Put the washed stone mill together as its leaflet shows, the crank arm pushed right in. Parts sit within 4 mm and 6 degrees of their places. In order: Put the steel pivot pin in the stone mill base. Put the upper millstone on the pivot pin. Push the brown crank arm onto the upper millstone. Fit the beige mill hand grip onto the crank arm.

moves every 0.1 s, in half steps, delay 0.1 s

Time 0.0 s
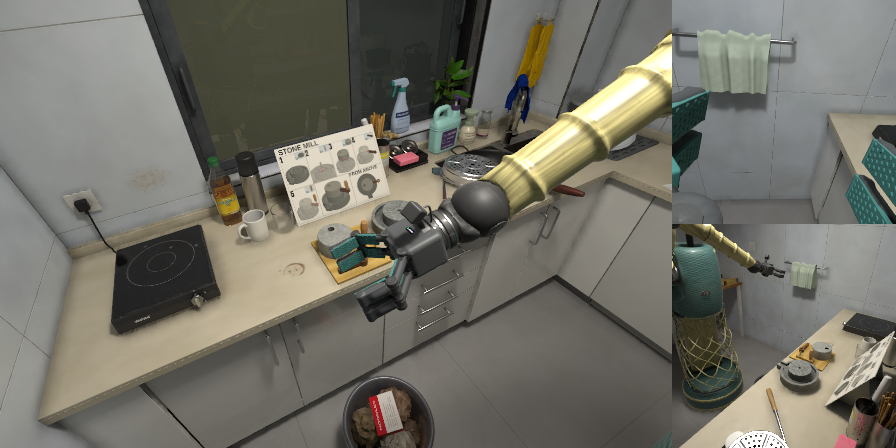C539 R496589327410527465470519593112e649511364

hold
B502500505
B506500516
B512500532
R496502502 B518501546
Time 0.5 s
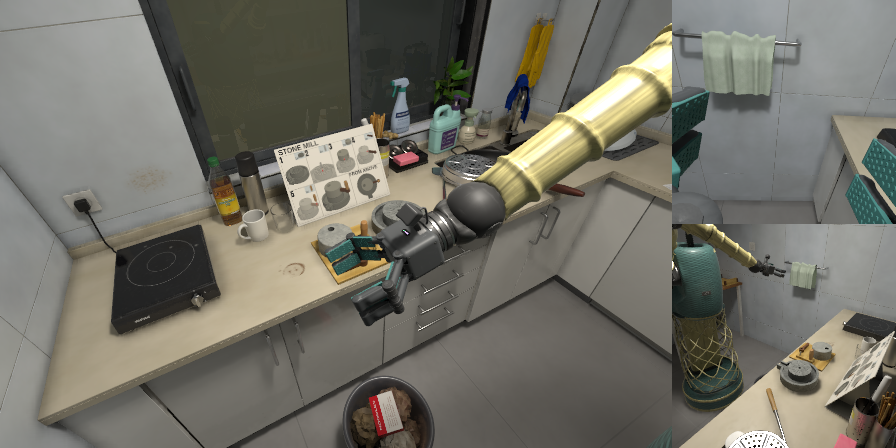C539 R492589323412527461465519592112e642511368

R494502500 B523501558
B526502565
B528502569
B528502568
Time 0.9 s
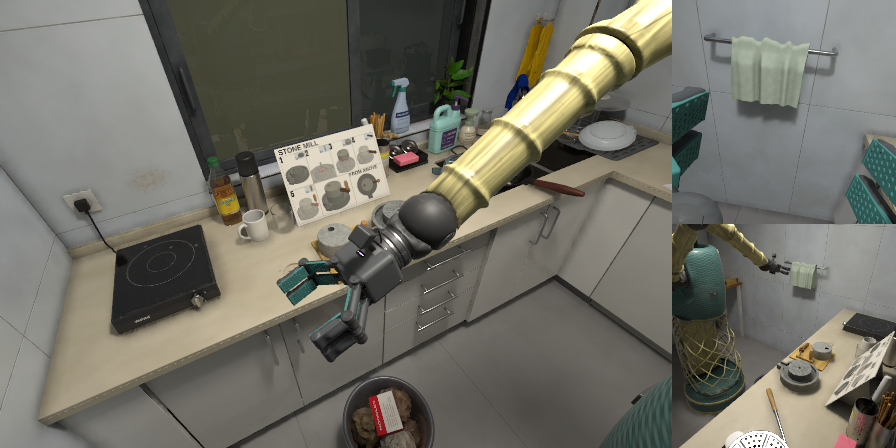C539 R478589309420527447450519585112e623511377

B526502564
B522501556
B518501544
R504498498 B513501531
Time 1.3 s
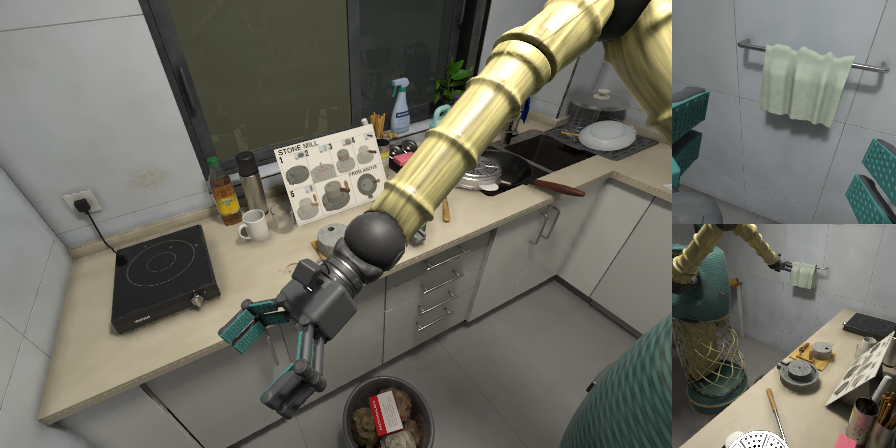C539 R464590291432527432435519573112e590511386

B506500515
R504498502
hold
hold
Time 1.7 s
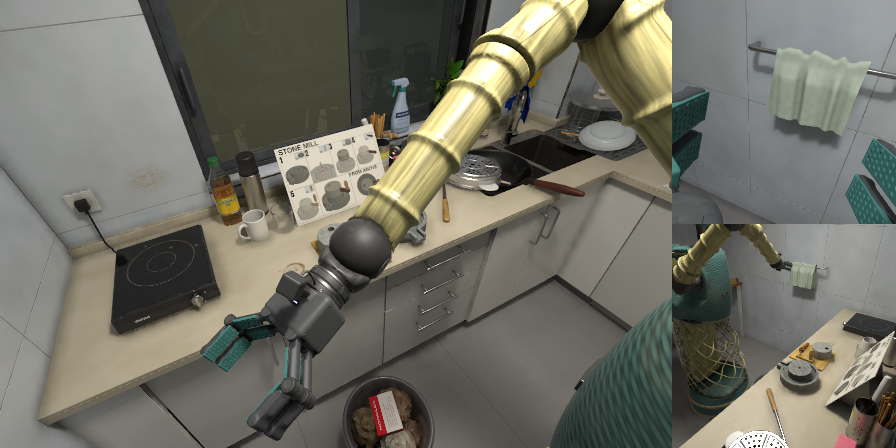C539 R464589288434527430433519572112e586511387

hold
hold
hold
hold
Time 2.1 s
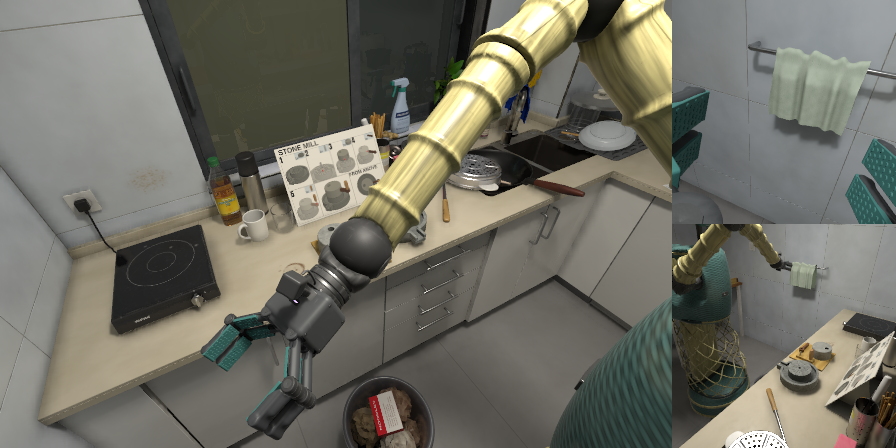C539 R463589288434527430433519572112e586511387

hold
R507508522500506496460
R513518545500510492460
R522526569503516488460
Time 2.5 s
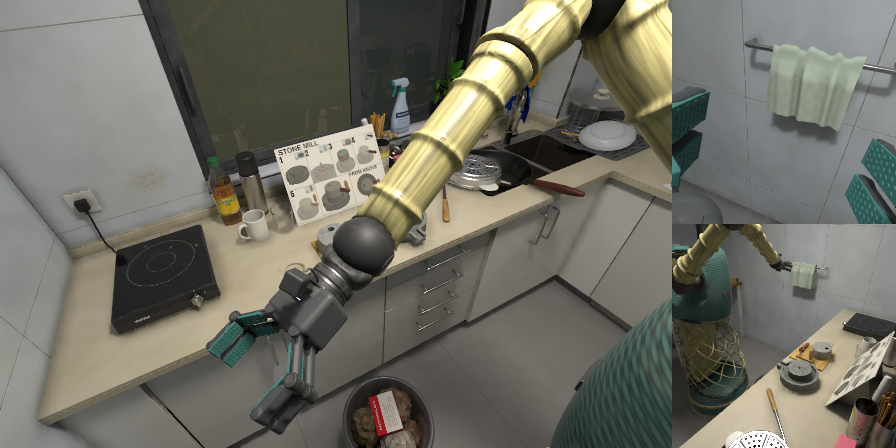C539 R465591293432529433436521574098e589510388

R527534586503520484460
R527536590503522484460
R528538592503522484474
R528536594503522482500
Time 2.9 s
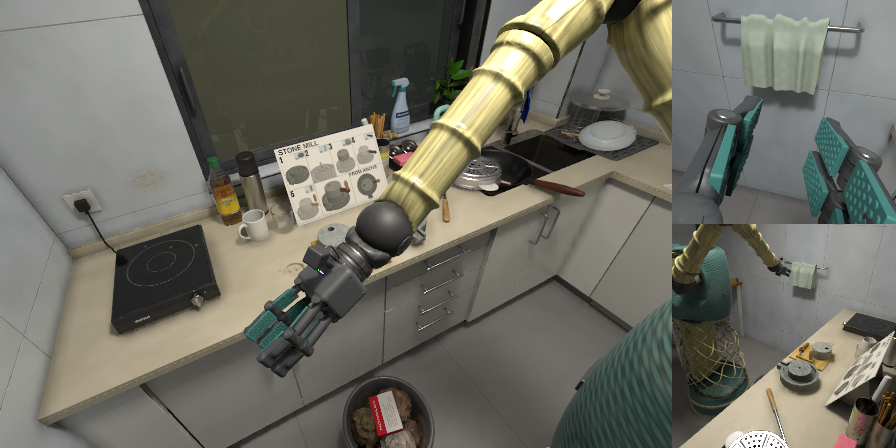C539 R470599312426538445451526583031e598505389

R528538594503522482500
R526538594505522482500
R527538592505522482500
R528538594505524482500
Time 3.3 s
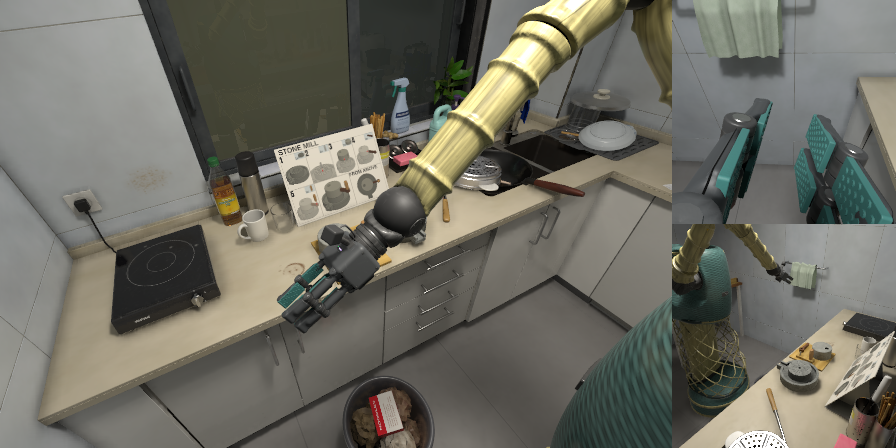C539 R476606331424548456467529590032e605502390

R530538594503524482500
R528536594503524482500
R528538594505522482500
R528536594505522482500
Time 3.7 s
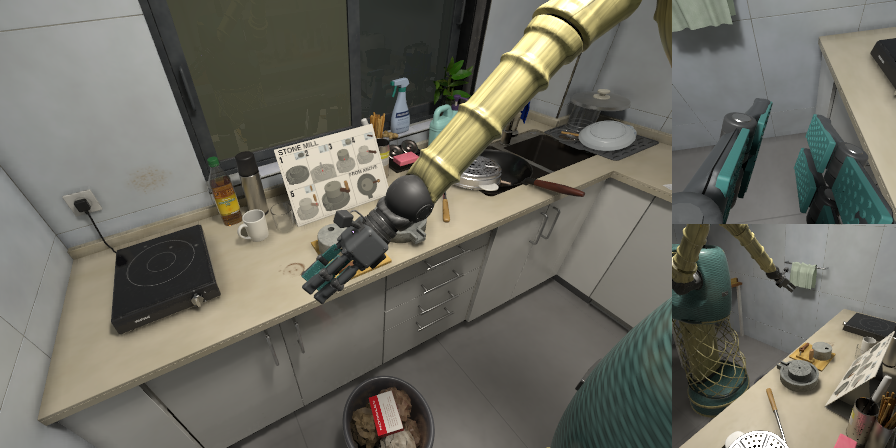C539 R483616354425560472489530595032e612499389

R526536594503524482500
R528536596503524482500
R528538594505522482500
R528538594505522482500
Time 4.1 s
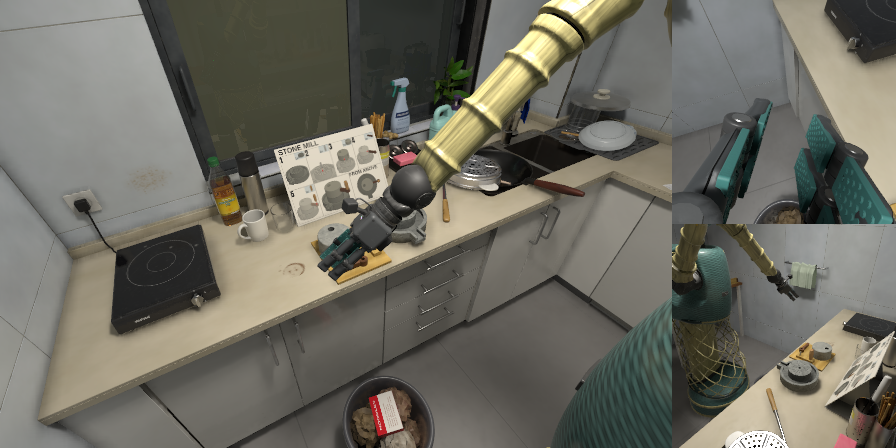C539 R490624374429569486509528596032e615499390

R528536594505524482500
R528536594503524482500
R528538592503522482500
R528538594505522482500
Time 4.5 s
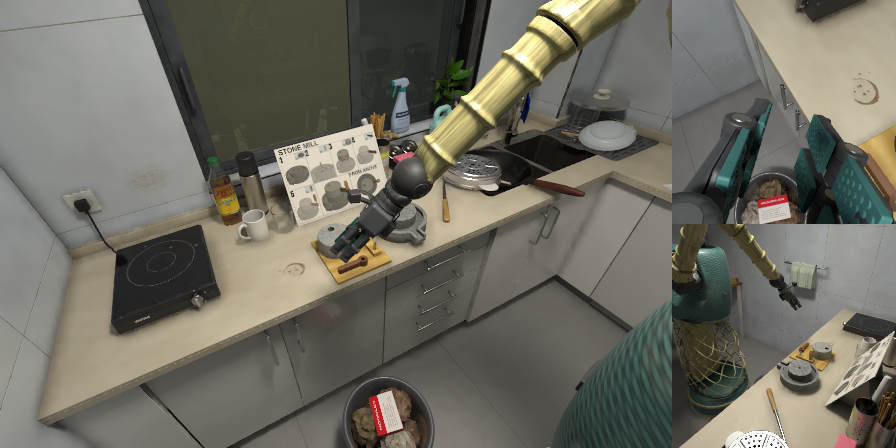C539 R496632395438578499528524593032e615500392

R528536594505524482500
R528536592505524482500
R528536594505524484500e474508498
R528536596503522484500e470512500
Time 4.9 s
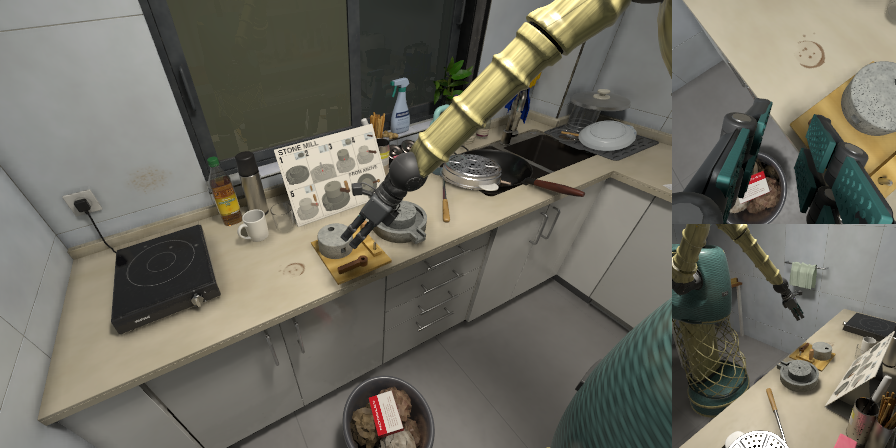C539 R502640415449585511546517587032e612502394

R528536594503522482500e470516502
R528536592505522482500e470518504
R530536592505524482500
R529536590505522482500
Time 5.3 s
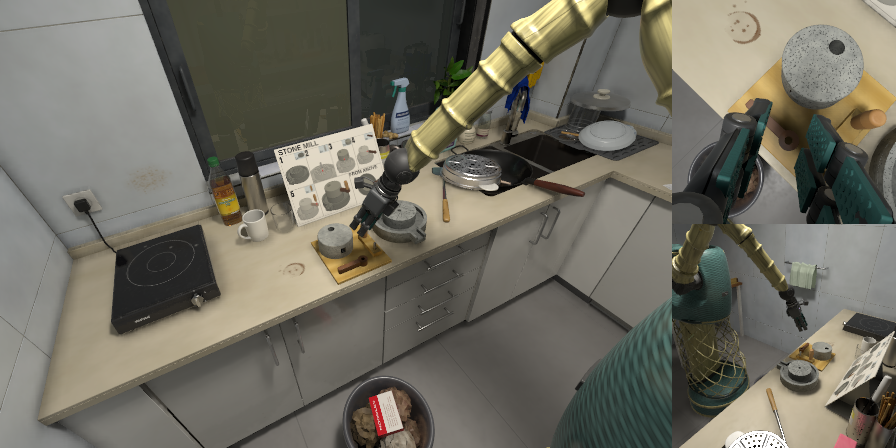C539 R508647433460590519560510580032e608506396

R525534584505520484500
R520526567505516488500
R513516547502512492500
R507508524502508494500
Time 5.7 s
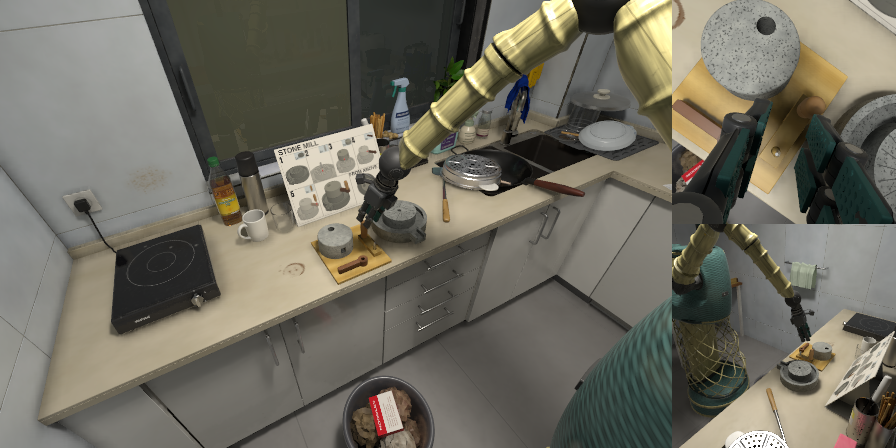C539 R514654451473593525571501570032e603513400

hold
hold
hold
R500498500
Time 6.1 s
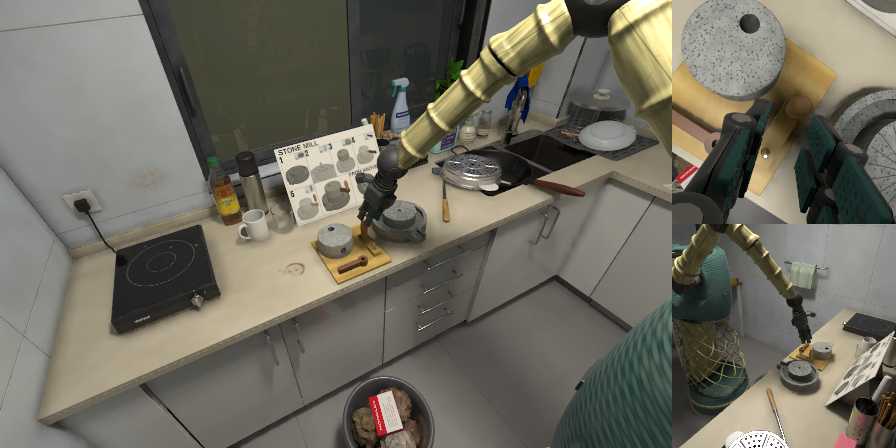C539 R514654452475593526572500569032e602513399

hold
hold
hold
hold
R507510484
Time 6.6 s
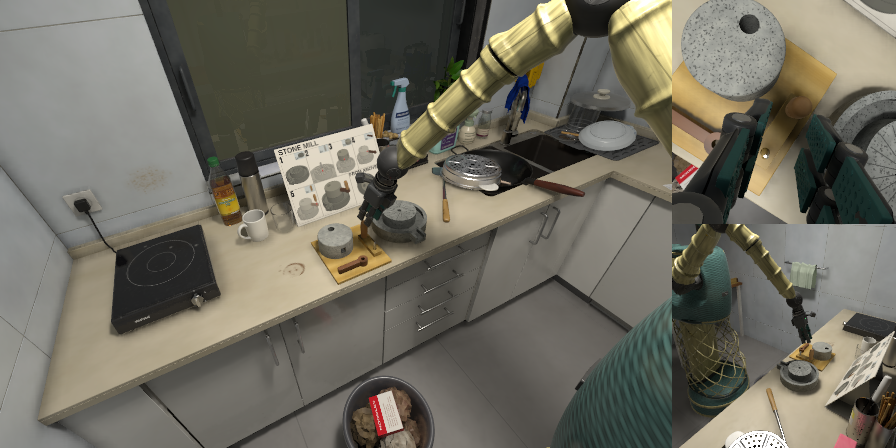C539 R514654452475593527572499569032e601513399

R512526473
R509542479
R502552492
R500554498e460526500
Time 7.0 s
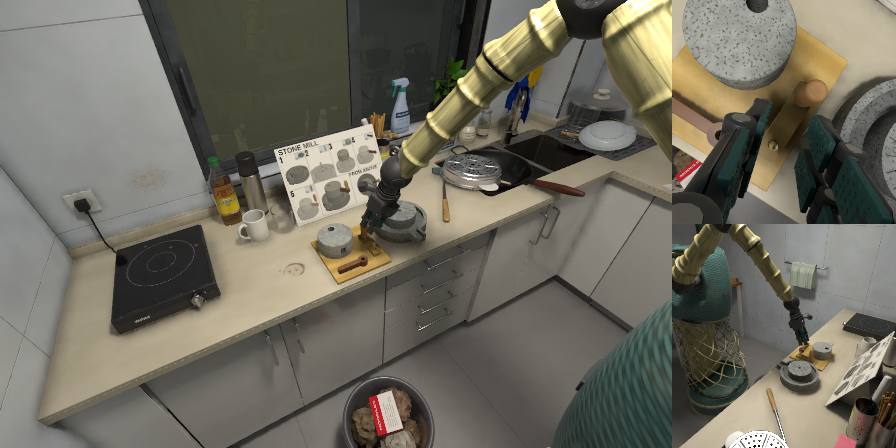C539 R516661448475593527572499569032e597513397

R502550500e462524498
R500542498e466522498
R500538498e472522498
R500532500e476518499
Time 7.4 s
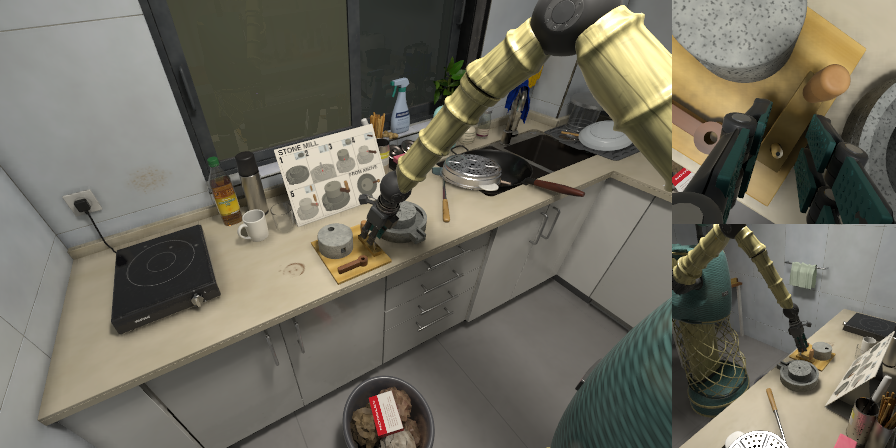C539 R516672448475593526572500569032e588520397

R500524500e482514499
R500512500e488506497
Re496502498
hold
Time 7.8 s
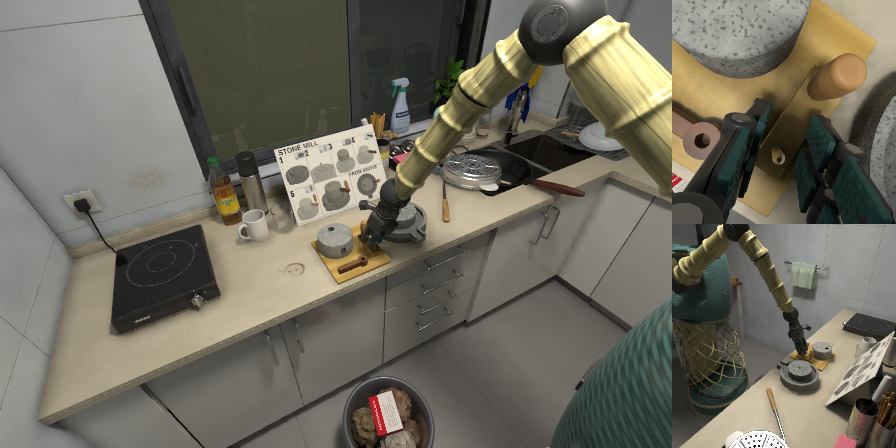C539 R516676448475593526572500569032e585522397

hold
R500500500500500500468
hold
hold
hold
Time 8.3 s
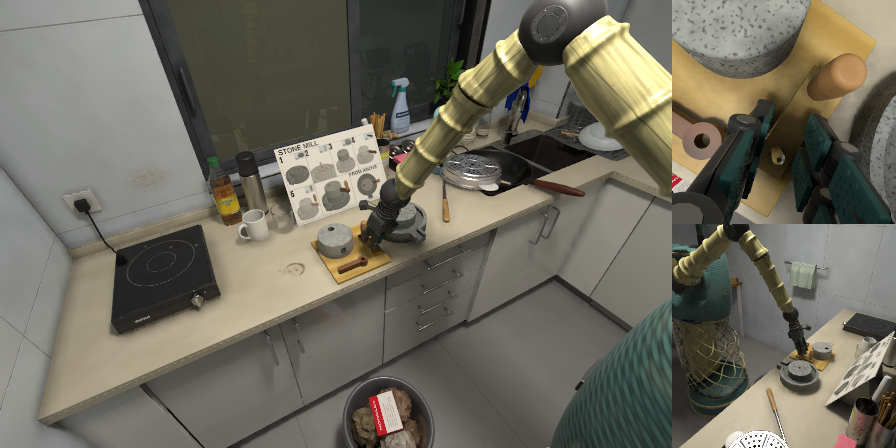C539 R516676448475593526572500569009e585522397

hold
hold
R500496498
R500478498
R500458500
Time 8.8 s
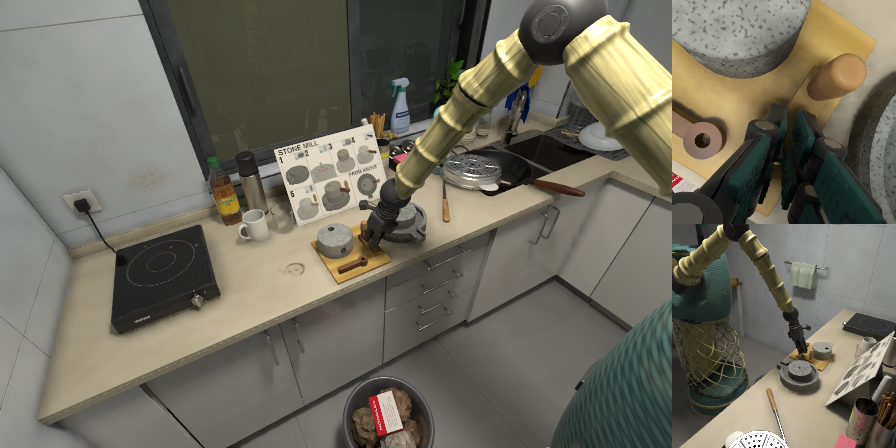C539 R516675448475593526572500569008e585521397

R500436500500502500500
R502422502500506500500e547456491
R513416519500510500500e556456495
R526422538498512500500e566466508
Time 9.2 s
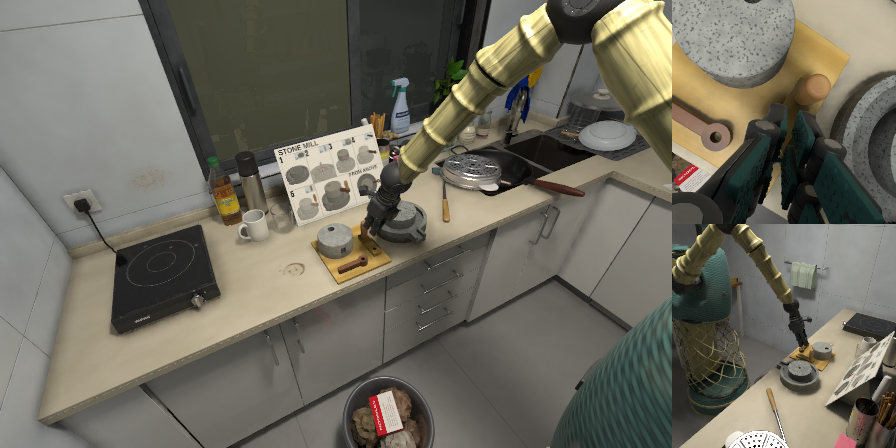C539 R516661449476593528574499567008e593514395

R542452563498512500500e565488526
R555486579500512500500
R561506588500510500500
R559508586500510500500
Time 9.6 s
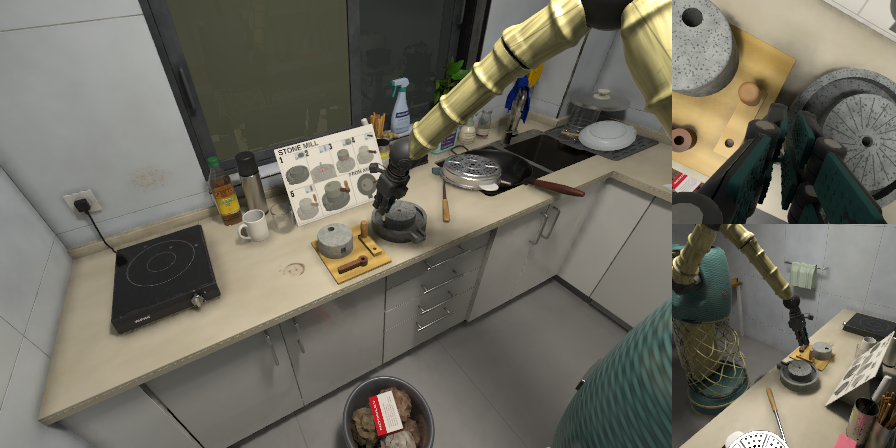C539 R528653465478593529580500560008e610512403

R559506582502510500500
R555504577502510500500e536520530
R544504561e529518524
R529502544500504500500e521514517
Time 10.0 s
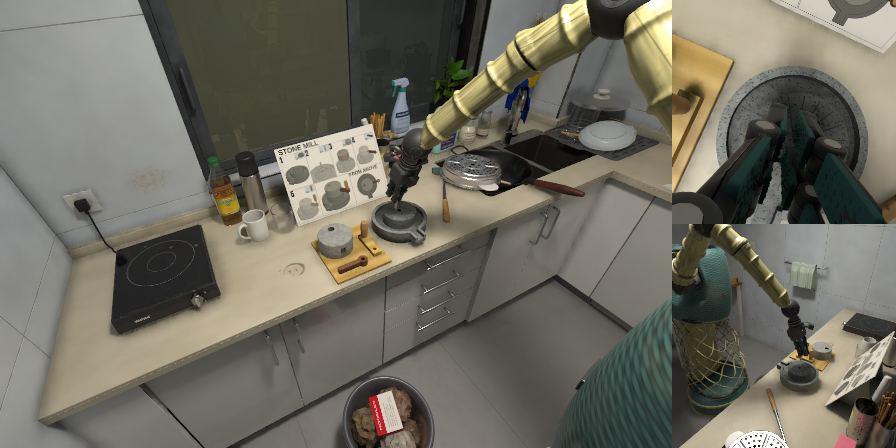C539 R539654482480593530584500554008e619517411

R515500521502504500500e508506506
R506498506
hold
hold
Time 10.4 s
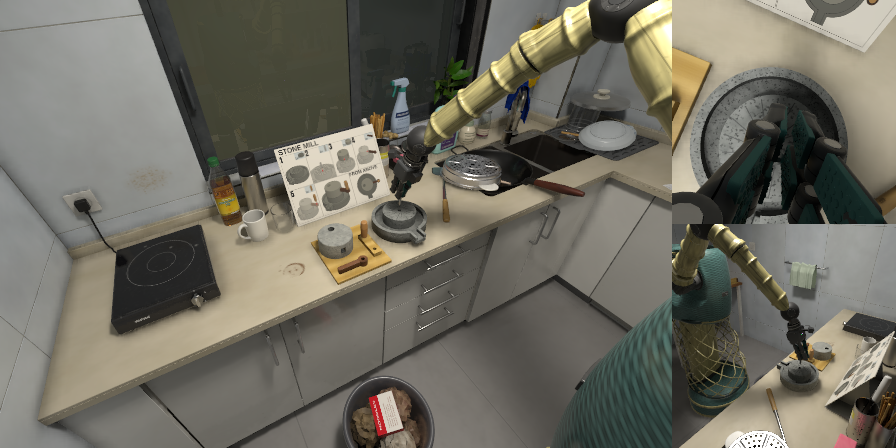C539 R541654485481593531585500553008e621518412

R498516498
R498532498
R498532498
R498524498
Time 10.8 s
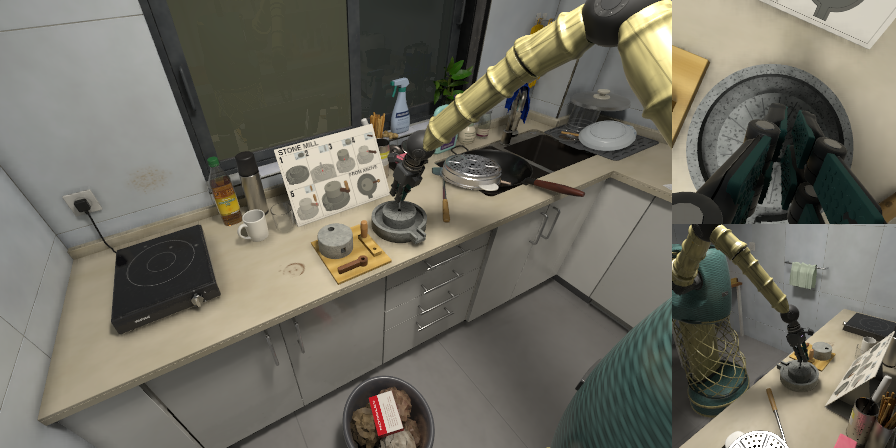C539 R541658485481593531585500553008e619520412

R500520498
R500522500
R498526500
R498526498
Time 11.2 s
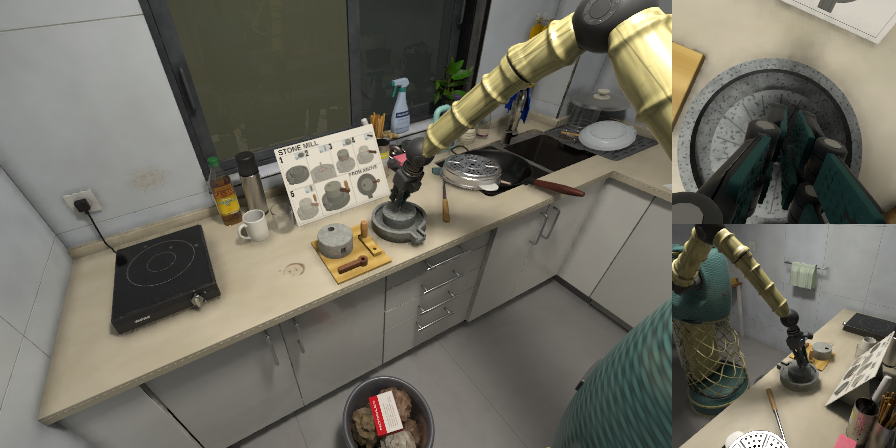C539 R541664485481593531585500553008e616523414

R500516498
hold
hold
hold
R500492500498502500540
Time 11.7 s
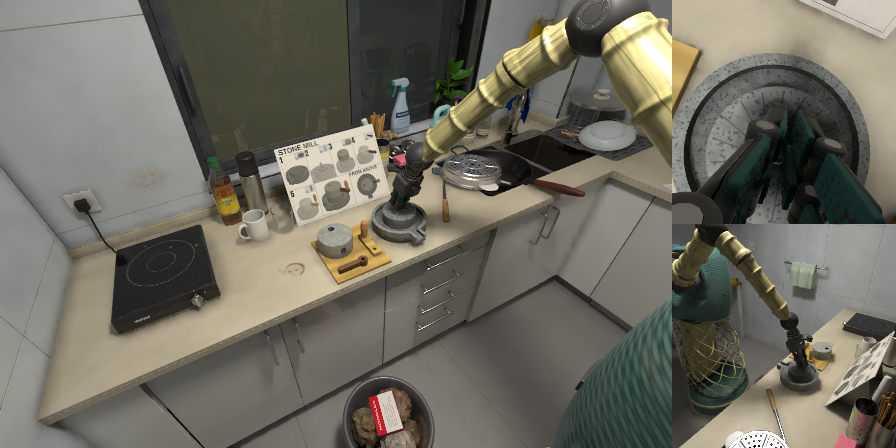C539 R541666484481593531585500553008e615524414

R498482500498508500540e493488490
R498466500500520502540e476472472
R496452498500530502540
R491452491500534500539
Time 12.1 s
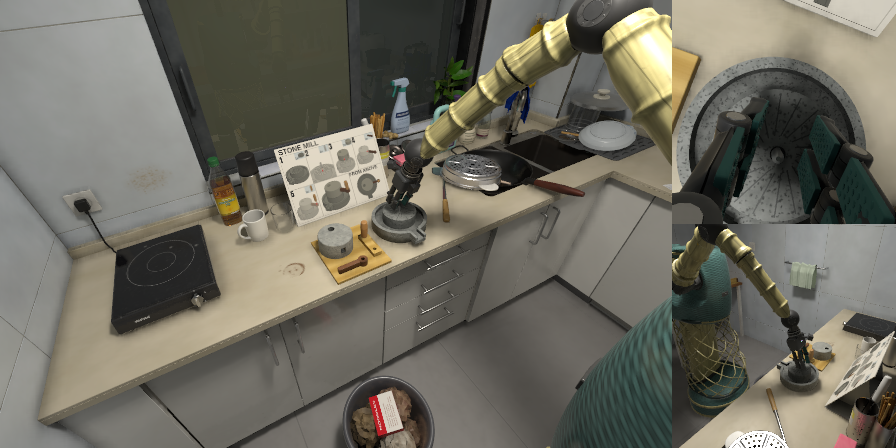C539 R541663485482593532589501547049e613521412

R485462489498536500500
R473476484498538502500
R463486480498538502500
R455492475500536502500e442502468
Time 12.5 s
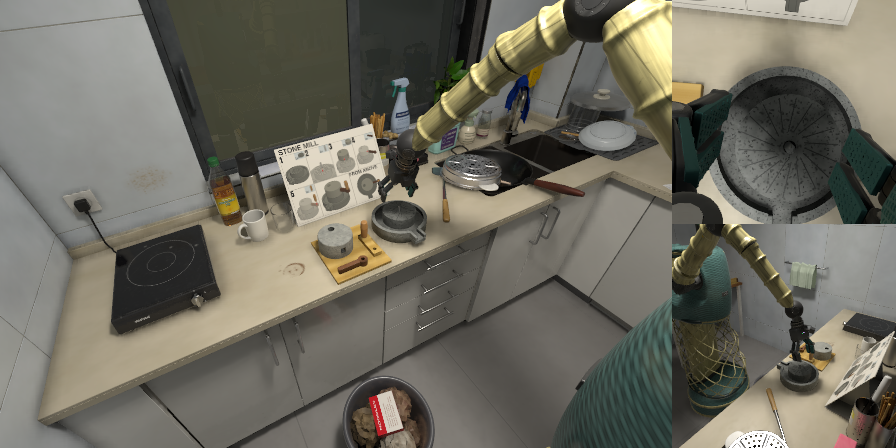C539 R538654482490593535598502521088e603515403

R452498473500536500500e444508473
R452502471498536500500e445514475
R450502471498536502500e453516481
R452502471498536502500e461518488
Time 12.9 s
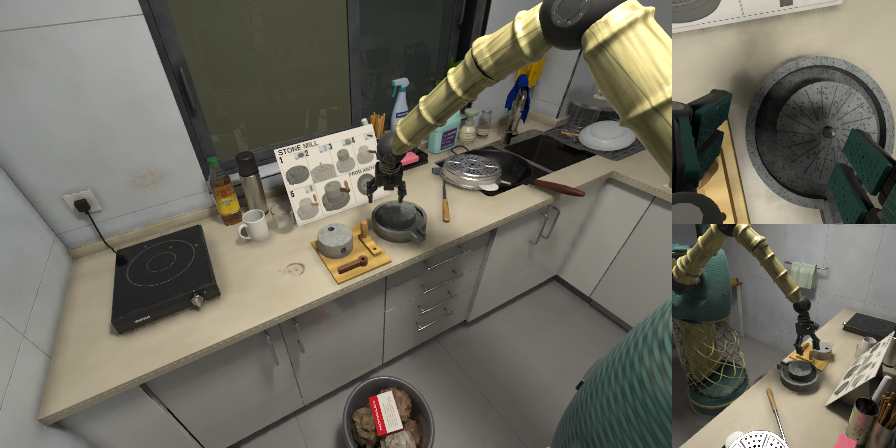C539 R527654476501594535599503489088e588518395

R452500473498536502500e466520494
R452502473498536502500e468522496
R452502473500536502500e470524498
R450504471500536502500e474528502
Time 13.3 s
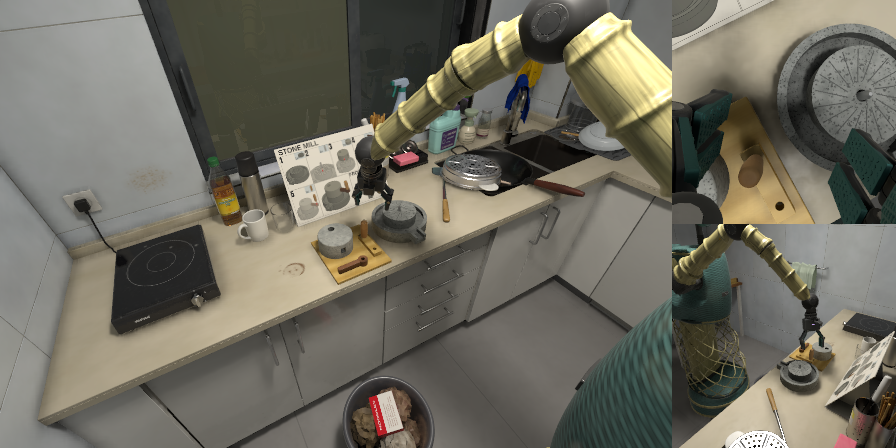C539 R517654471508594533594504466088e583521394

R452504471498536502500e476530505
R452506471498536502500e476532507
R452508471498536502500e476534507
R452510471498536502500e477538511
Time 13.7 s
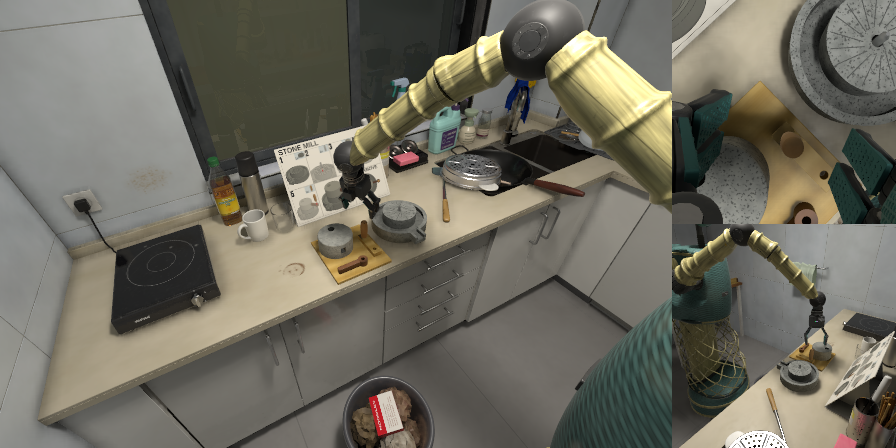C539 R507655465515594529581505441088e577527395

R452512471498536502500e477542513
R454514471498536502500e477546513
R454516473498534502500e477546509
R457514475500532502500e476542505
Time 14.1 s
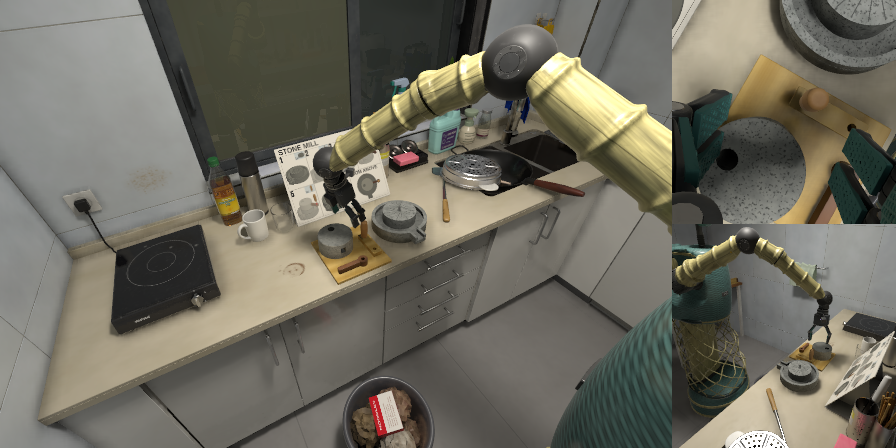C539 R495658458522595522559505419088e570539398

R463512478500528502500e480536505
R479508487500516502500e490522505
hold
hold
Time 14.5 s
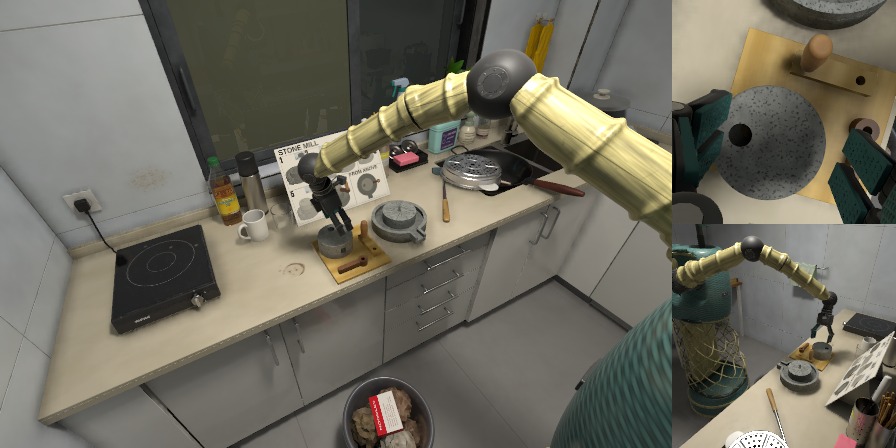C539 R488660454524595518544505411088e568544398

R502498500500500500500
R502502498
R504520494
R509540491
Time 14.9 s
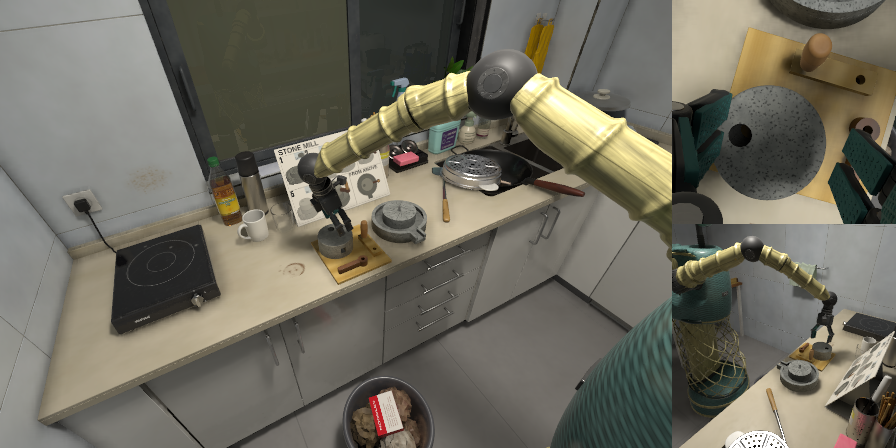C539 R489660454524595518544505411088e568544398

R508548492
R506544494
R504534496
R500524498
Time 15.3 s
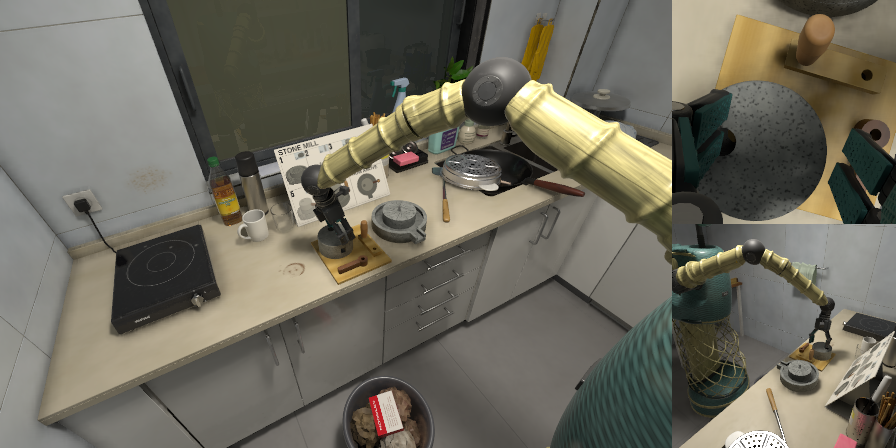C539 R490669452524595518544505411088e567548399

R500514498
hold
R500502498
hold
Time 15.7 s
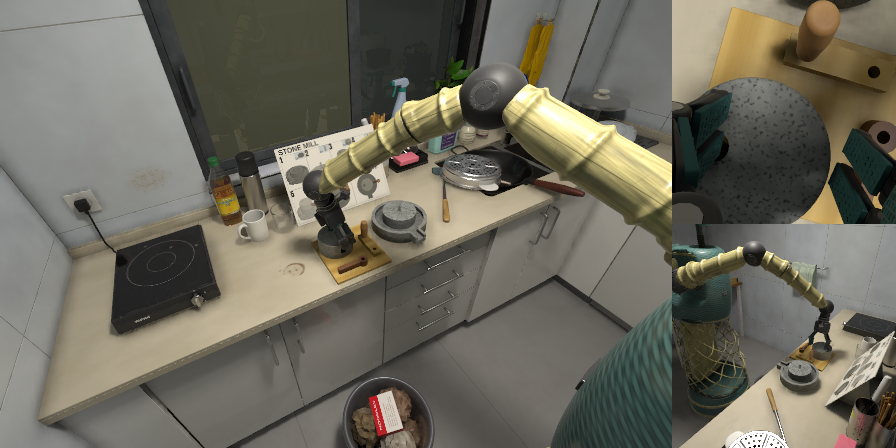C539 R491672452524595518544506411088e566549400

R500504500498500500460
R500502498498500500460
R500504498498500498460
R502508500498500498490
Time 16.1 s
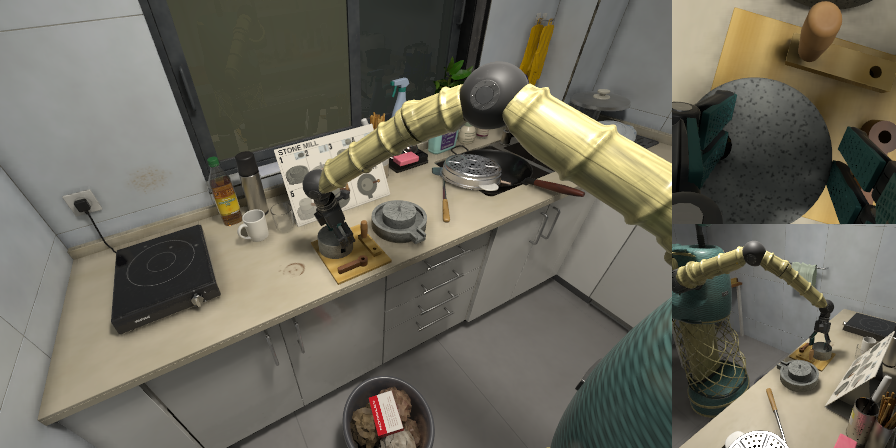C539 R490672452523595518544506411077e566549400

R502508500498500498490
R502498500498498498490
R502484500498496498490
R502460500498486500500
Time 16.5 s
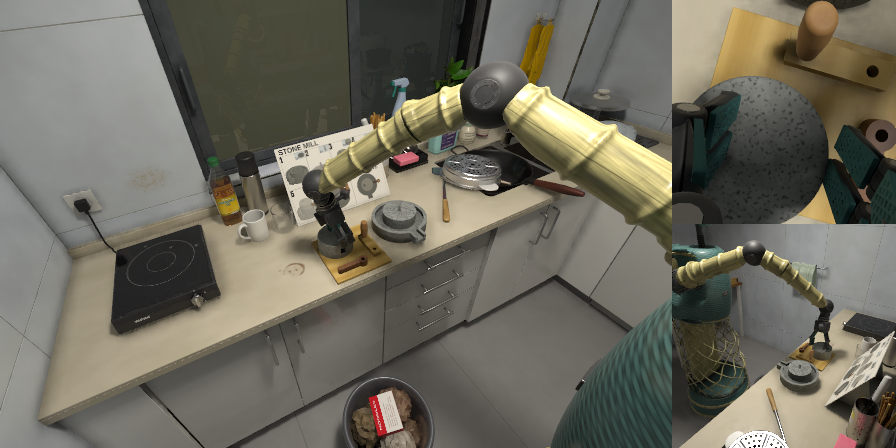C539 R490672452524595519545506411077e566548399

R500434500498476500500
R496412502502470502500
R496400498504466504500
R500408500502464504500e537434490
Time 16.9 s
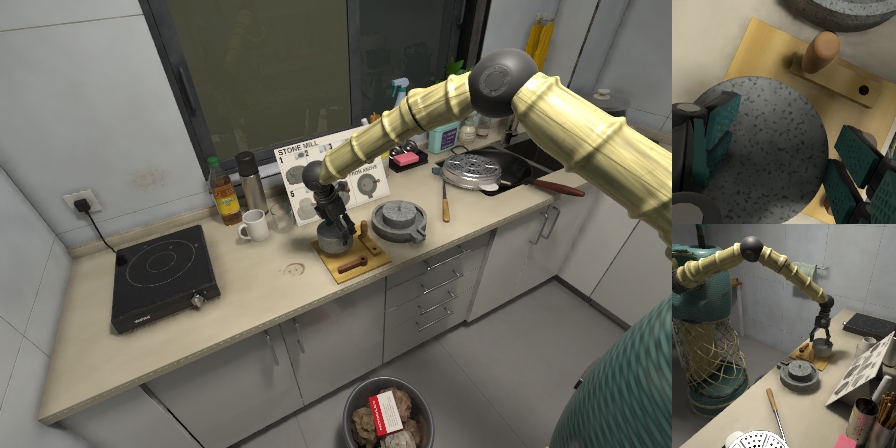C539 R491662453522595520559503419077e570542400

R510420505502464502500
R523442511502466502500
R535458522502466502500
R550474531500466502500
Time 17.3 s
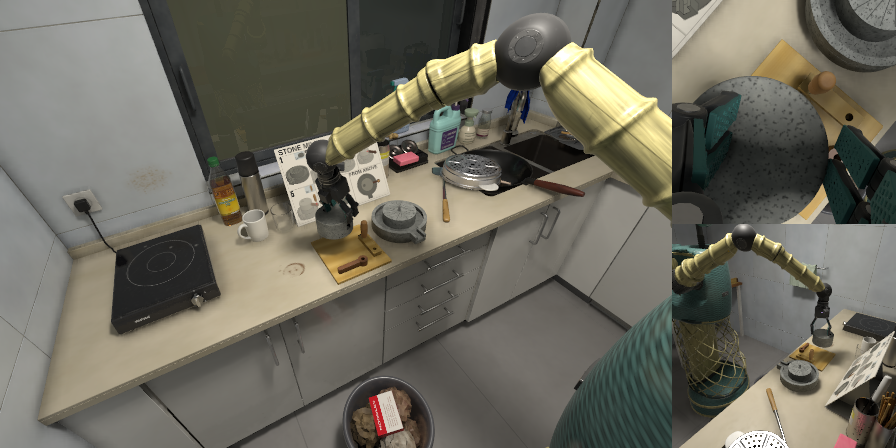C539 R492648454515595526579504439077e579530399

R558486536500466502500
R562488536500466502500
R562486534500466502500
R562486534500466502500
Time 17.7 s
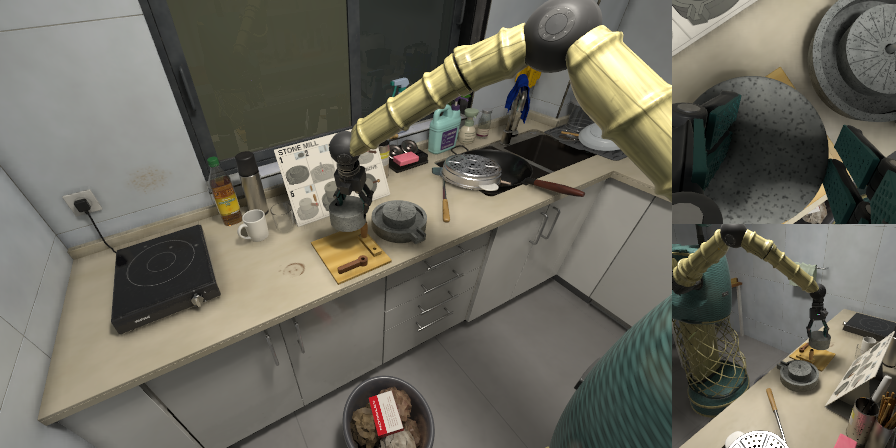C539 R506646463507595529594504465077e597525407

R562488534500466504500
R562488536498466504500
R562488536498466504500e580500533
R562488536500466504500e580504531
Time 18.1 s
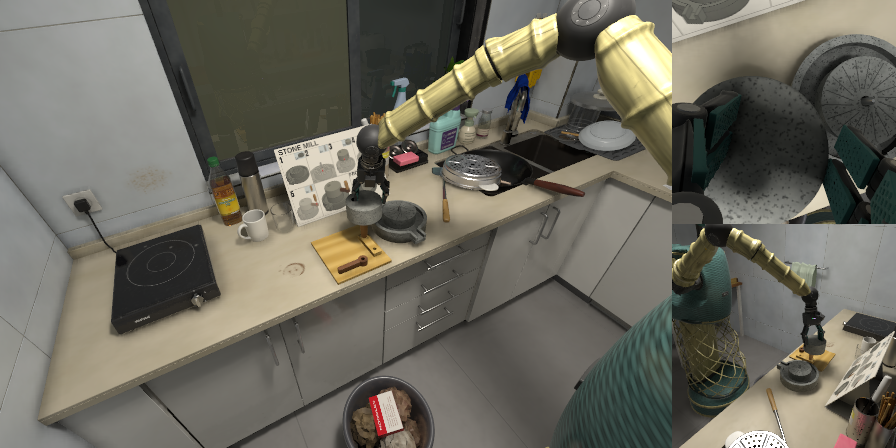C539 R519646471498596529600504492077e615525415

R560488534500466502500
R562490532500466502500
R560490534500466504500
R560494532498468502500
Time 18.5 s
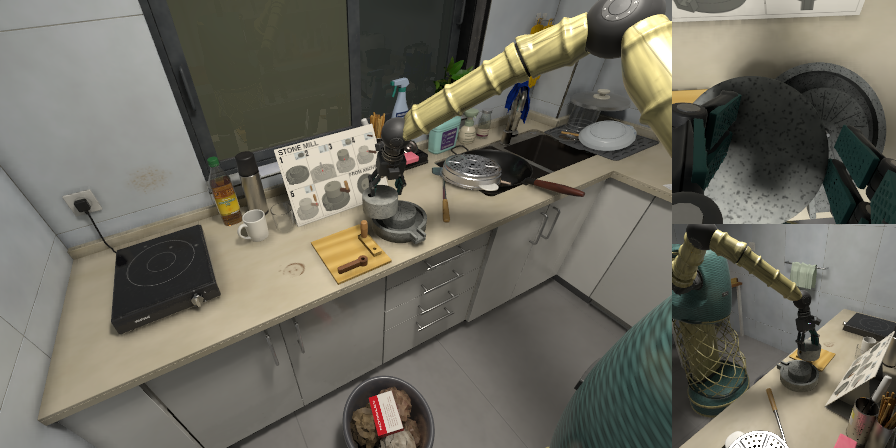C539 R533646480490595528598505518077e633528421

R558494532498468502500
R550494527500472502500
R541492523500478502500
R521490509498488502500
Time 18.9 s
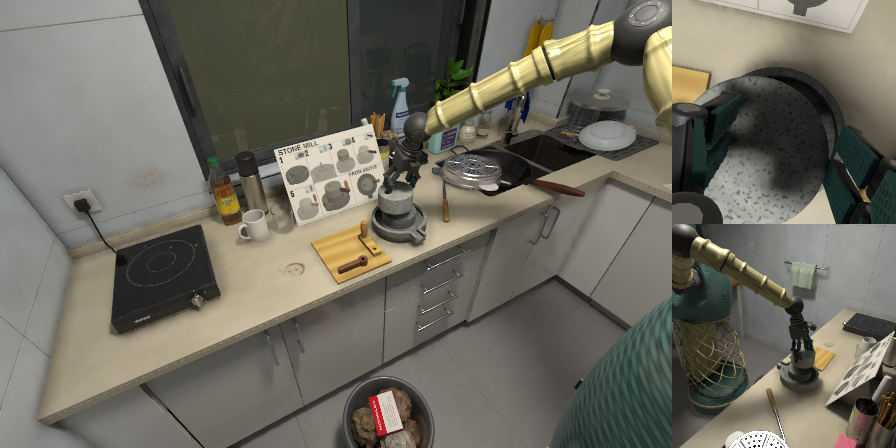C539 R544648487484595525591505541077e649534426

hold
hold
hold
hold
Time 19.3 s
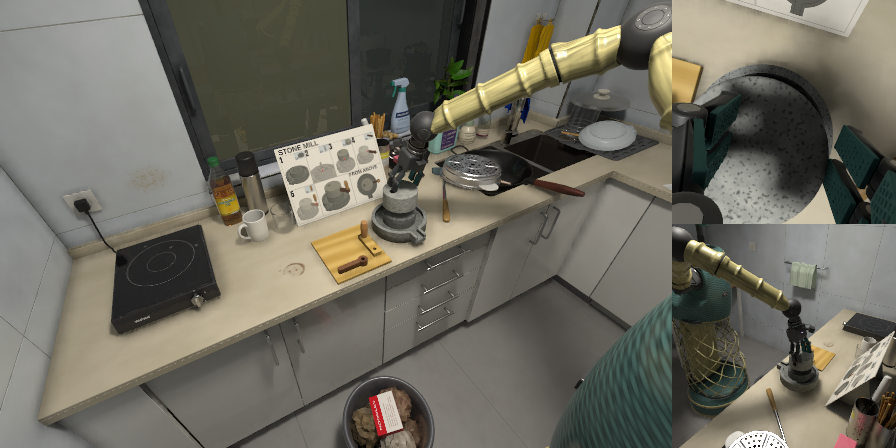C539 R546648488483596524590505544077e650535426

hold
hold
hold
hold
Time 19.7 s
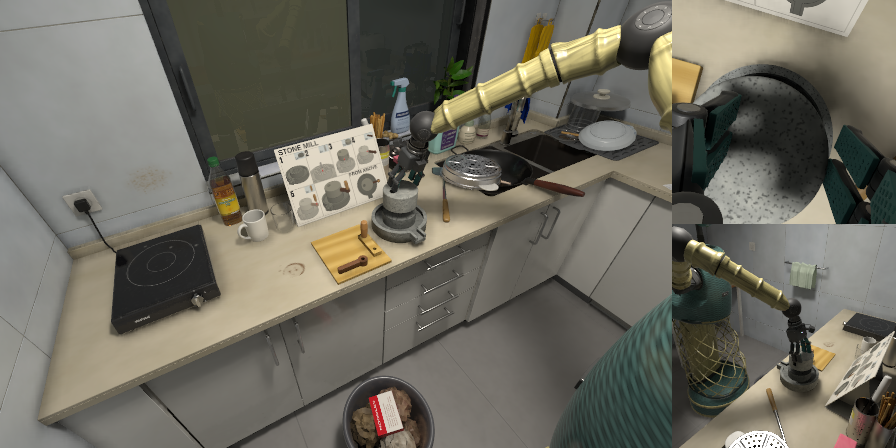C539 R546648488483596524590505544077e650535426

R500486496498498502500
R500492494
R500500492498498502500
R500506492
R500506494
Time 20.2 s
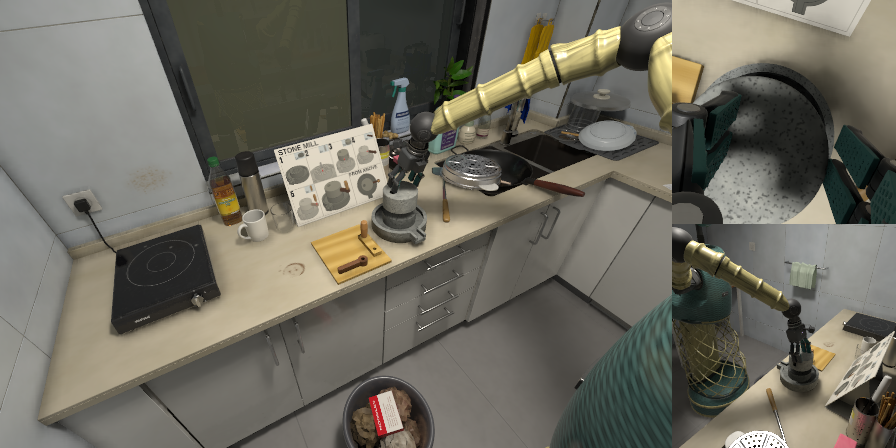C539 R546650488483596524589505545077e650536427

R500508494
R500510494
R502508494
R502504496
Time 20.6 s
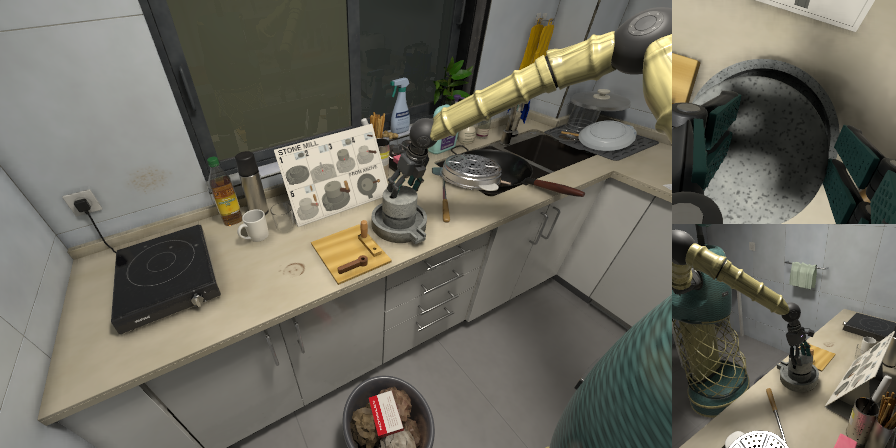C539 R546654488483596524589505545077e649537428

R500498496
hold
hold
R498502496502500498511
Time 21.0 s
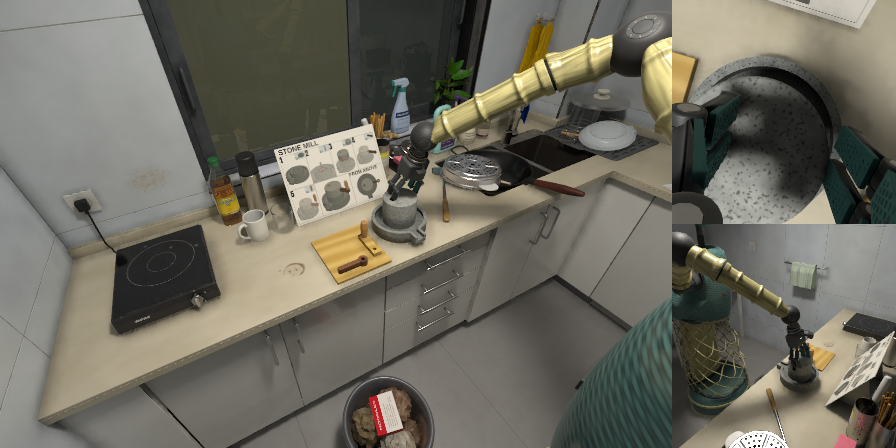C539 R546656488481595523589506545077e649539428

hold
hold
hold
R502500500
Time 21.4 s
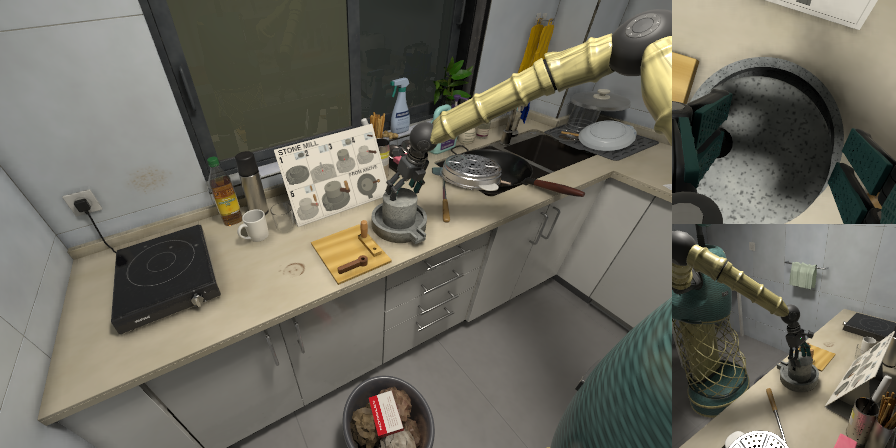C539 R545656487482595524589505545088e648538428

R502484500500498498500
R498468498500494500500
R496454494500484500500
R493452490500474500500
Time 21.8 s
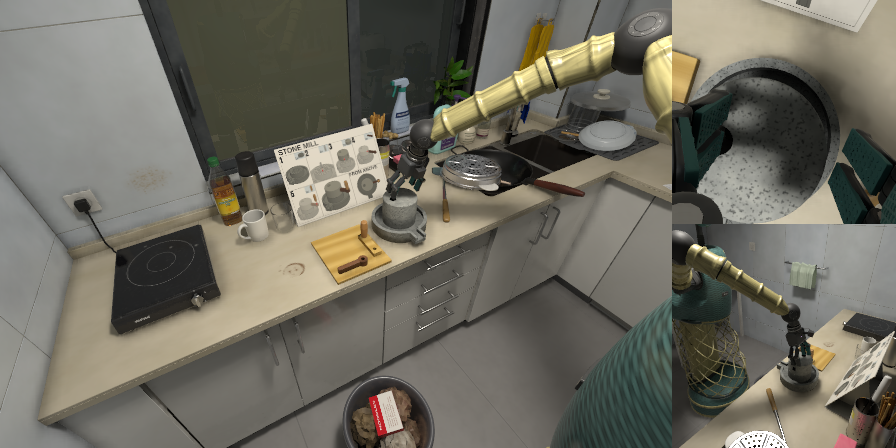C539 R546652487481595524587505548088e651537428

R481464477502468502500e522496497
R472482464502466502500
R463492452502464500500
R459498447502464500500
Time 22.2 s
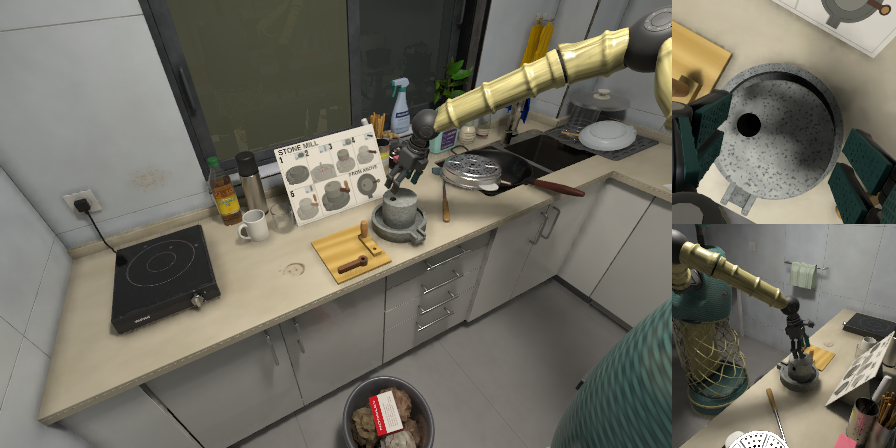C539 R542645483476595520575505566088e654537428

R459500447500466502500
R461500448500466502500
R459498447502466502500
R459500447502464502500
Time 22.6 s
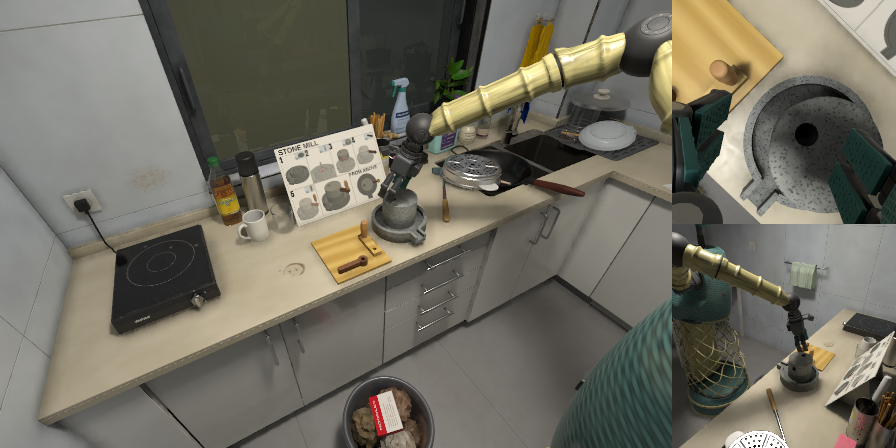C539 R533645470470595513553504585088e653540429

R461506448500464502500
R463510450500466502500
R463518452502466502500
R463522454502466502500
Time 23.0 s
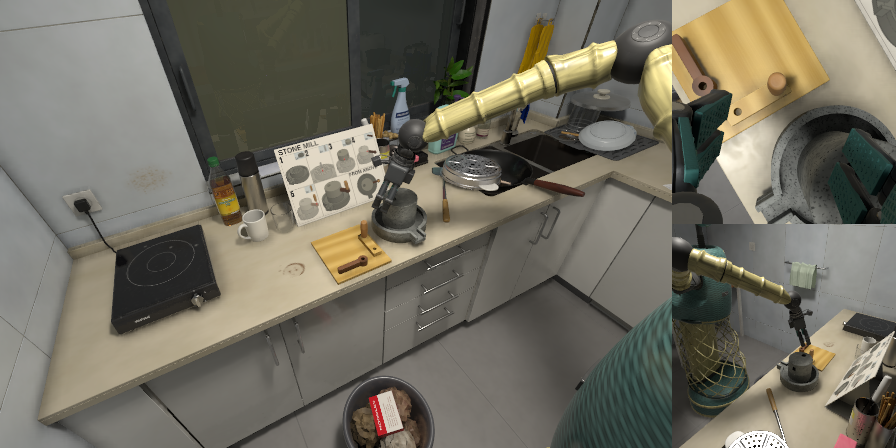C539 R525646460467594507531504595088e651543431

R465528454502466502500
R467532456502466502500
R470538458500464500500
R468538458500464502500
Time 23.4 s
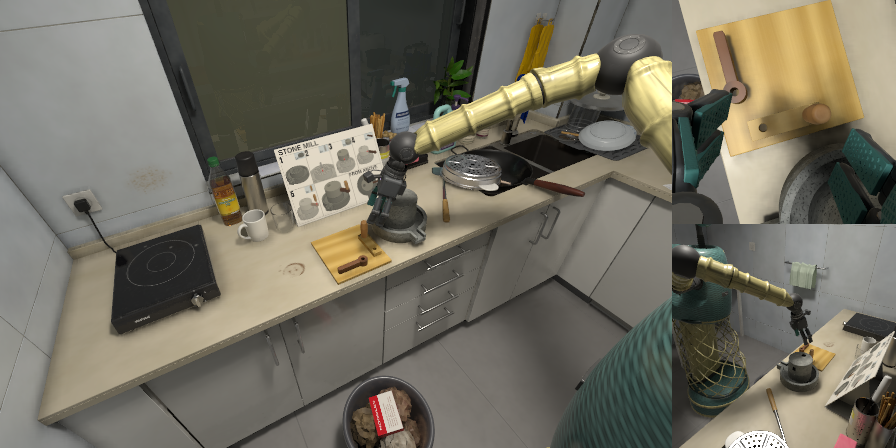C539 R517652450465594500506502600088e646550433

R468540458502466502500
R468540458502466502500
R468540458502466502500
R470540460502466502500
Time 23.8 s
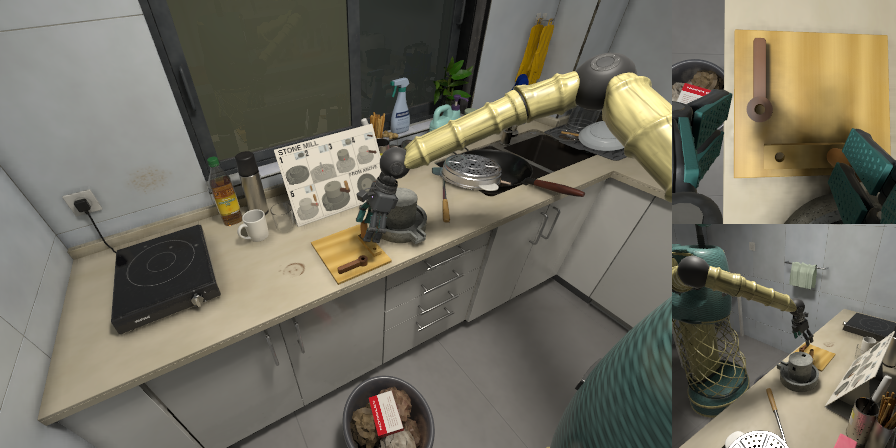C539 R511661441466594491479501598088e640559436

R474534464500470502500
R480526471500476500500e474524502
R487514483e482506499
R494504494500496502500
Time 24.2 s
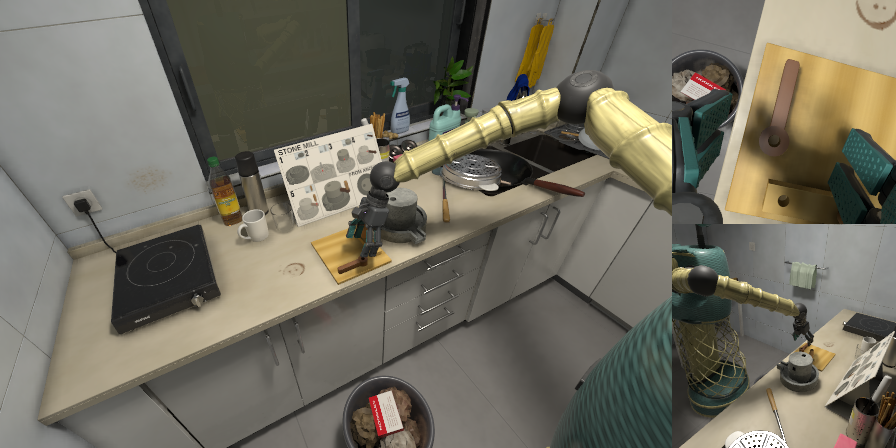C539 R505669433468594484456500590088e633566437

R500498498
R502498500500500500500
R500502500500500500460
R498522498
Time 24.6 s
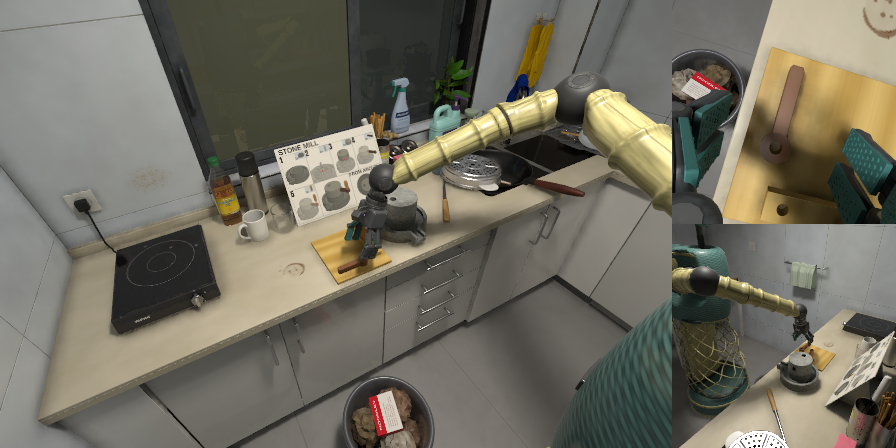C539 R505669433468593484455500590088e633567437

R500540498
R500546500
R500540500
R500532498
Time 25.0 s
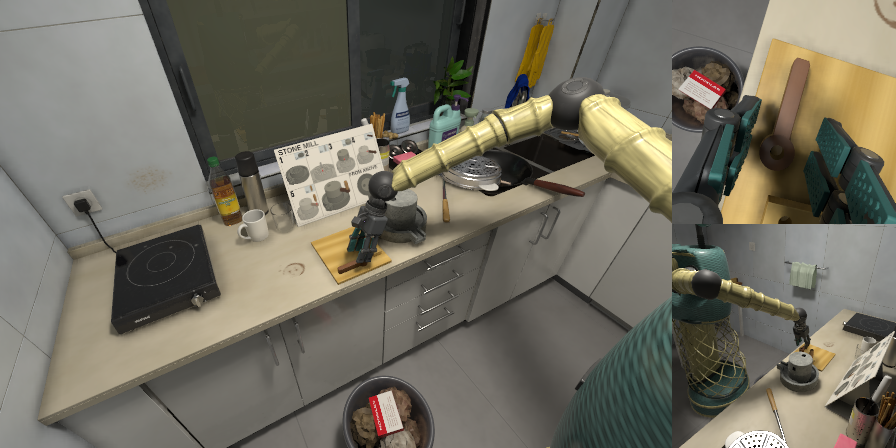C539 R504677433468593484455500589048e631572438

R500524498
R500514500
hold
hold
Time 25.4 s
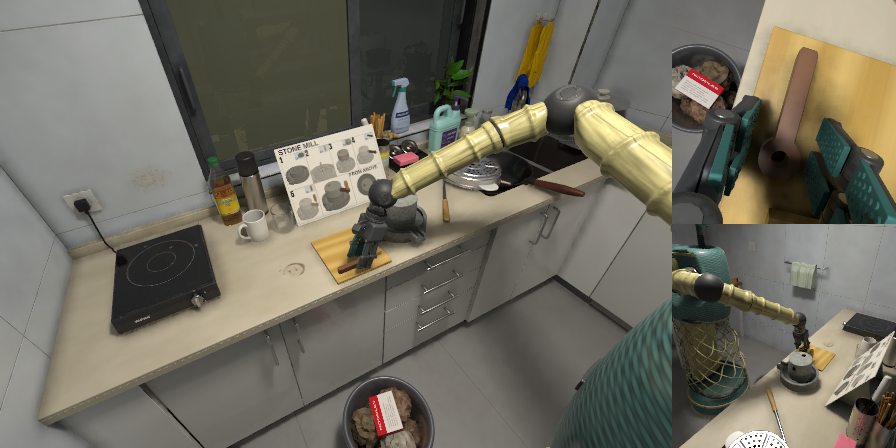C539 R504682433468593484455500589048e630574438

hold
R500498500502500500460
R500500500500500500460
R500500498500500498460
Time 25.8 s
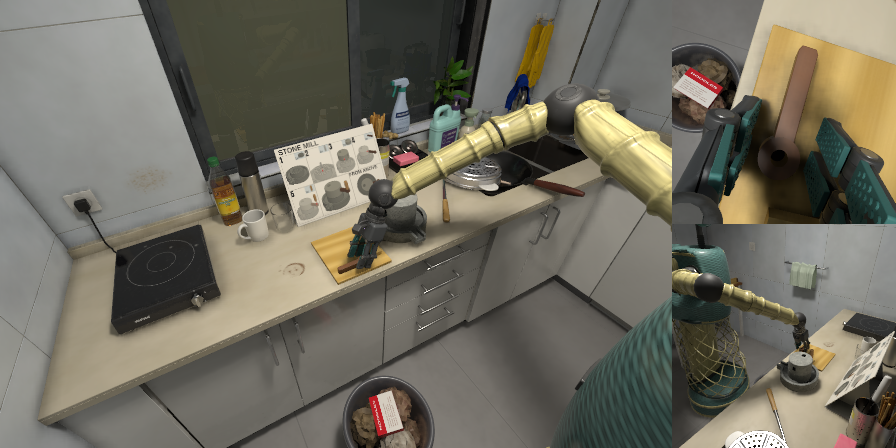C539 R504681433468593484455500589034e630573438

R500500498500500498466
R500500500500500500500
R500500500
R502488500
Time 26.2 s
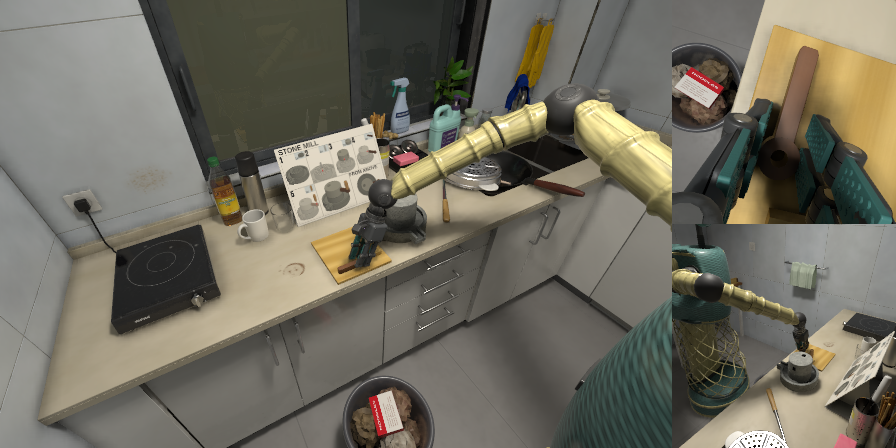C539 R505681433468593484455500590031e630573438

R502466502
R506438506
R513416511
R519402515
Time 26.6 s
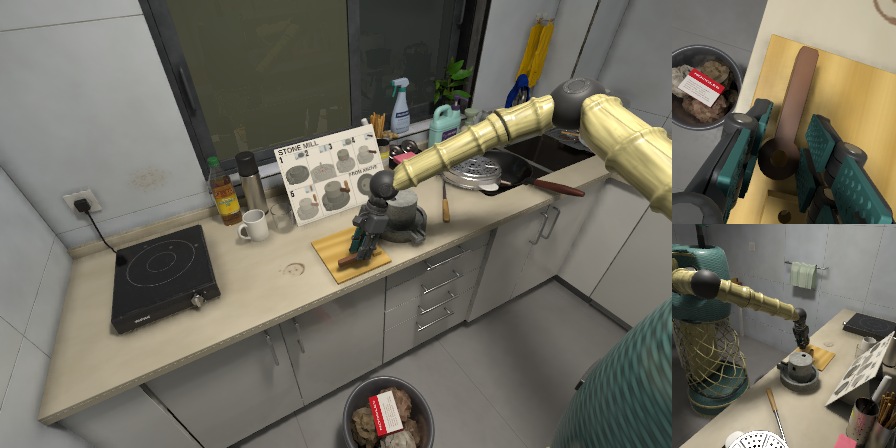C539 R506669434468593484455500590031e635567438

R521398517
R527402522
R536408530e551460491
R551428543
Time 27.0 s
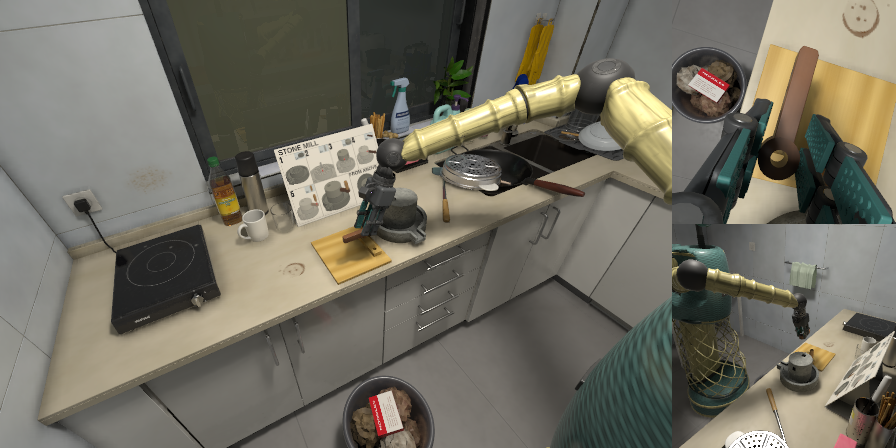C539 R513648439468593484456500590031e645558436

R567452558
R578476567
R582494567
R582500567
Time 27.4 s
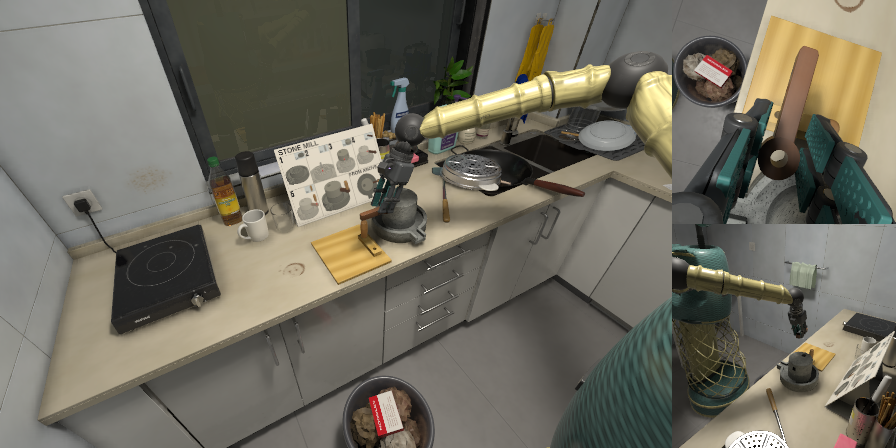C539 R529642453468593484455500589031e661559436

R580502567
R580502567
R578502565
R567500556
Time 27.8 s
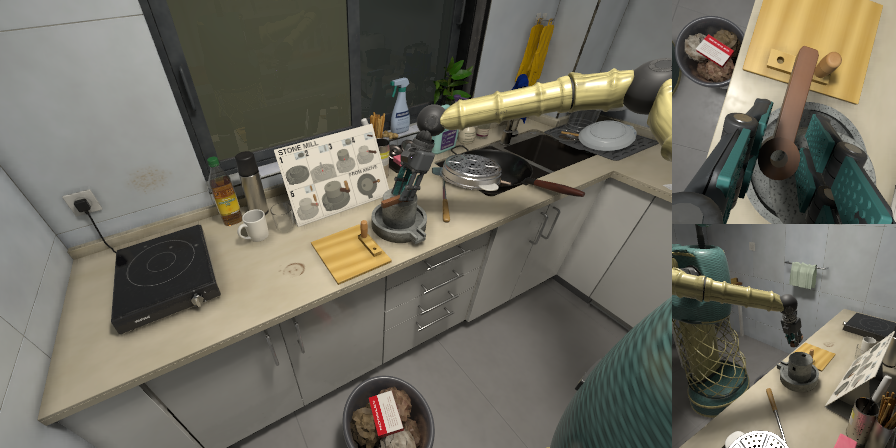C539 R544642466468593484455500589031e672562435

R550500541
R530500526
hold
hold
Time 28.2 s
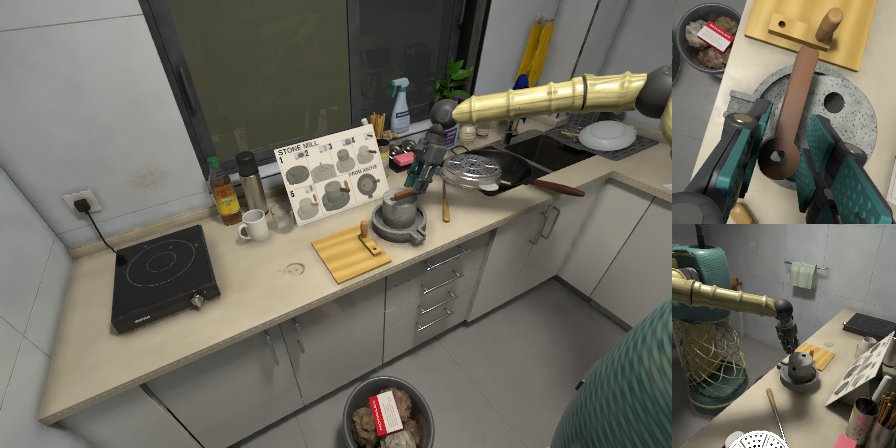C539 R554642474468593484455500589031e680565435

hold
hold
hold
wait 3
R517502515
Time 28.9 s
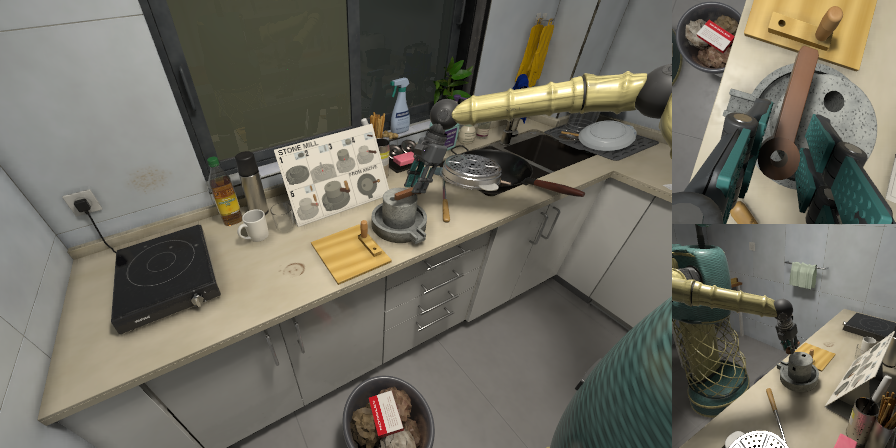C539 R554642474468593484455500589031e679565435

R536506534
R553510553
R560512564
R564512568
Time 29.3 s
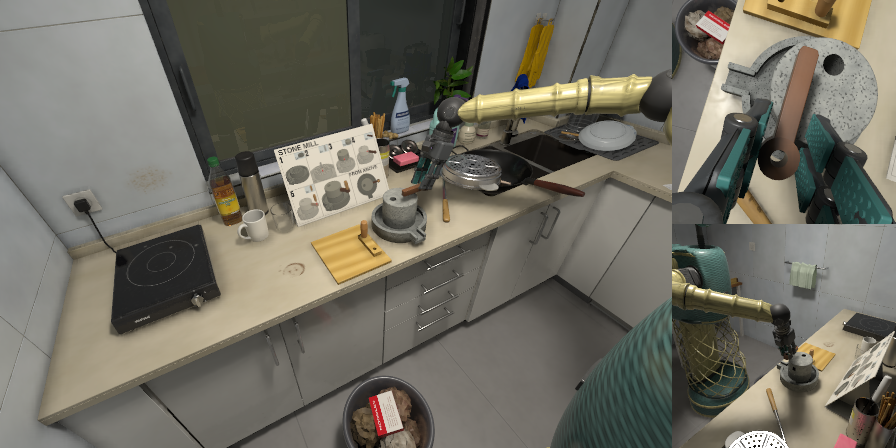C539 R562644483468593484455500589031e683567434

R564512566
R557522560
R547534549
R526550528
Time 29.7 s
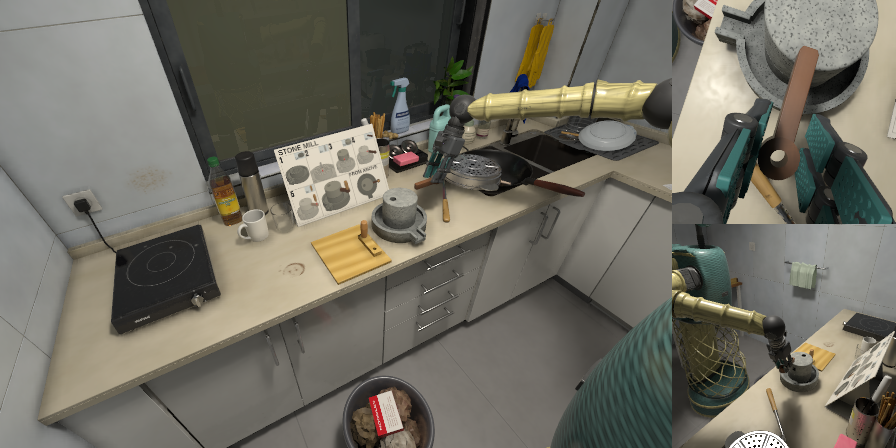C539 R576649498468593483455501589031e687573434

R508560508
R490550495
R485530491502500500500
R488512493
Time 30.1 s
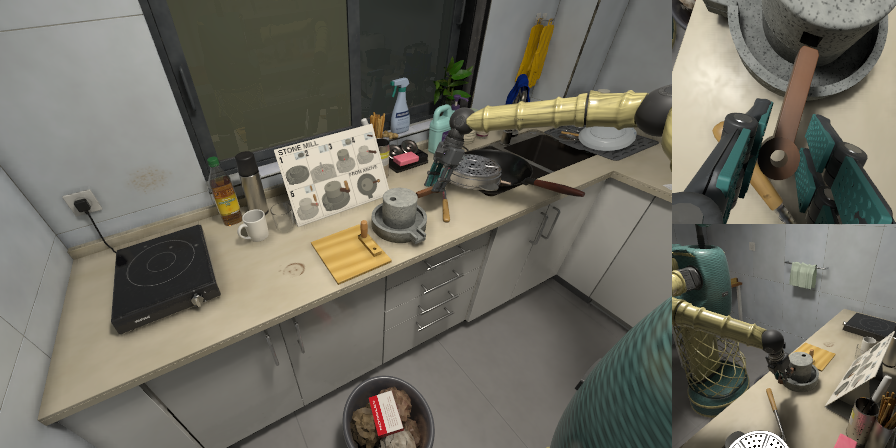C539 R576660499468593484455500589031e686577435

hold
hold
hold
R494498498
R490498495
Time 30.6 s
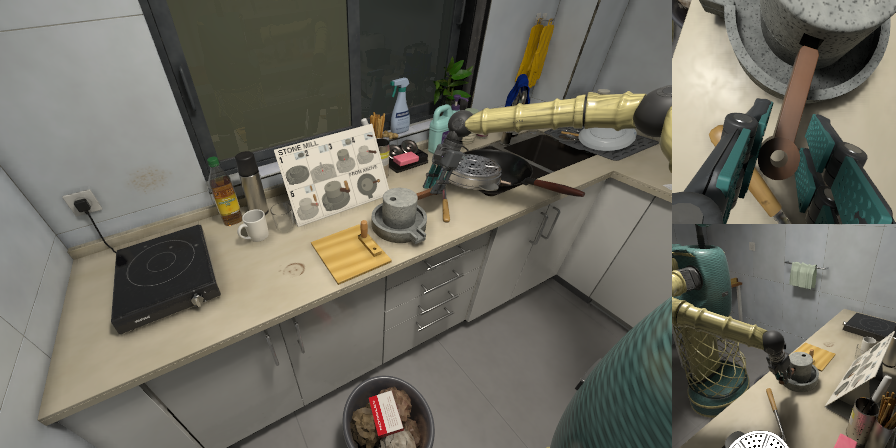C539 R576660499468593484455500589031e685577435

R486498493
R483498491
R479498489
R475498486
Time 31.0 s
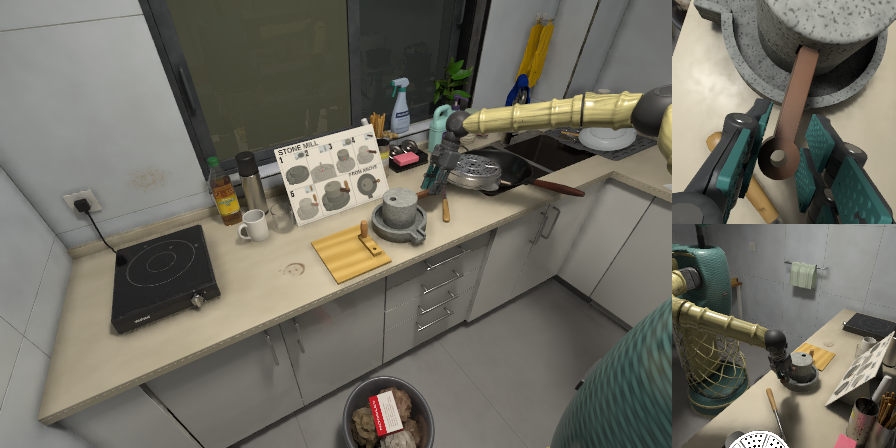C539 R573660497468593484455500589031e683577436

R475500486
R479500487
R485500489500502500500
R489500491
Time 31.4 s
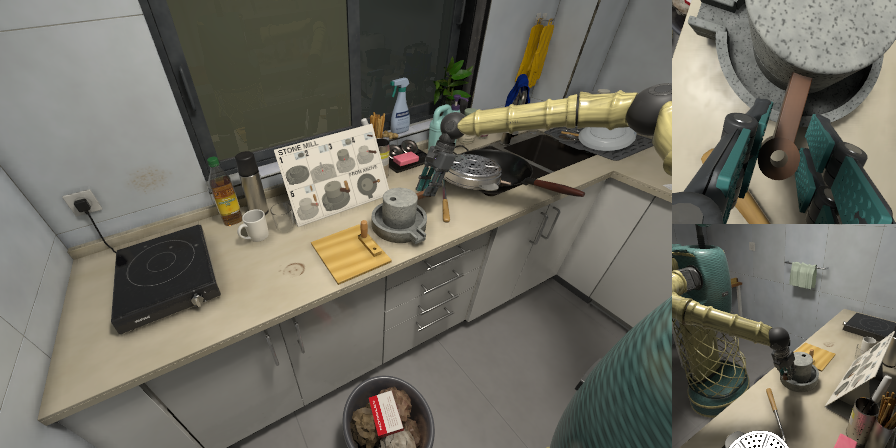C539 R568660495468593484455500589031e681576436

R492500496
hold
hold
R494500496500500500515
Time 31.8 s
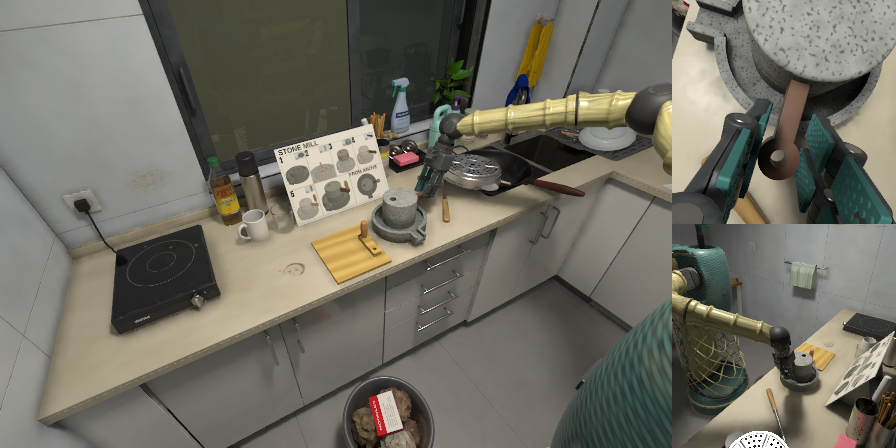C539 R567660494468594485456500590031e681576436

hold
hold
hold
R500488500500502502500
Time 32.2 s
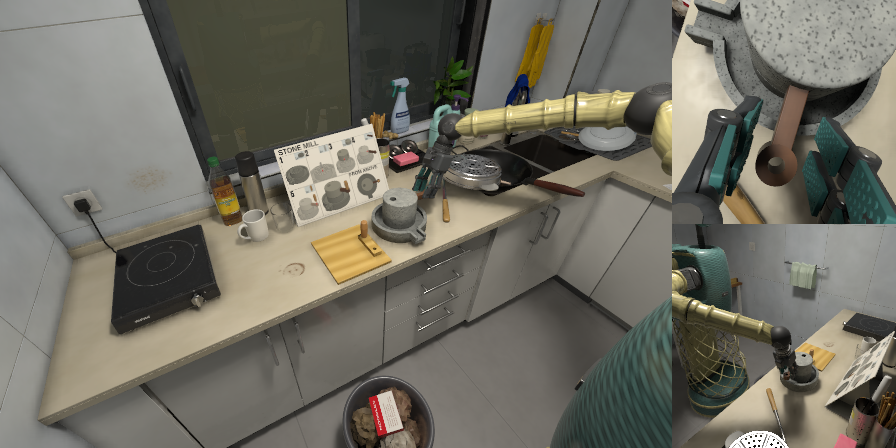C539 R566661494468594485456500590046e680576437

R500468500500504502500
R496450498500510500500
R492438496500522500500
R483442491500532500500
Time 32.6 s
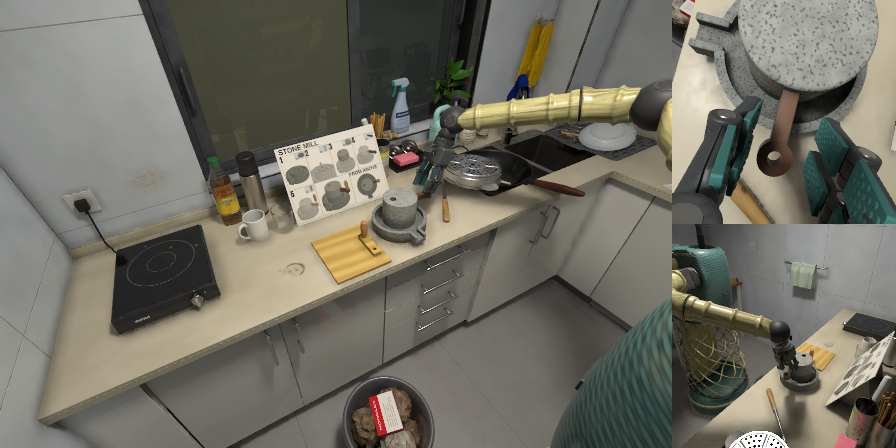C539 R566653494467593486461500592046e682573436

R469456484500534500500e498460492
R453476475500534500500e484462495
R440490470500534500500e472466498
R434496466500534502500
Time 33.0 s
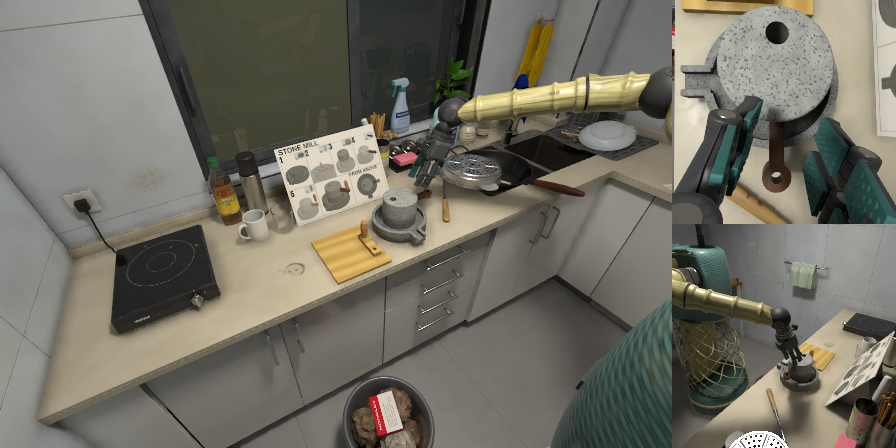C539 R556645489464593497490500599046e679564434

R432498466500534502500
R432498464500534500500
R432500464500534500500
R432500464502534500500
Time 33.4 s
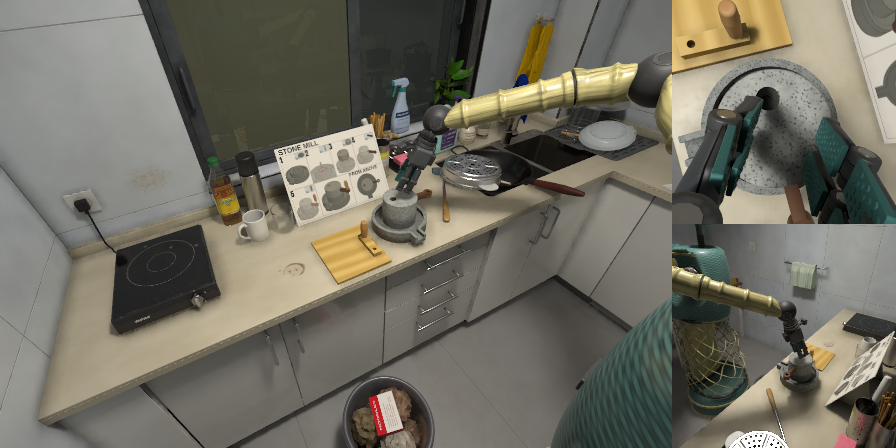C539 R542645482464593506516500599046e669556434

R434500464502534502500
R434502466500534502500
R436506466500536500500
R436514466500536500500
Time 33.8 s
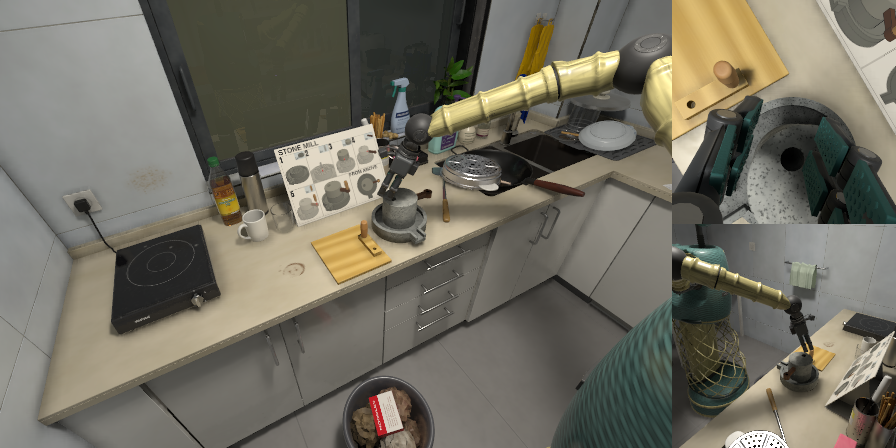C539 R528646474466593516541500591046e653547432

R436518466502534500500
R438524466502534502500
R440528468500534502500
R448528473500530500500e411480477
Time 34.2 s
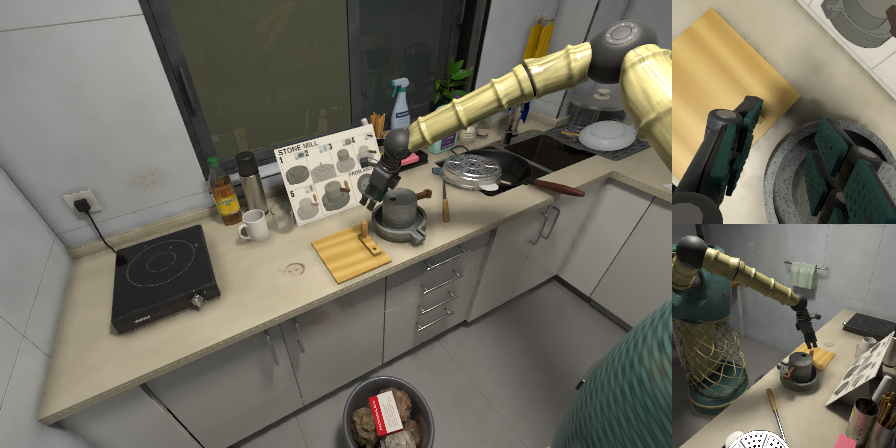C539 R514652467471593524563500577046e633541428

R455524477500526500500
R471514482500518500500
R489506491
hold
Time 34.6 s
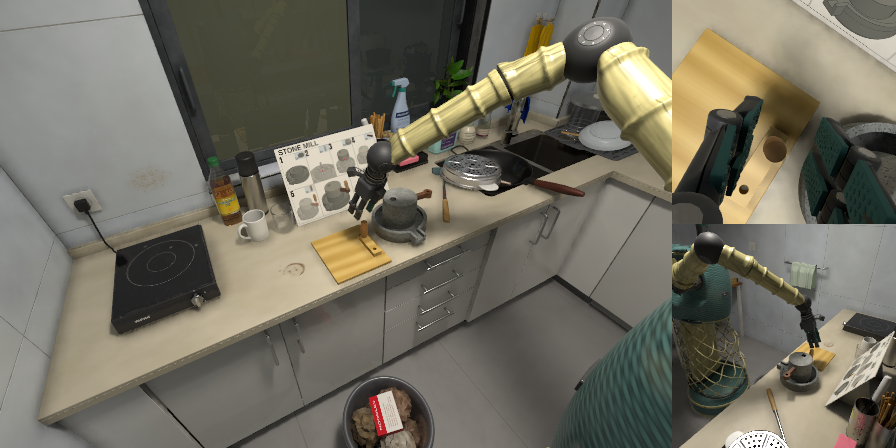C539 R507655464475593528573500568046e622539425

hold
hold
R500520500
R502542500
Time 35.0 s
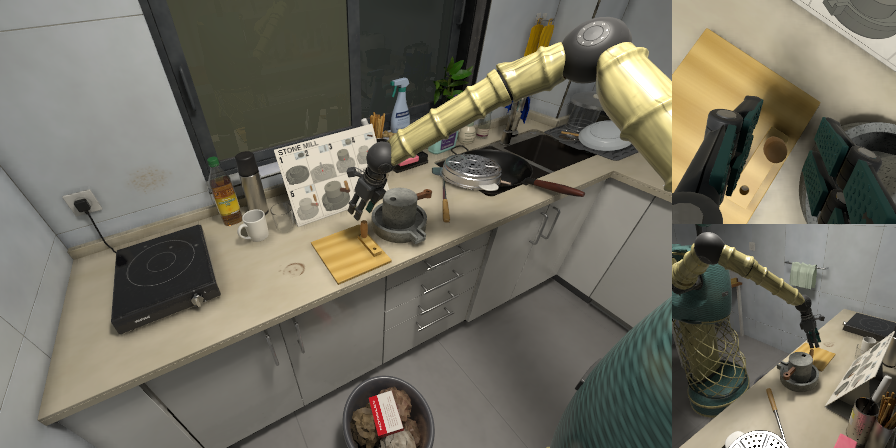C539 R507657464474593528573500568046e622540426

R502550502
R500542502
R498532498
R500526498
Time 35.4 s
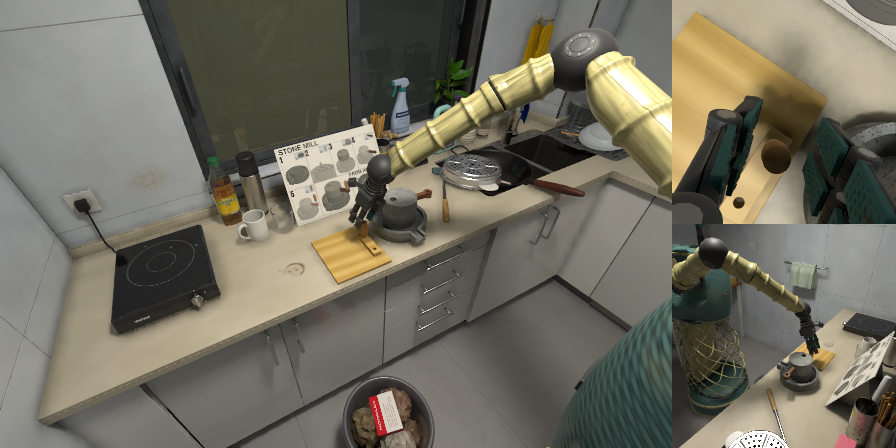C539 R508666464475593527573500568046e619544427

R500524500
R500524500
R500514498
R500504498
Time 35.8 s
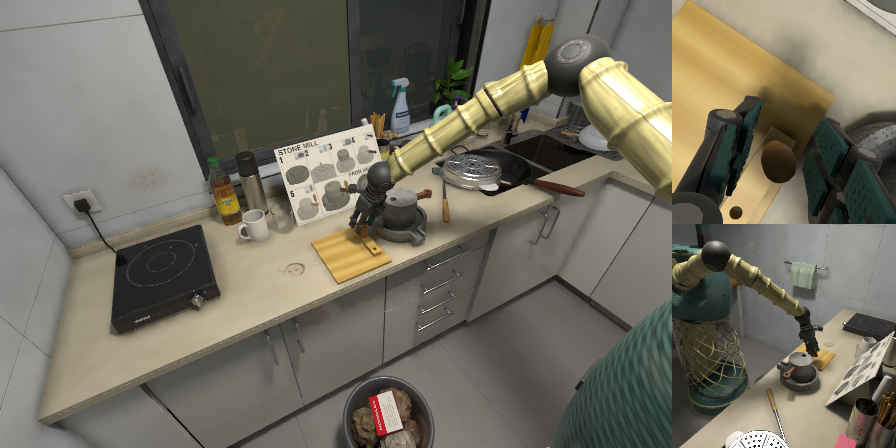C539 R508671464475593528573500568046e617546427

hold
hold
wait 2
R500498500500500500460
R500500500500500500460
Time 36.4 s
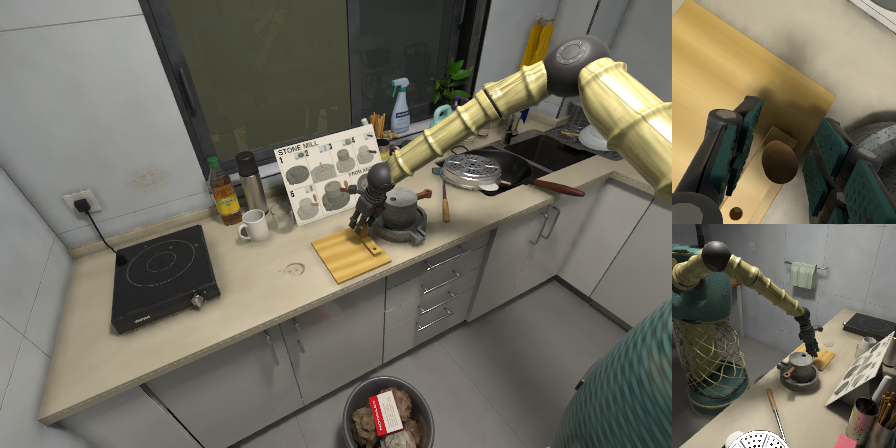C539 R508671464475593528573500568046e617546427

R500500500500500500460
R500500498500500500468
hold
hold
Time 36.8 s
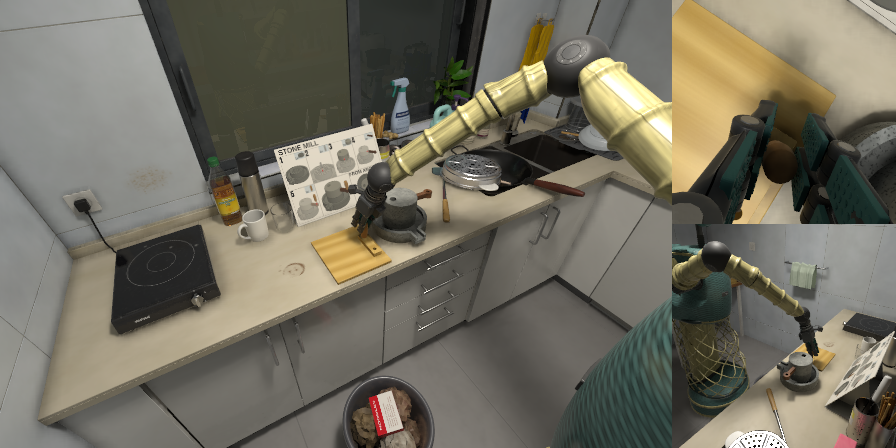C539 R508671464474593528573500568024e617546427

R500488500
R500468500
R500446500500502500500
R498426498500506500500
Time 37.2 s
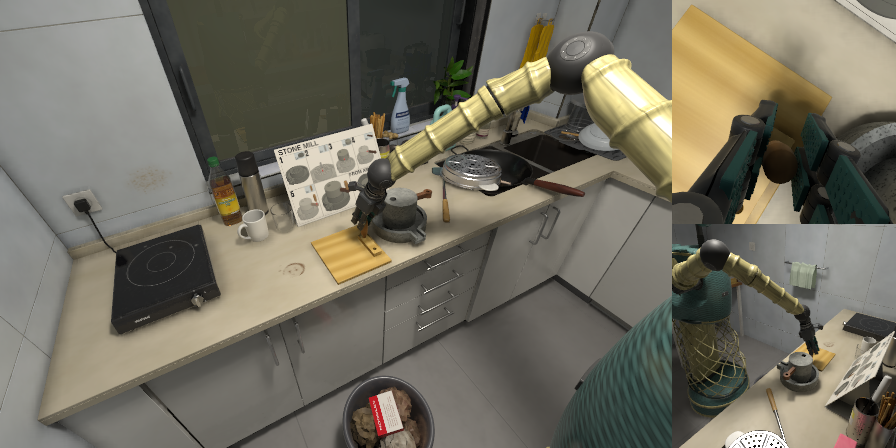C539 R508667464474593528573500568024e618545427

R498410500500508500500
R498400500500510500500
R508398502500510500500e526444475
R524402507500512500500e534446476
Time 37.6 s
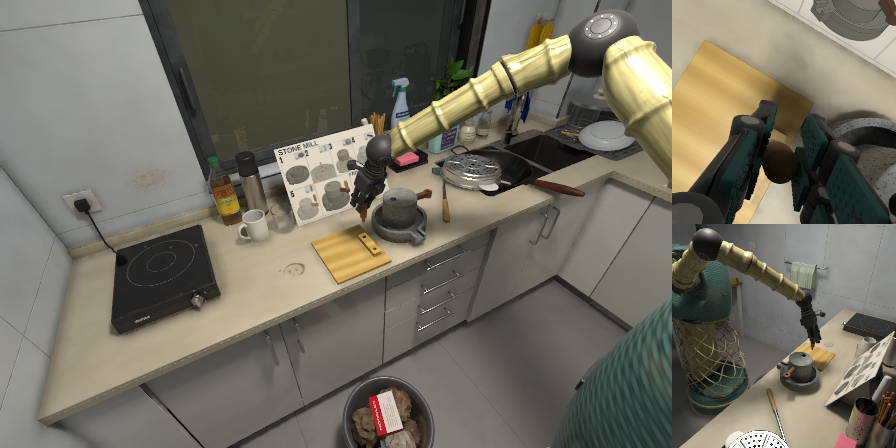C539 R508644464476592530578500563024e624533422

R549424515500512500500
R577460527500512498500
R596486536500512498500
R600498536498512500500
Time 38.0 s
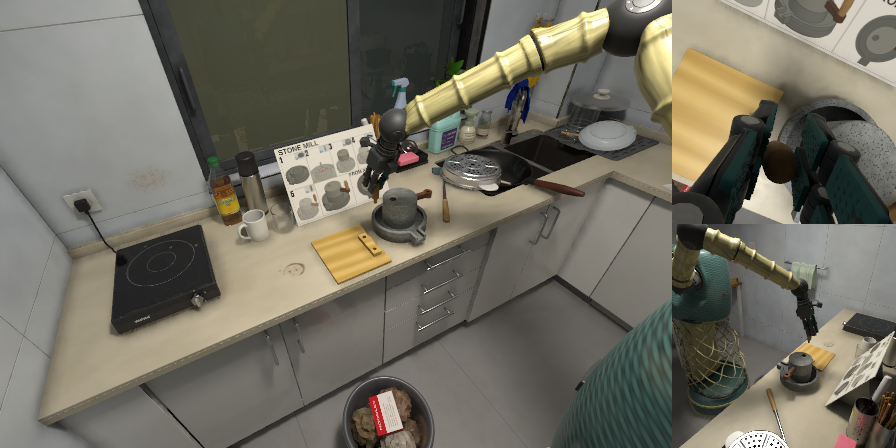C539 R521634468479592532583499556024e634526420

R600498534500510500500
R600500534500510498500
R600500534500512498500
R598502534500512500500
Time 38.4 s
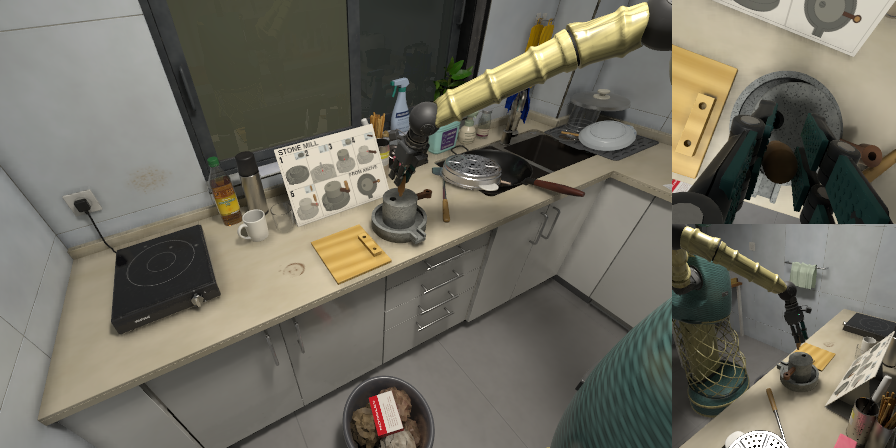C539 R546633477482592534588500548024e656525421

R596506534500510500500
R594510532500510498500
R579512527500508498500
R559512520500506498500
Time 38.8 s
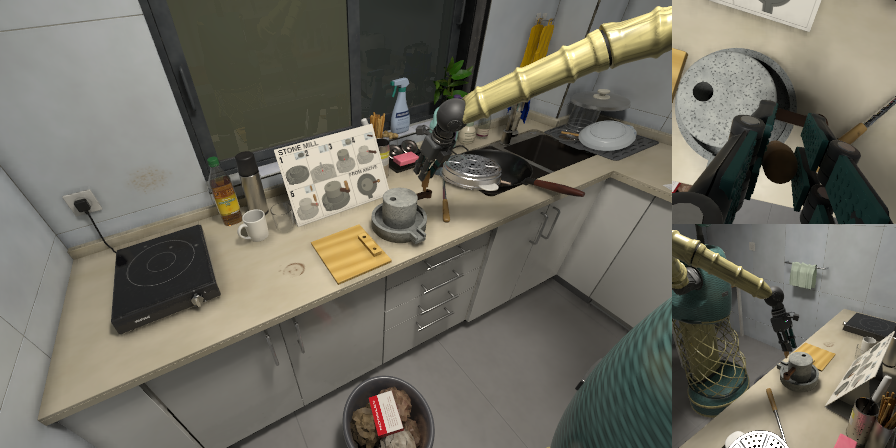C539 R565636484484592535591500542024e672527420

R535508512500504498500
hold
R500500500
hold
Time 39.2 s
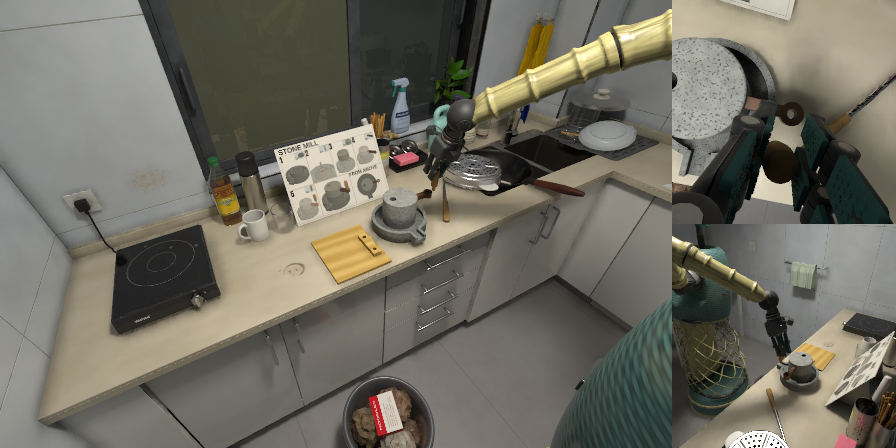C539 R570637486485592535592499540024e675528420

hold
R499504518500500502500
R498510536498500504500
R497514548498500504500
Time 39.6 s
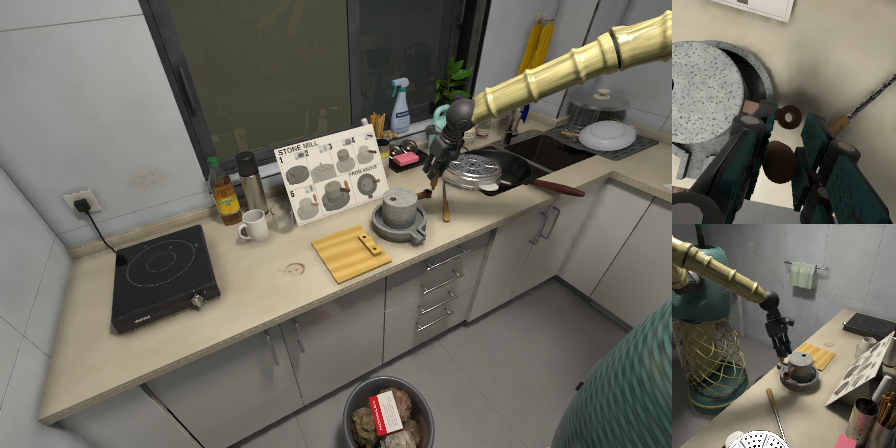C539 R570638490484593534592501540024e675530421

R497516548500500504500
R498520534
R497526518500500502500
R498524508
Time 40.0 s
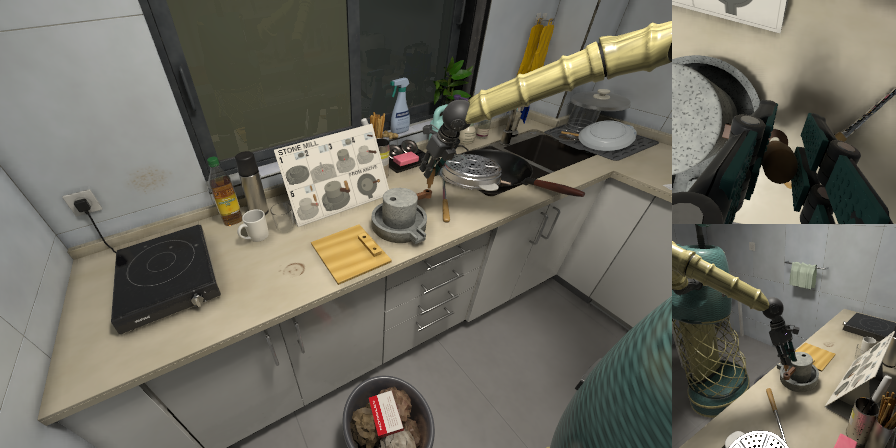C539 R570642497482593534592503540024e673535424

R498520502
R498518498
R496518498
R496520498
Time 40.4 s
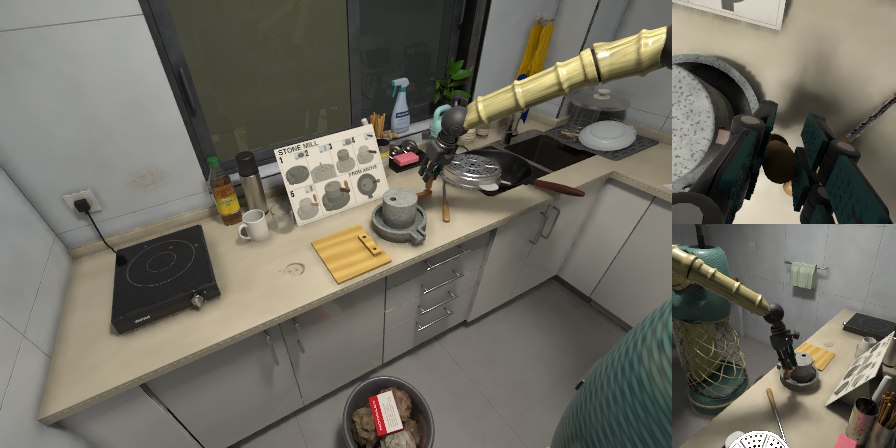C539 R569647498482593533591503540024e672537426

R496522498
R496514498
hold
R498498498
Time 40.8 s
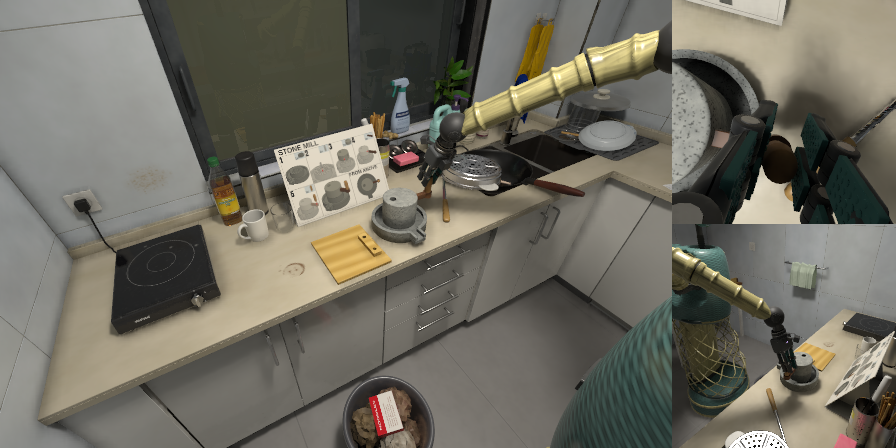C539 R569650498483593534591503540024e670538427

hold
R498500498500500502540
R498500498500500502540
R498498498500500500540
R500498500500500500530
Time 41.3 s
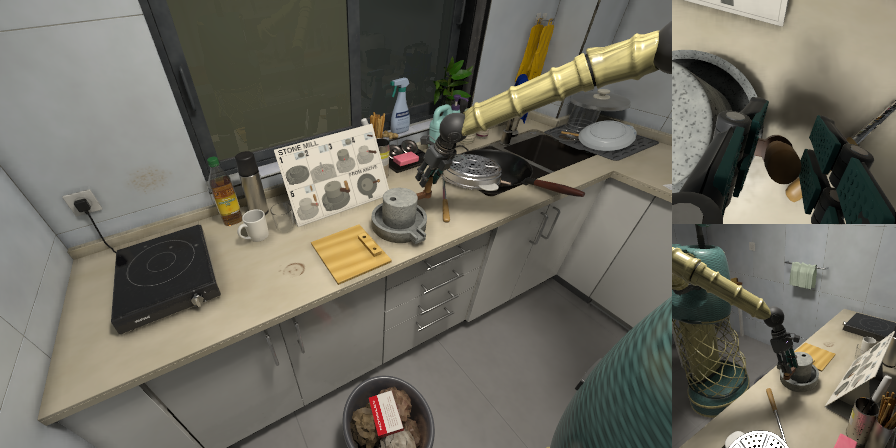C539 R568651498482592534591503540050e670538427

R500498500
hold
R500494498
R498476498
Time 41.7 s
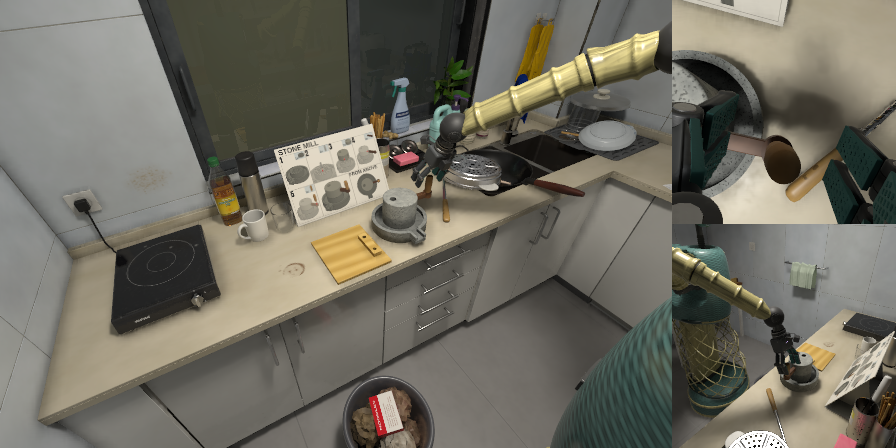C539 R569650498482592534591503540080e670538426

R498456498
R502442492
R507436482
R512434469e528462474
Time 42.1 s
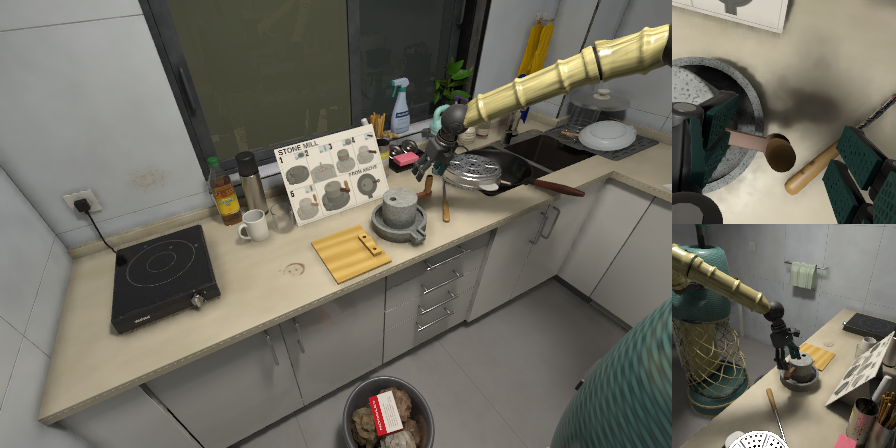C539 R569642497482592534591503540080e673536425

R517436457
R515446457
R512462469
R507480486
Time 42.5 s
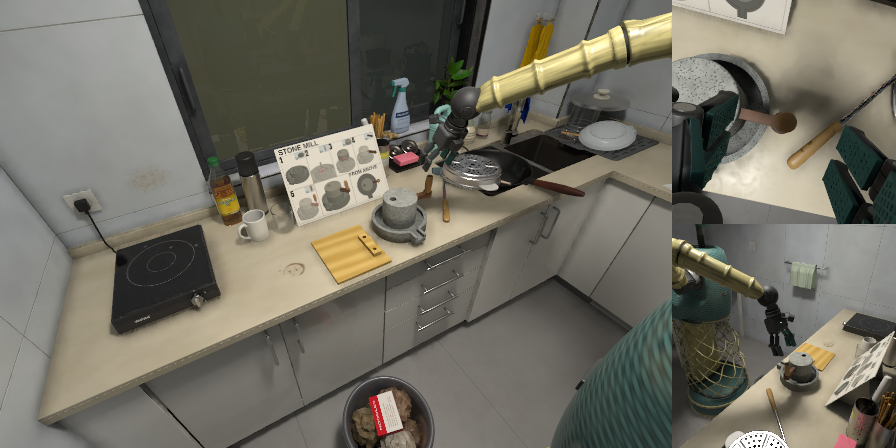C539 R572628489482592534591503540080e681527418

R502496496
hold
hold
hold
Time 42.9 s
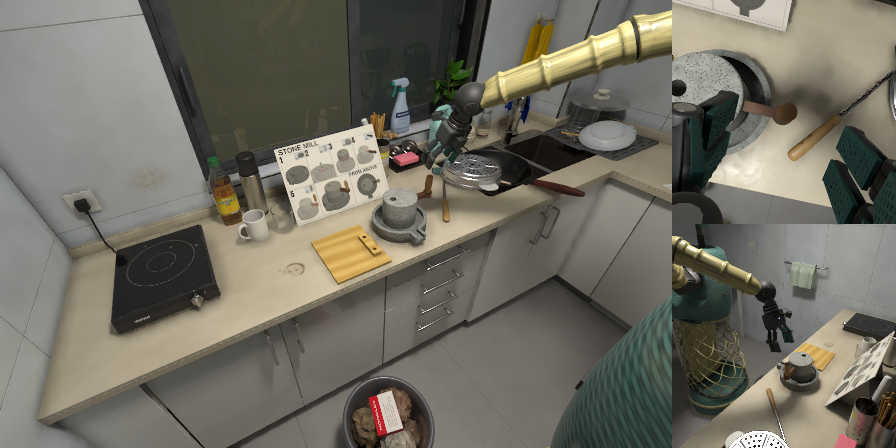C539 R573627488482592534591503540080e682527417

hold
hold
hold
hold
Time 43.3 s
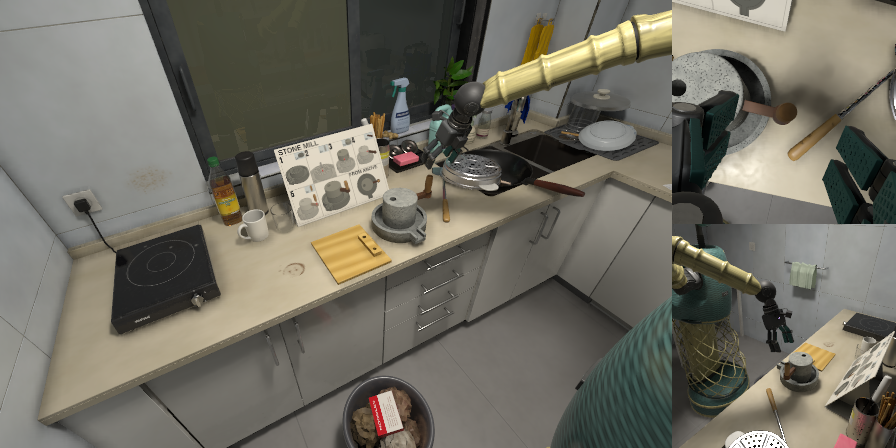C539 R573627488482592534591503540080e682527417

hold
hold
hold
hold
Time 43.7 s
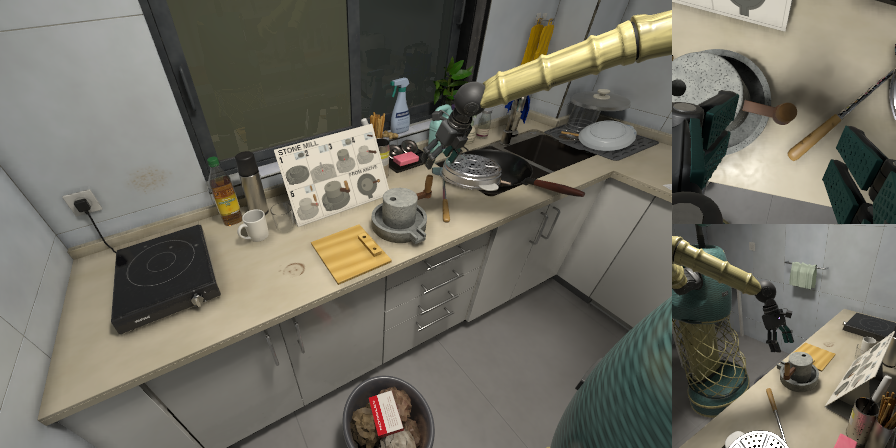C539 R573627488482592534591503540080e682527417

done
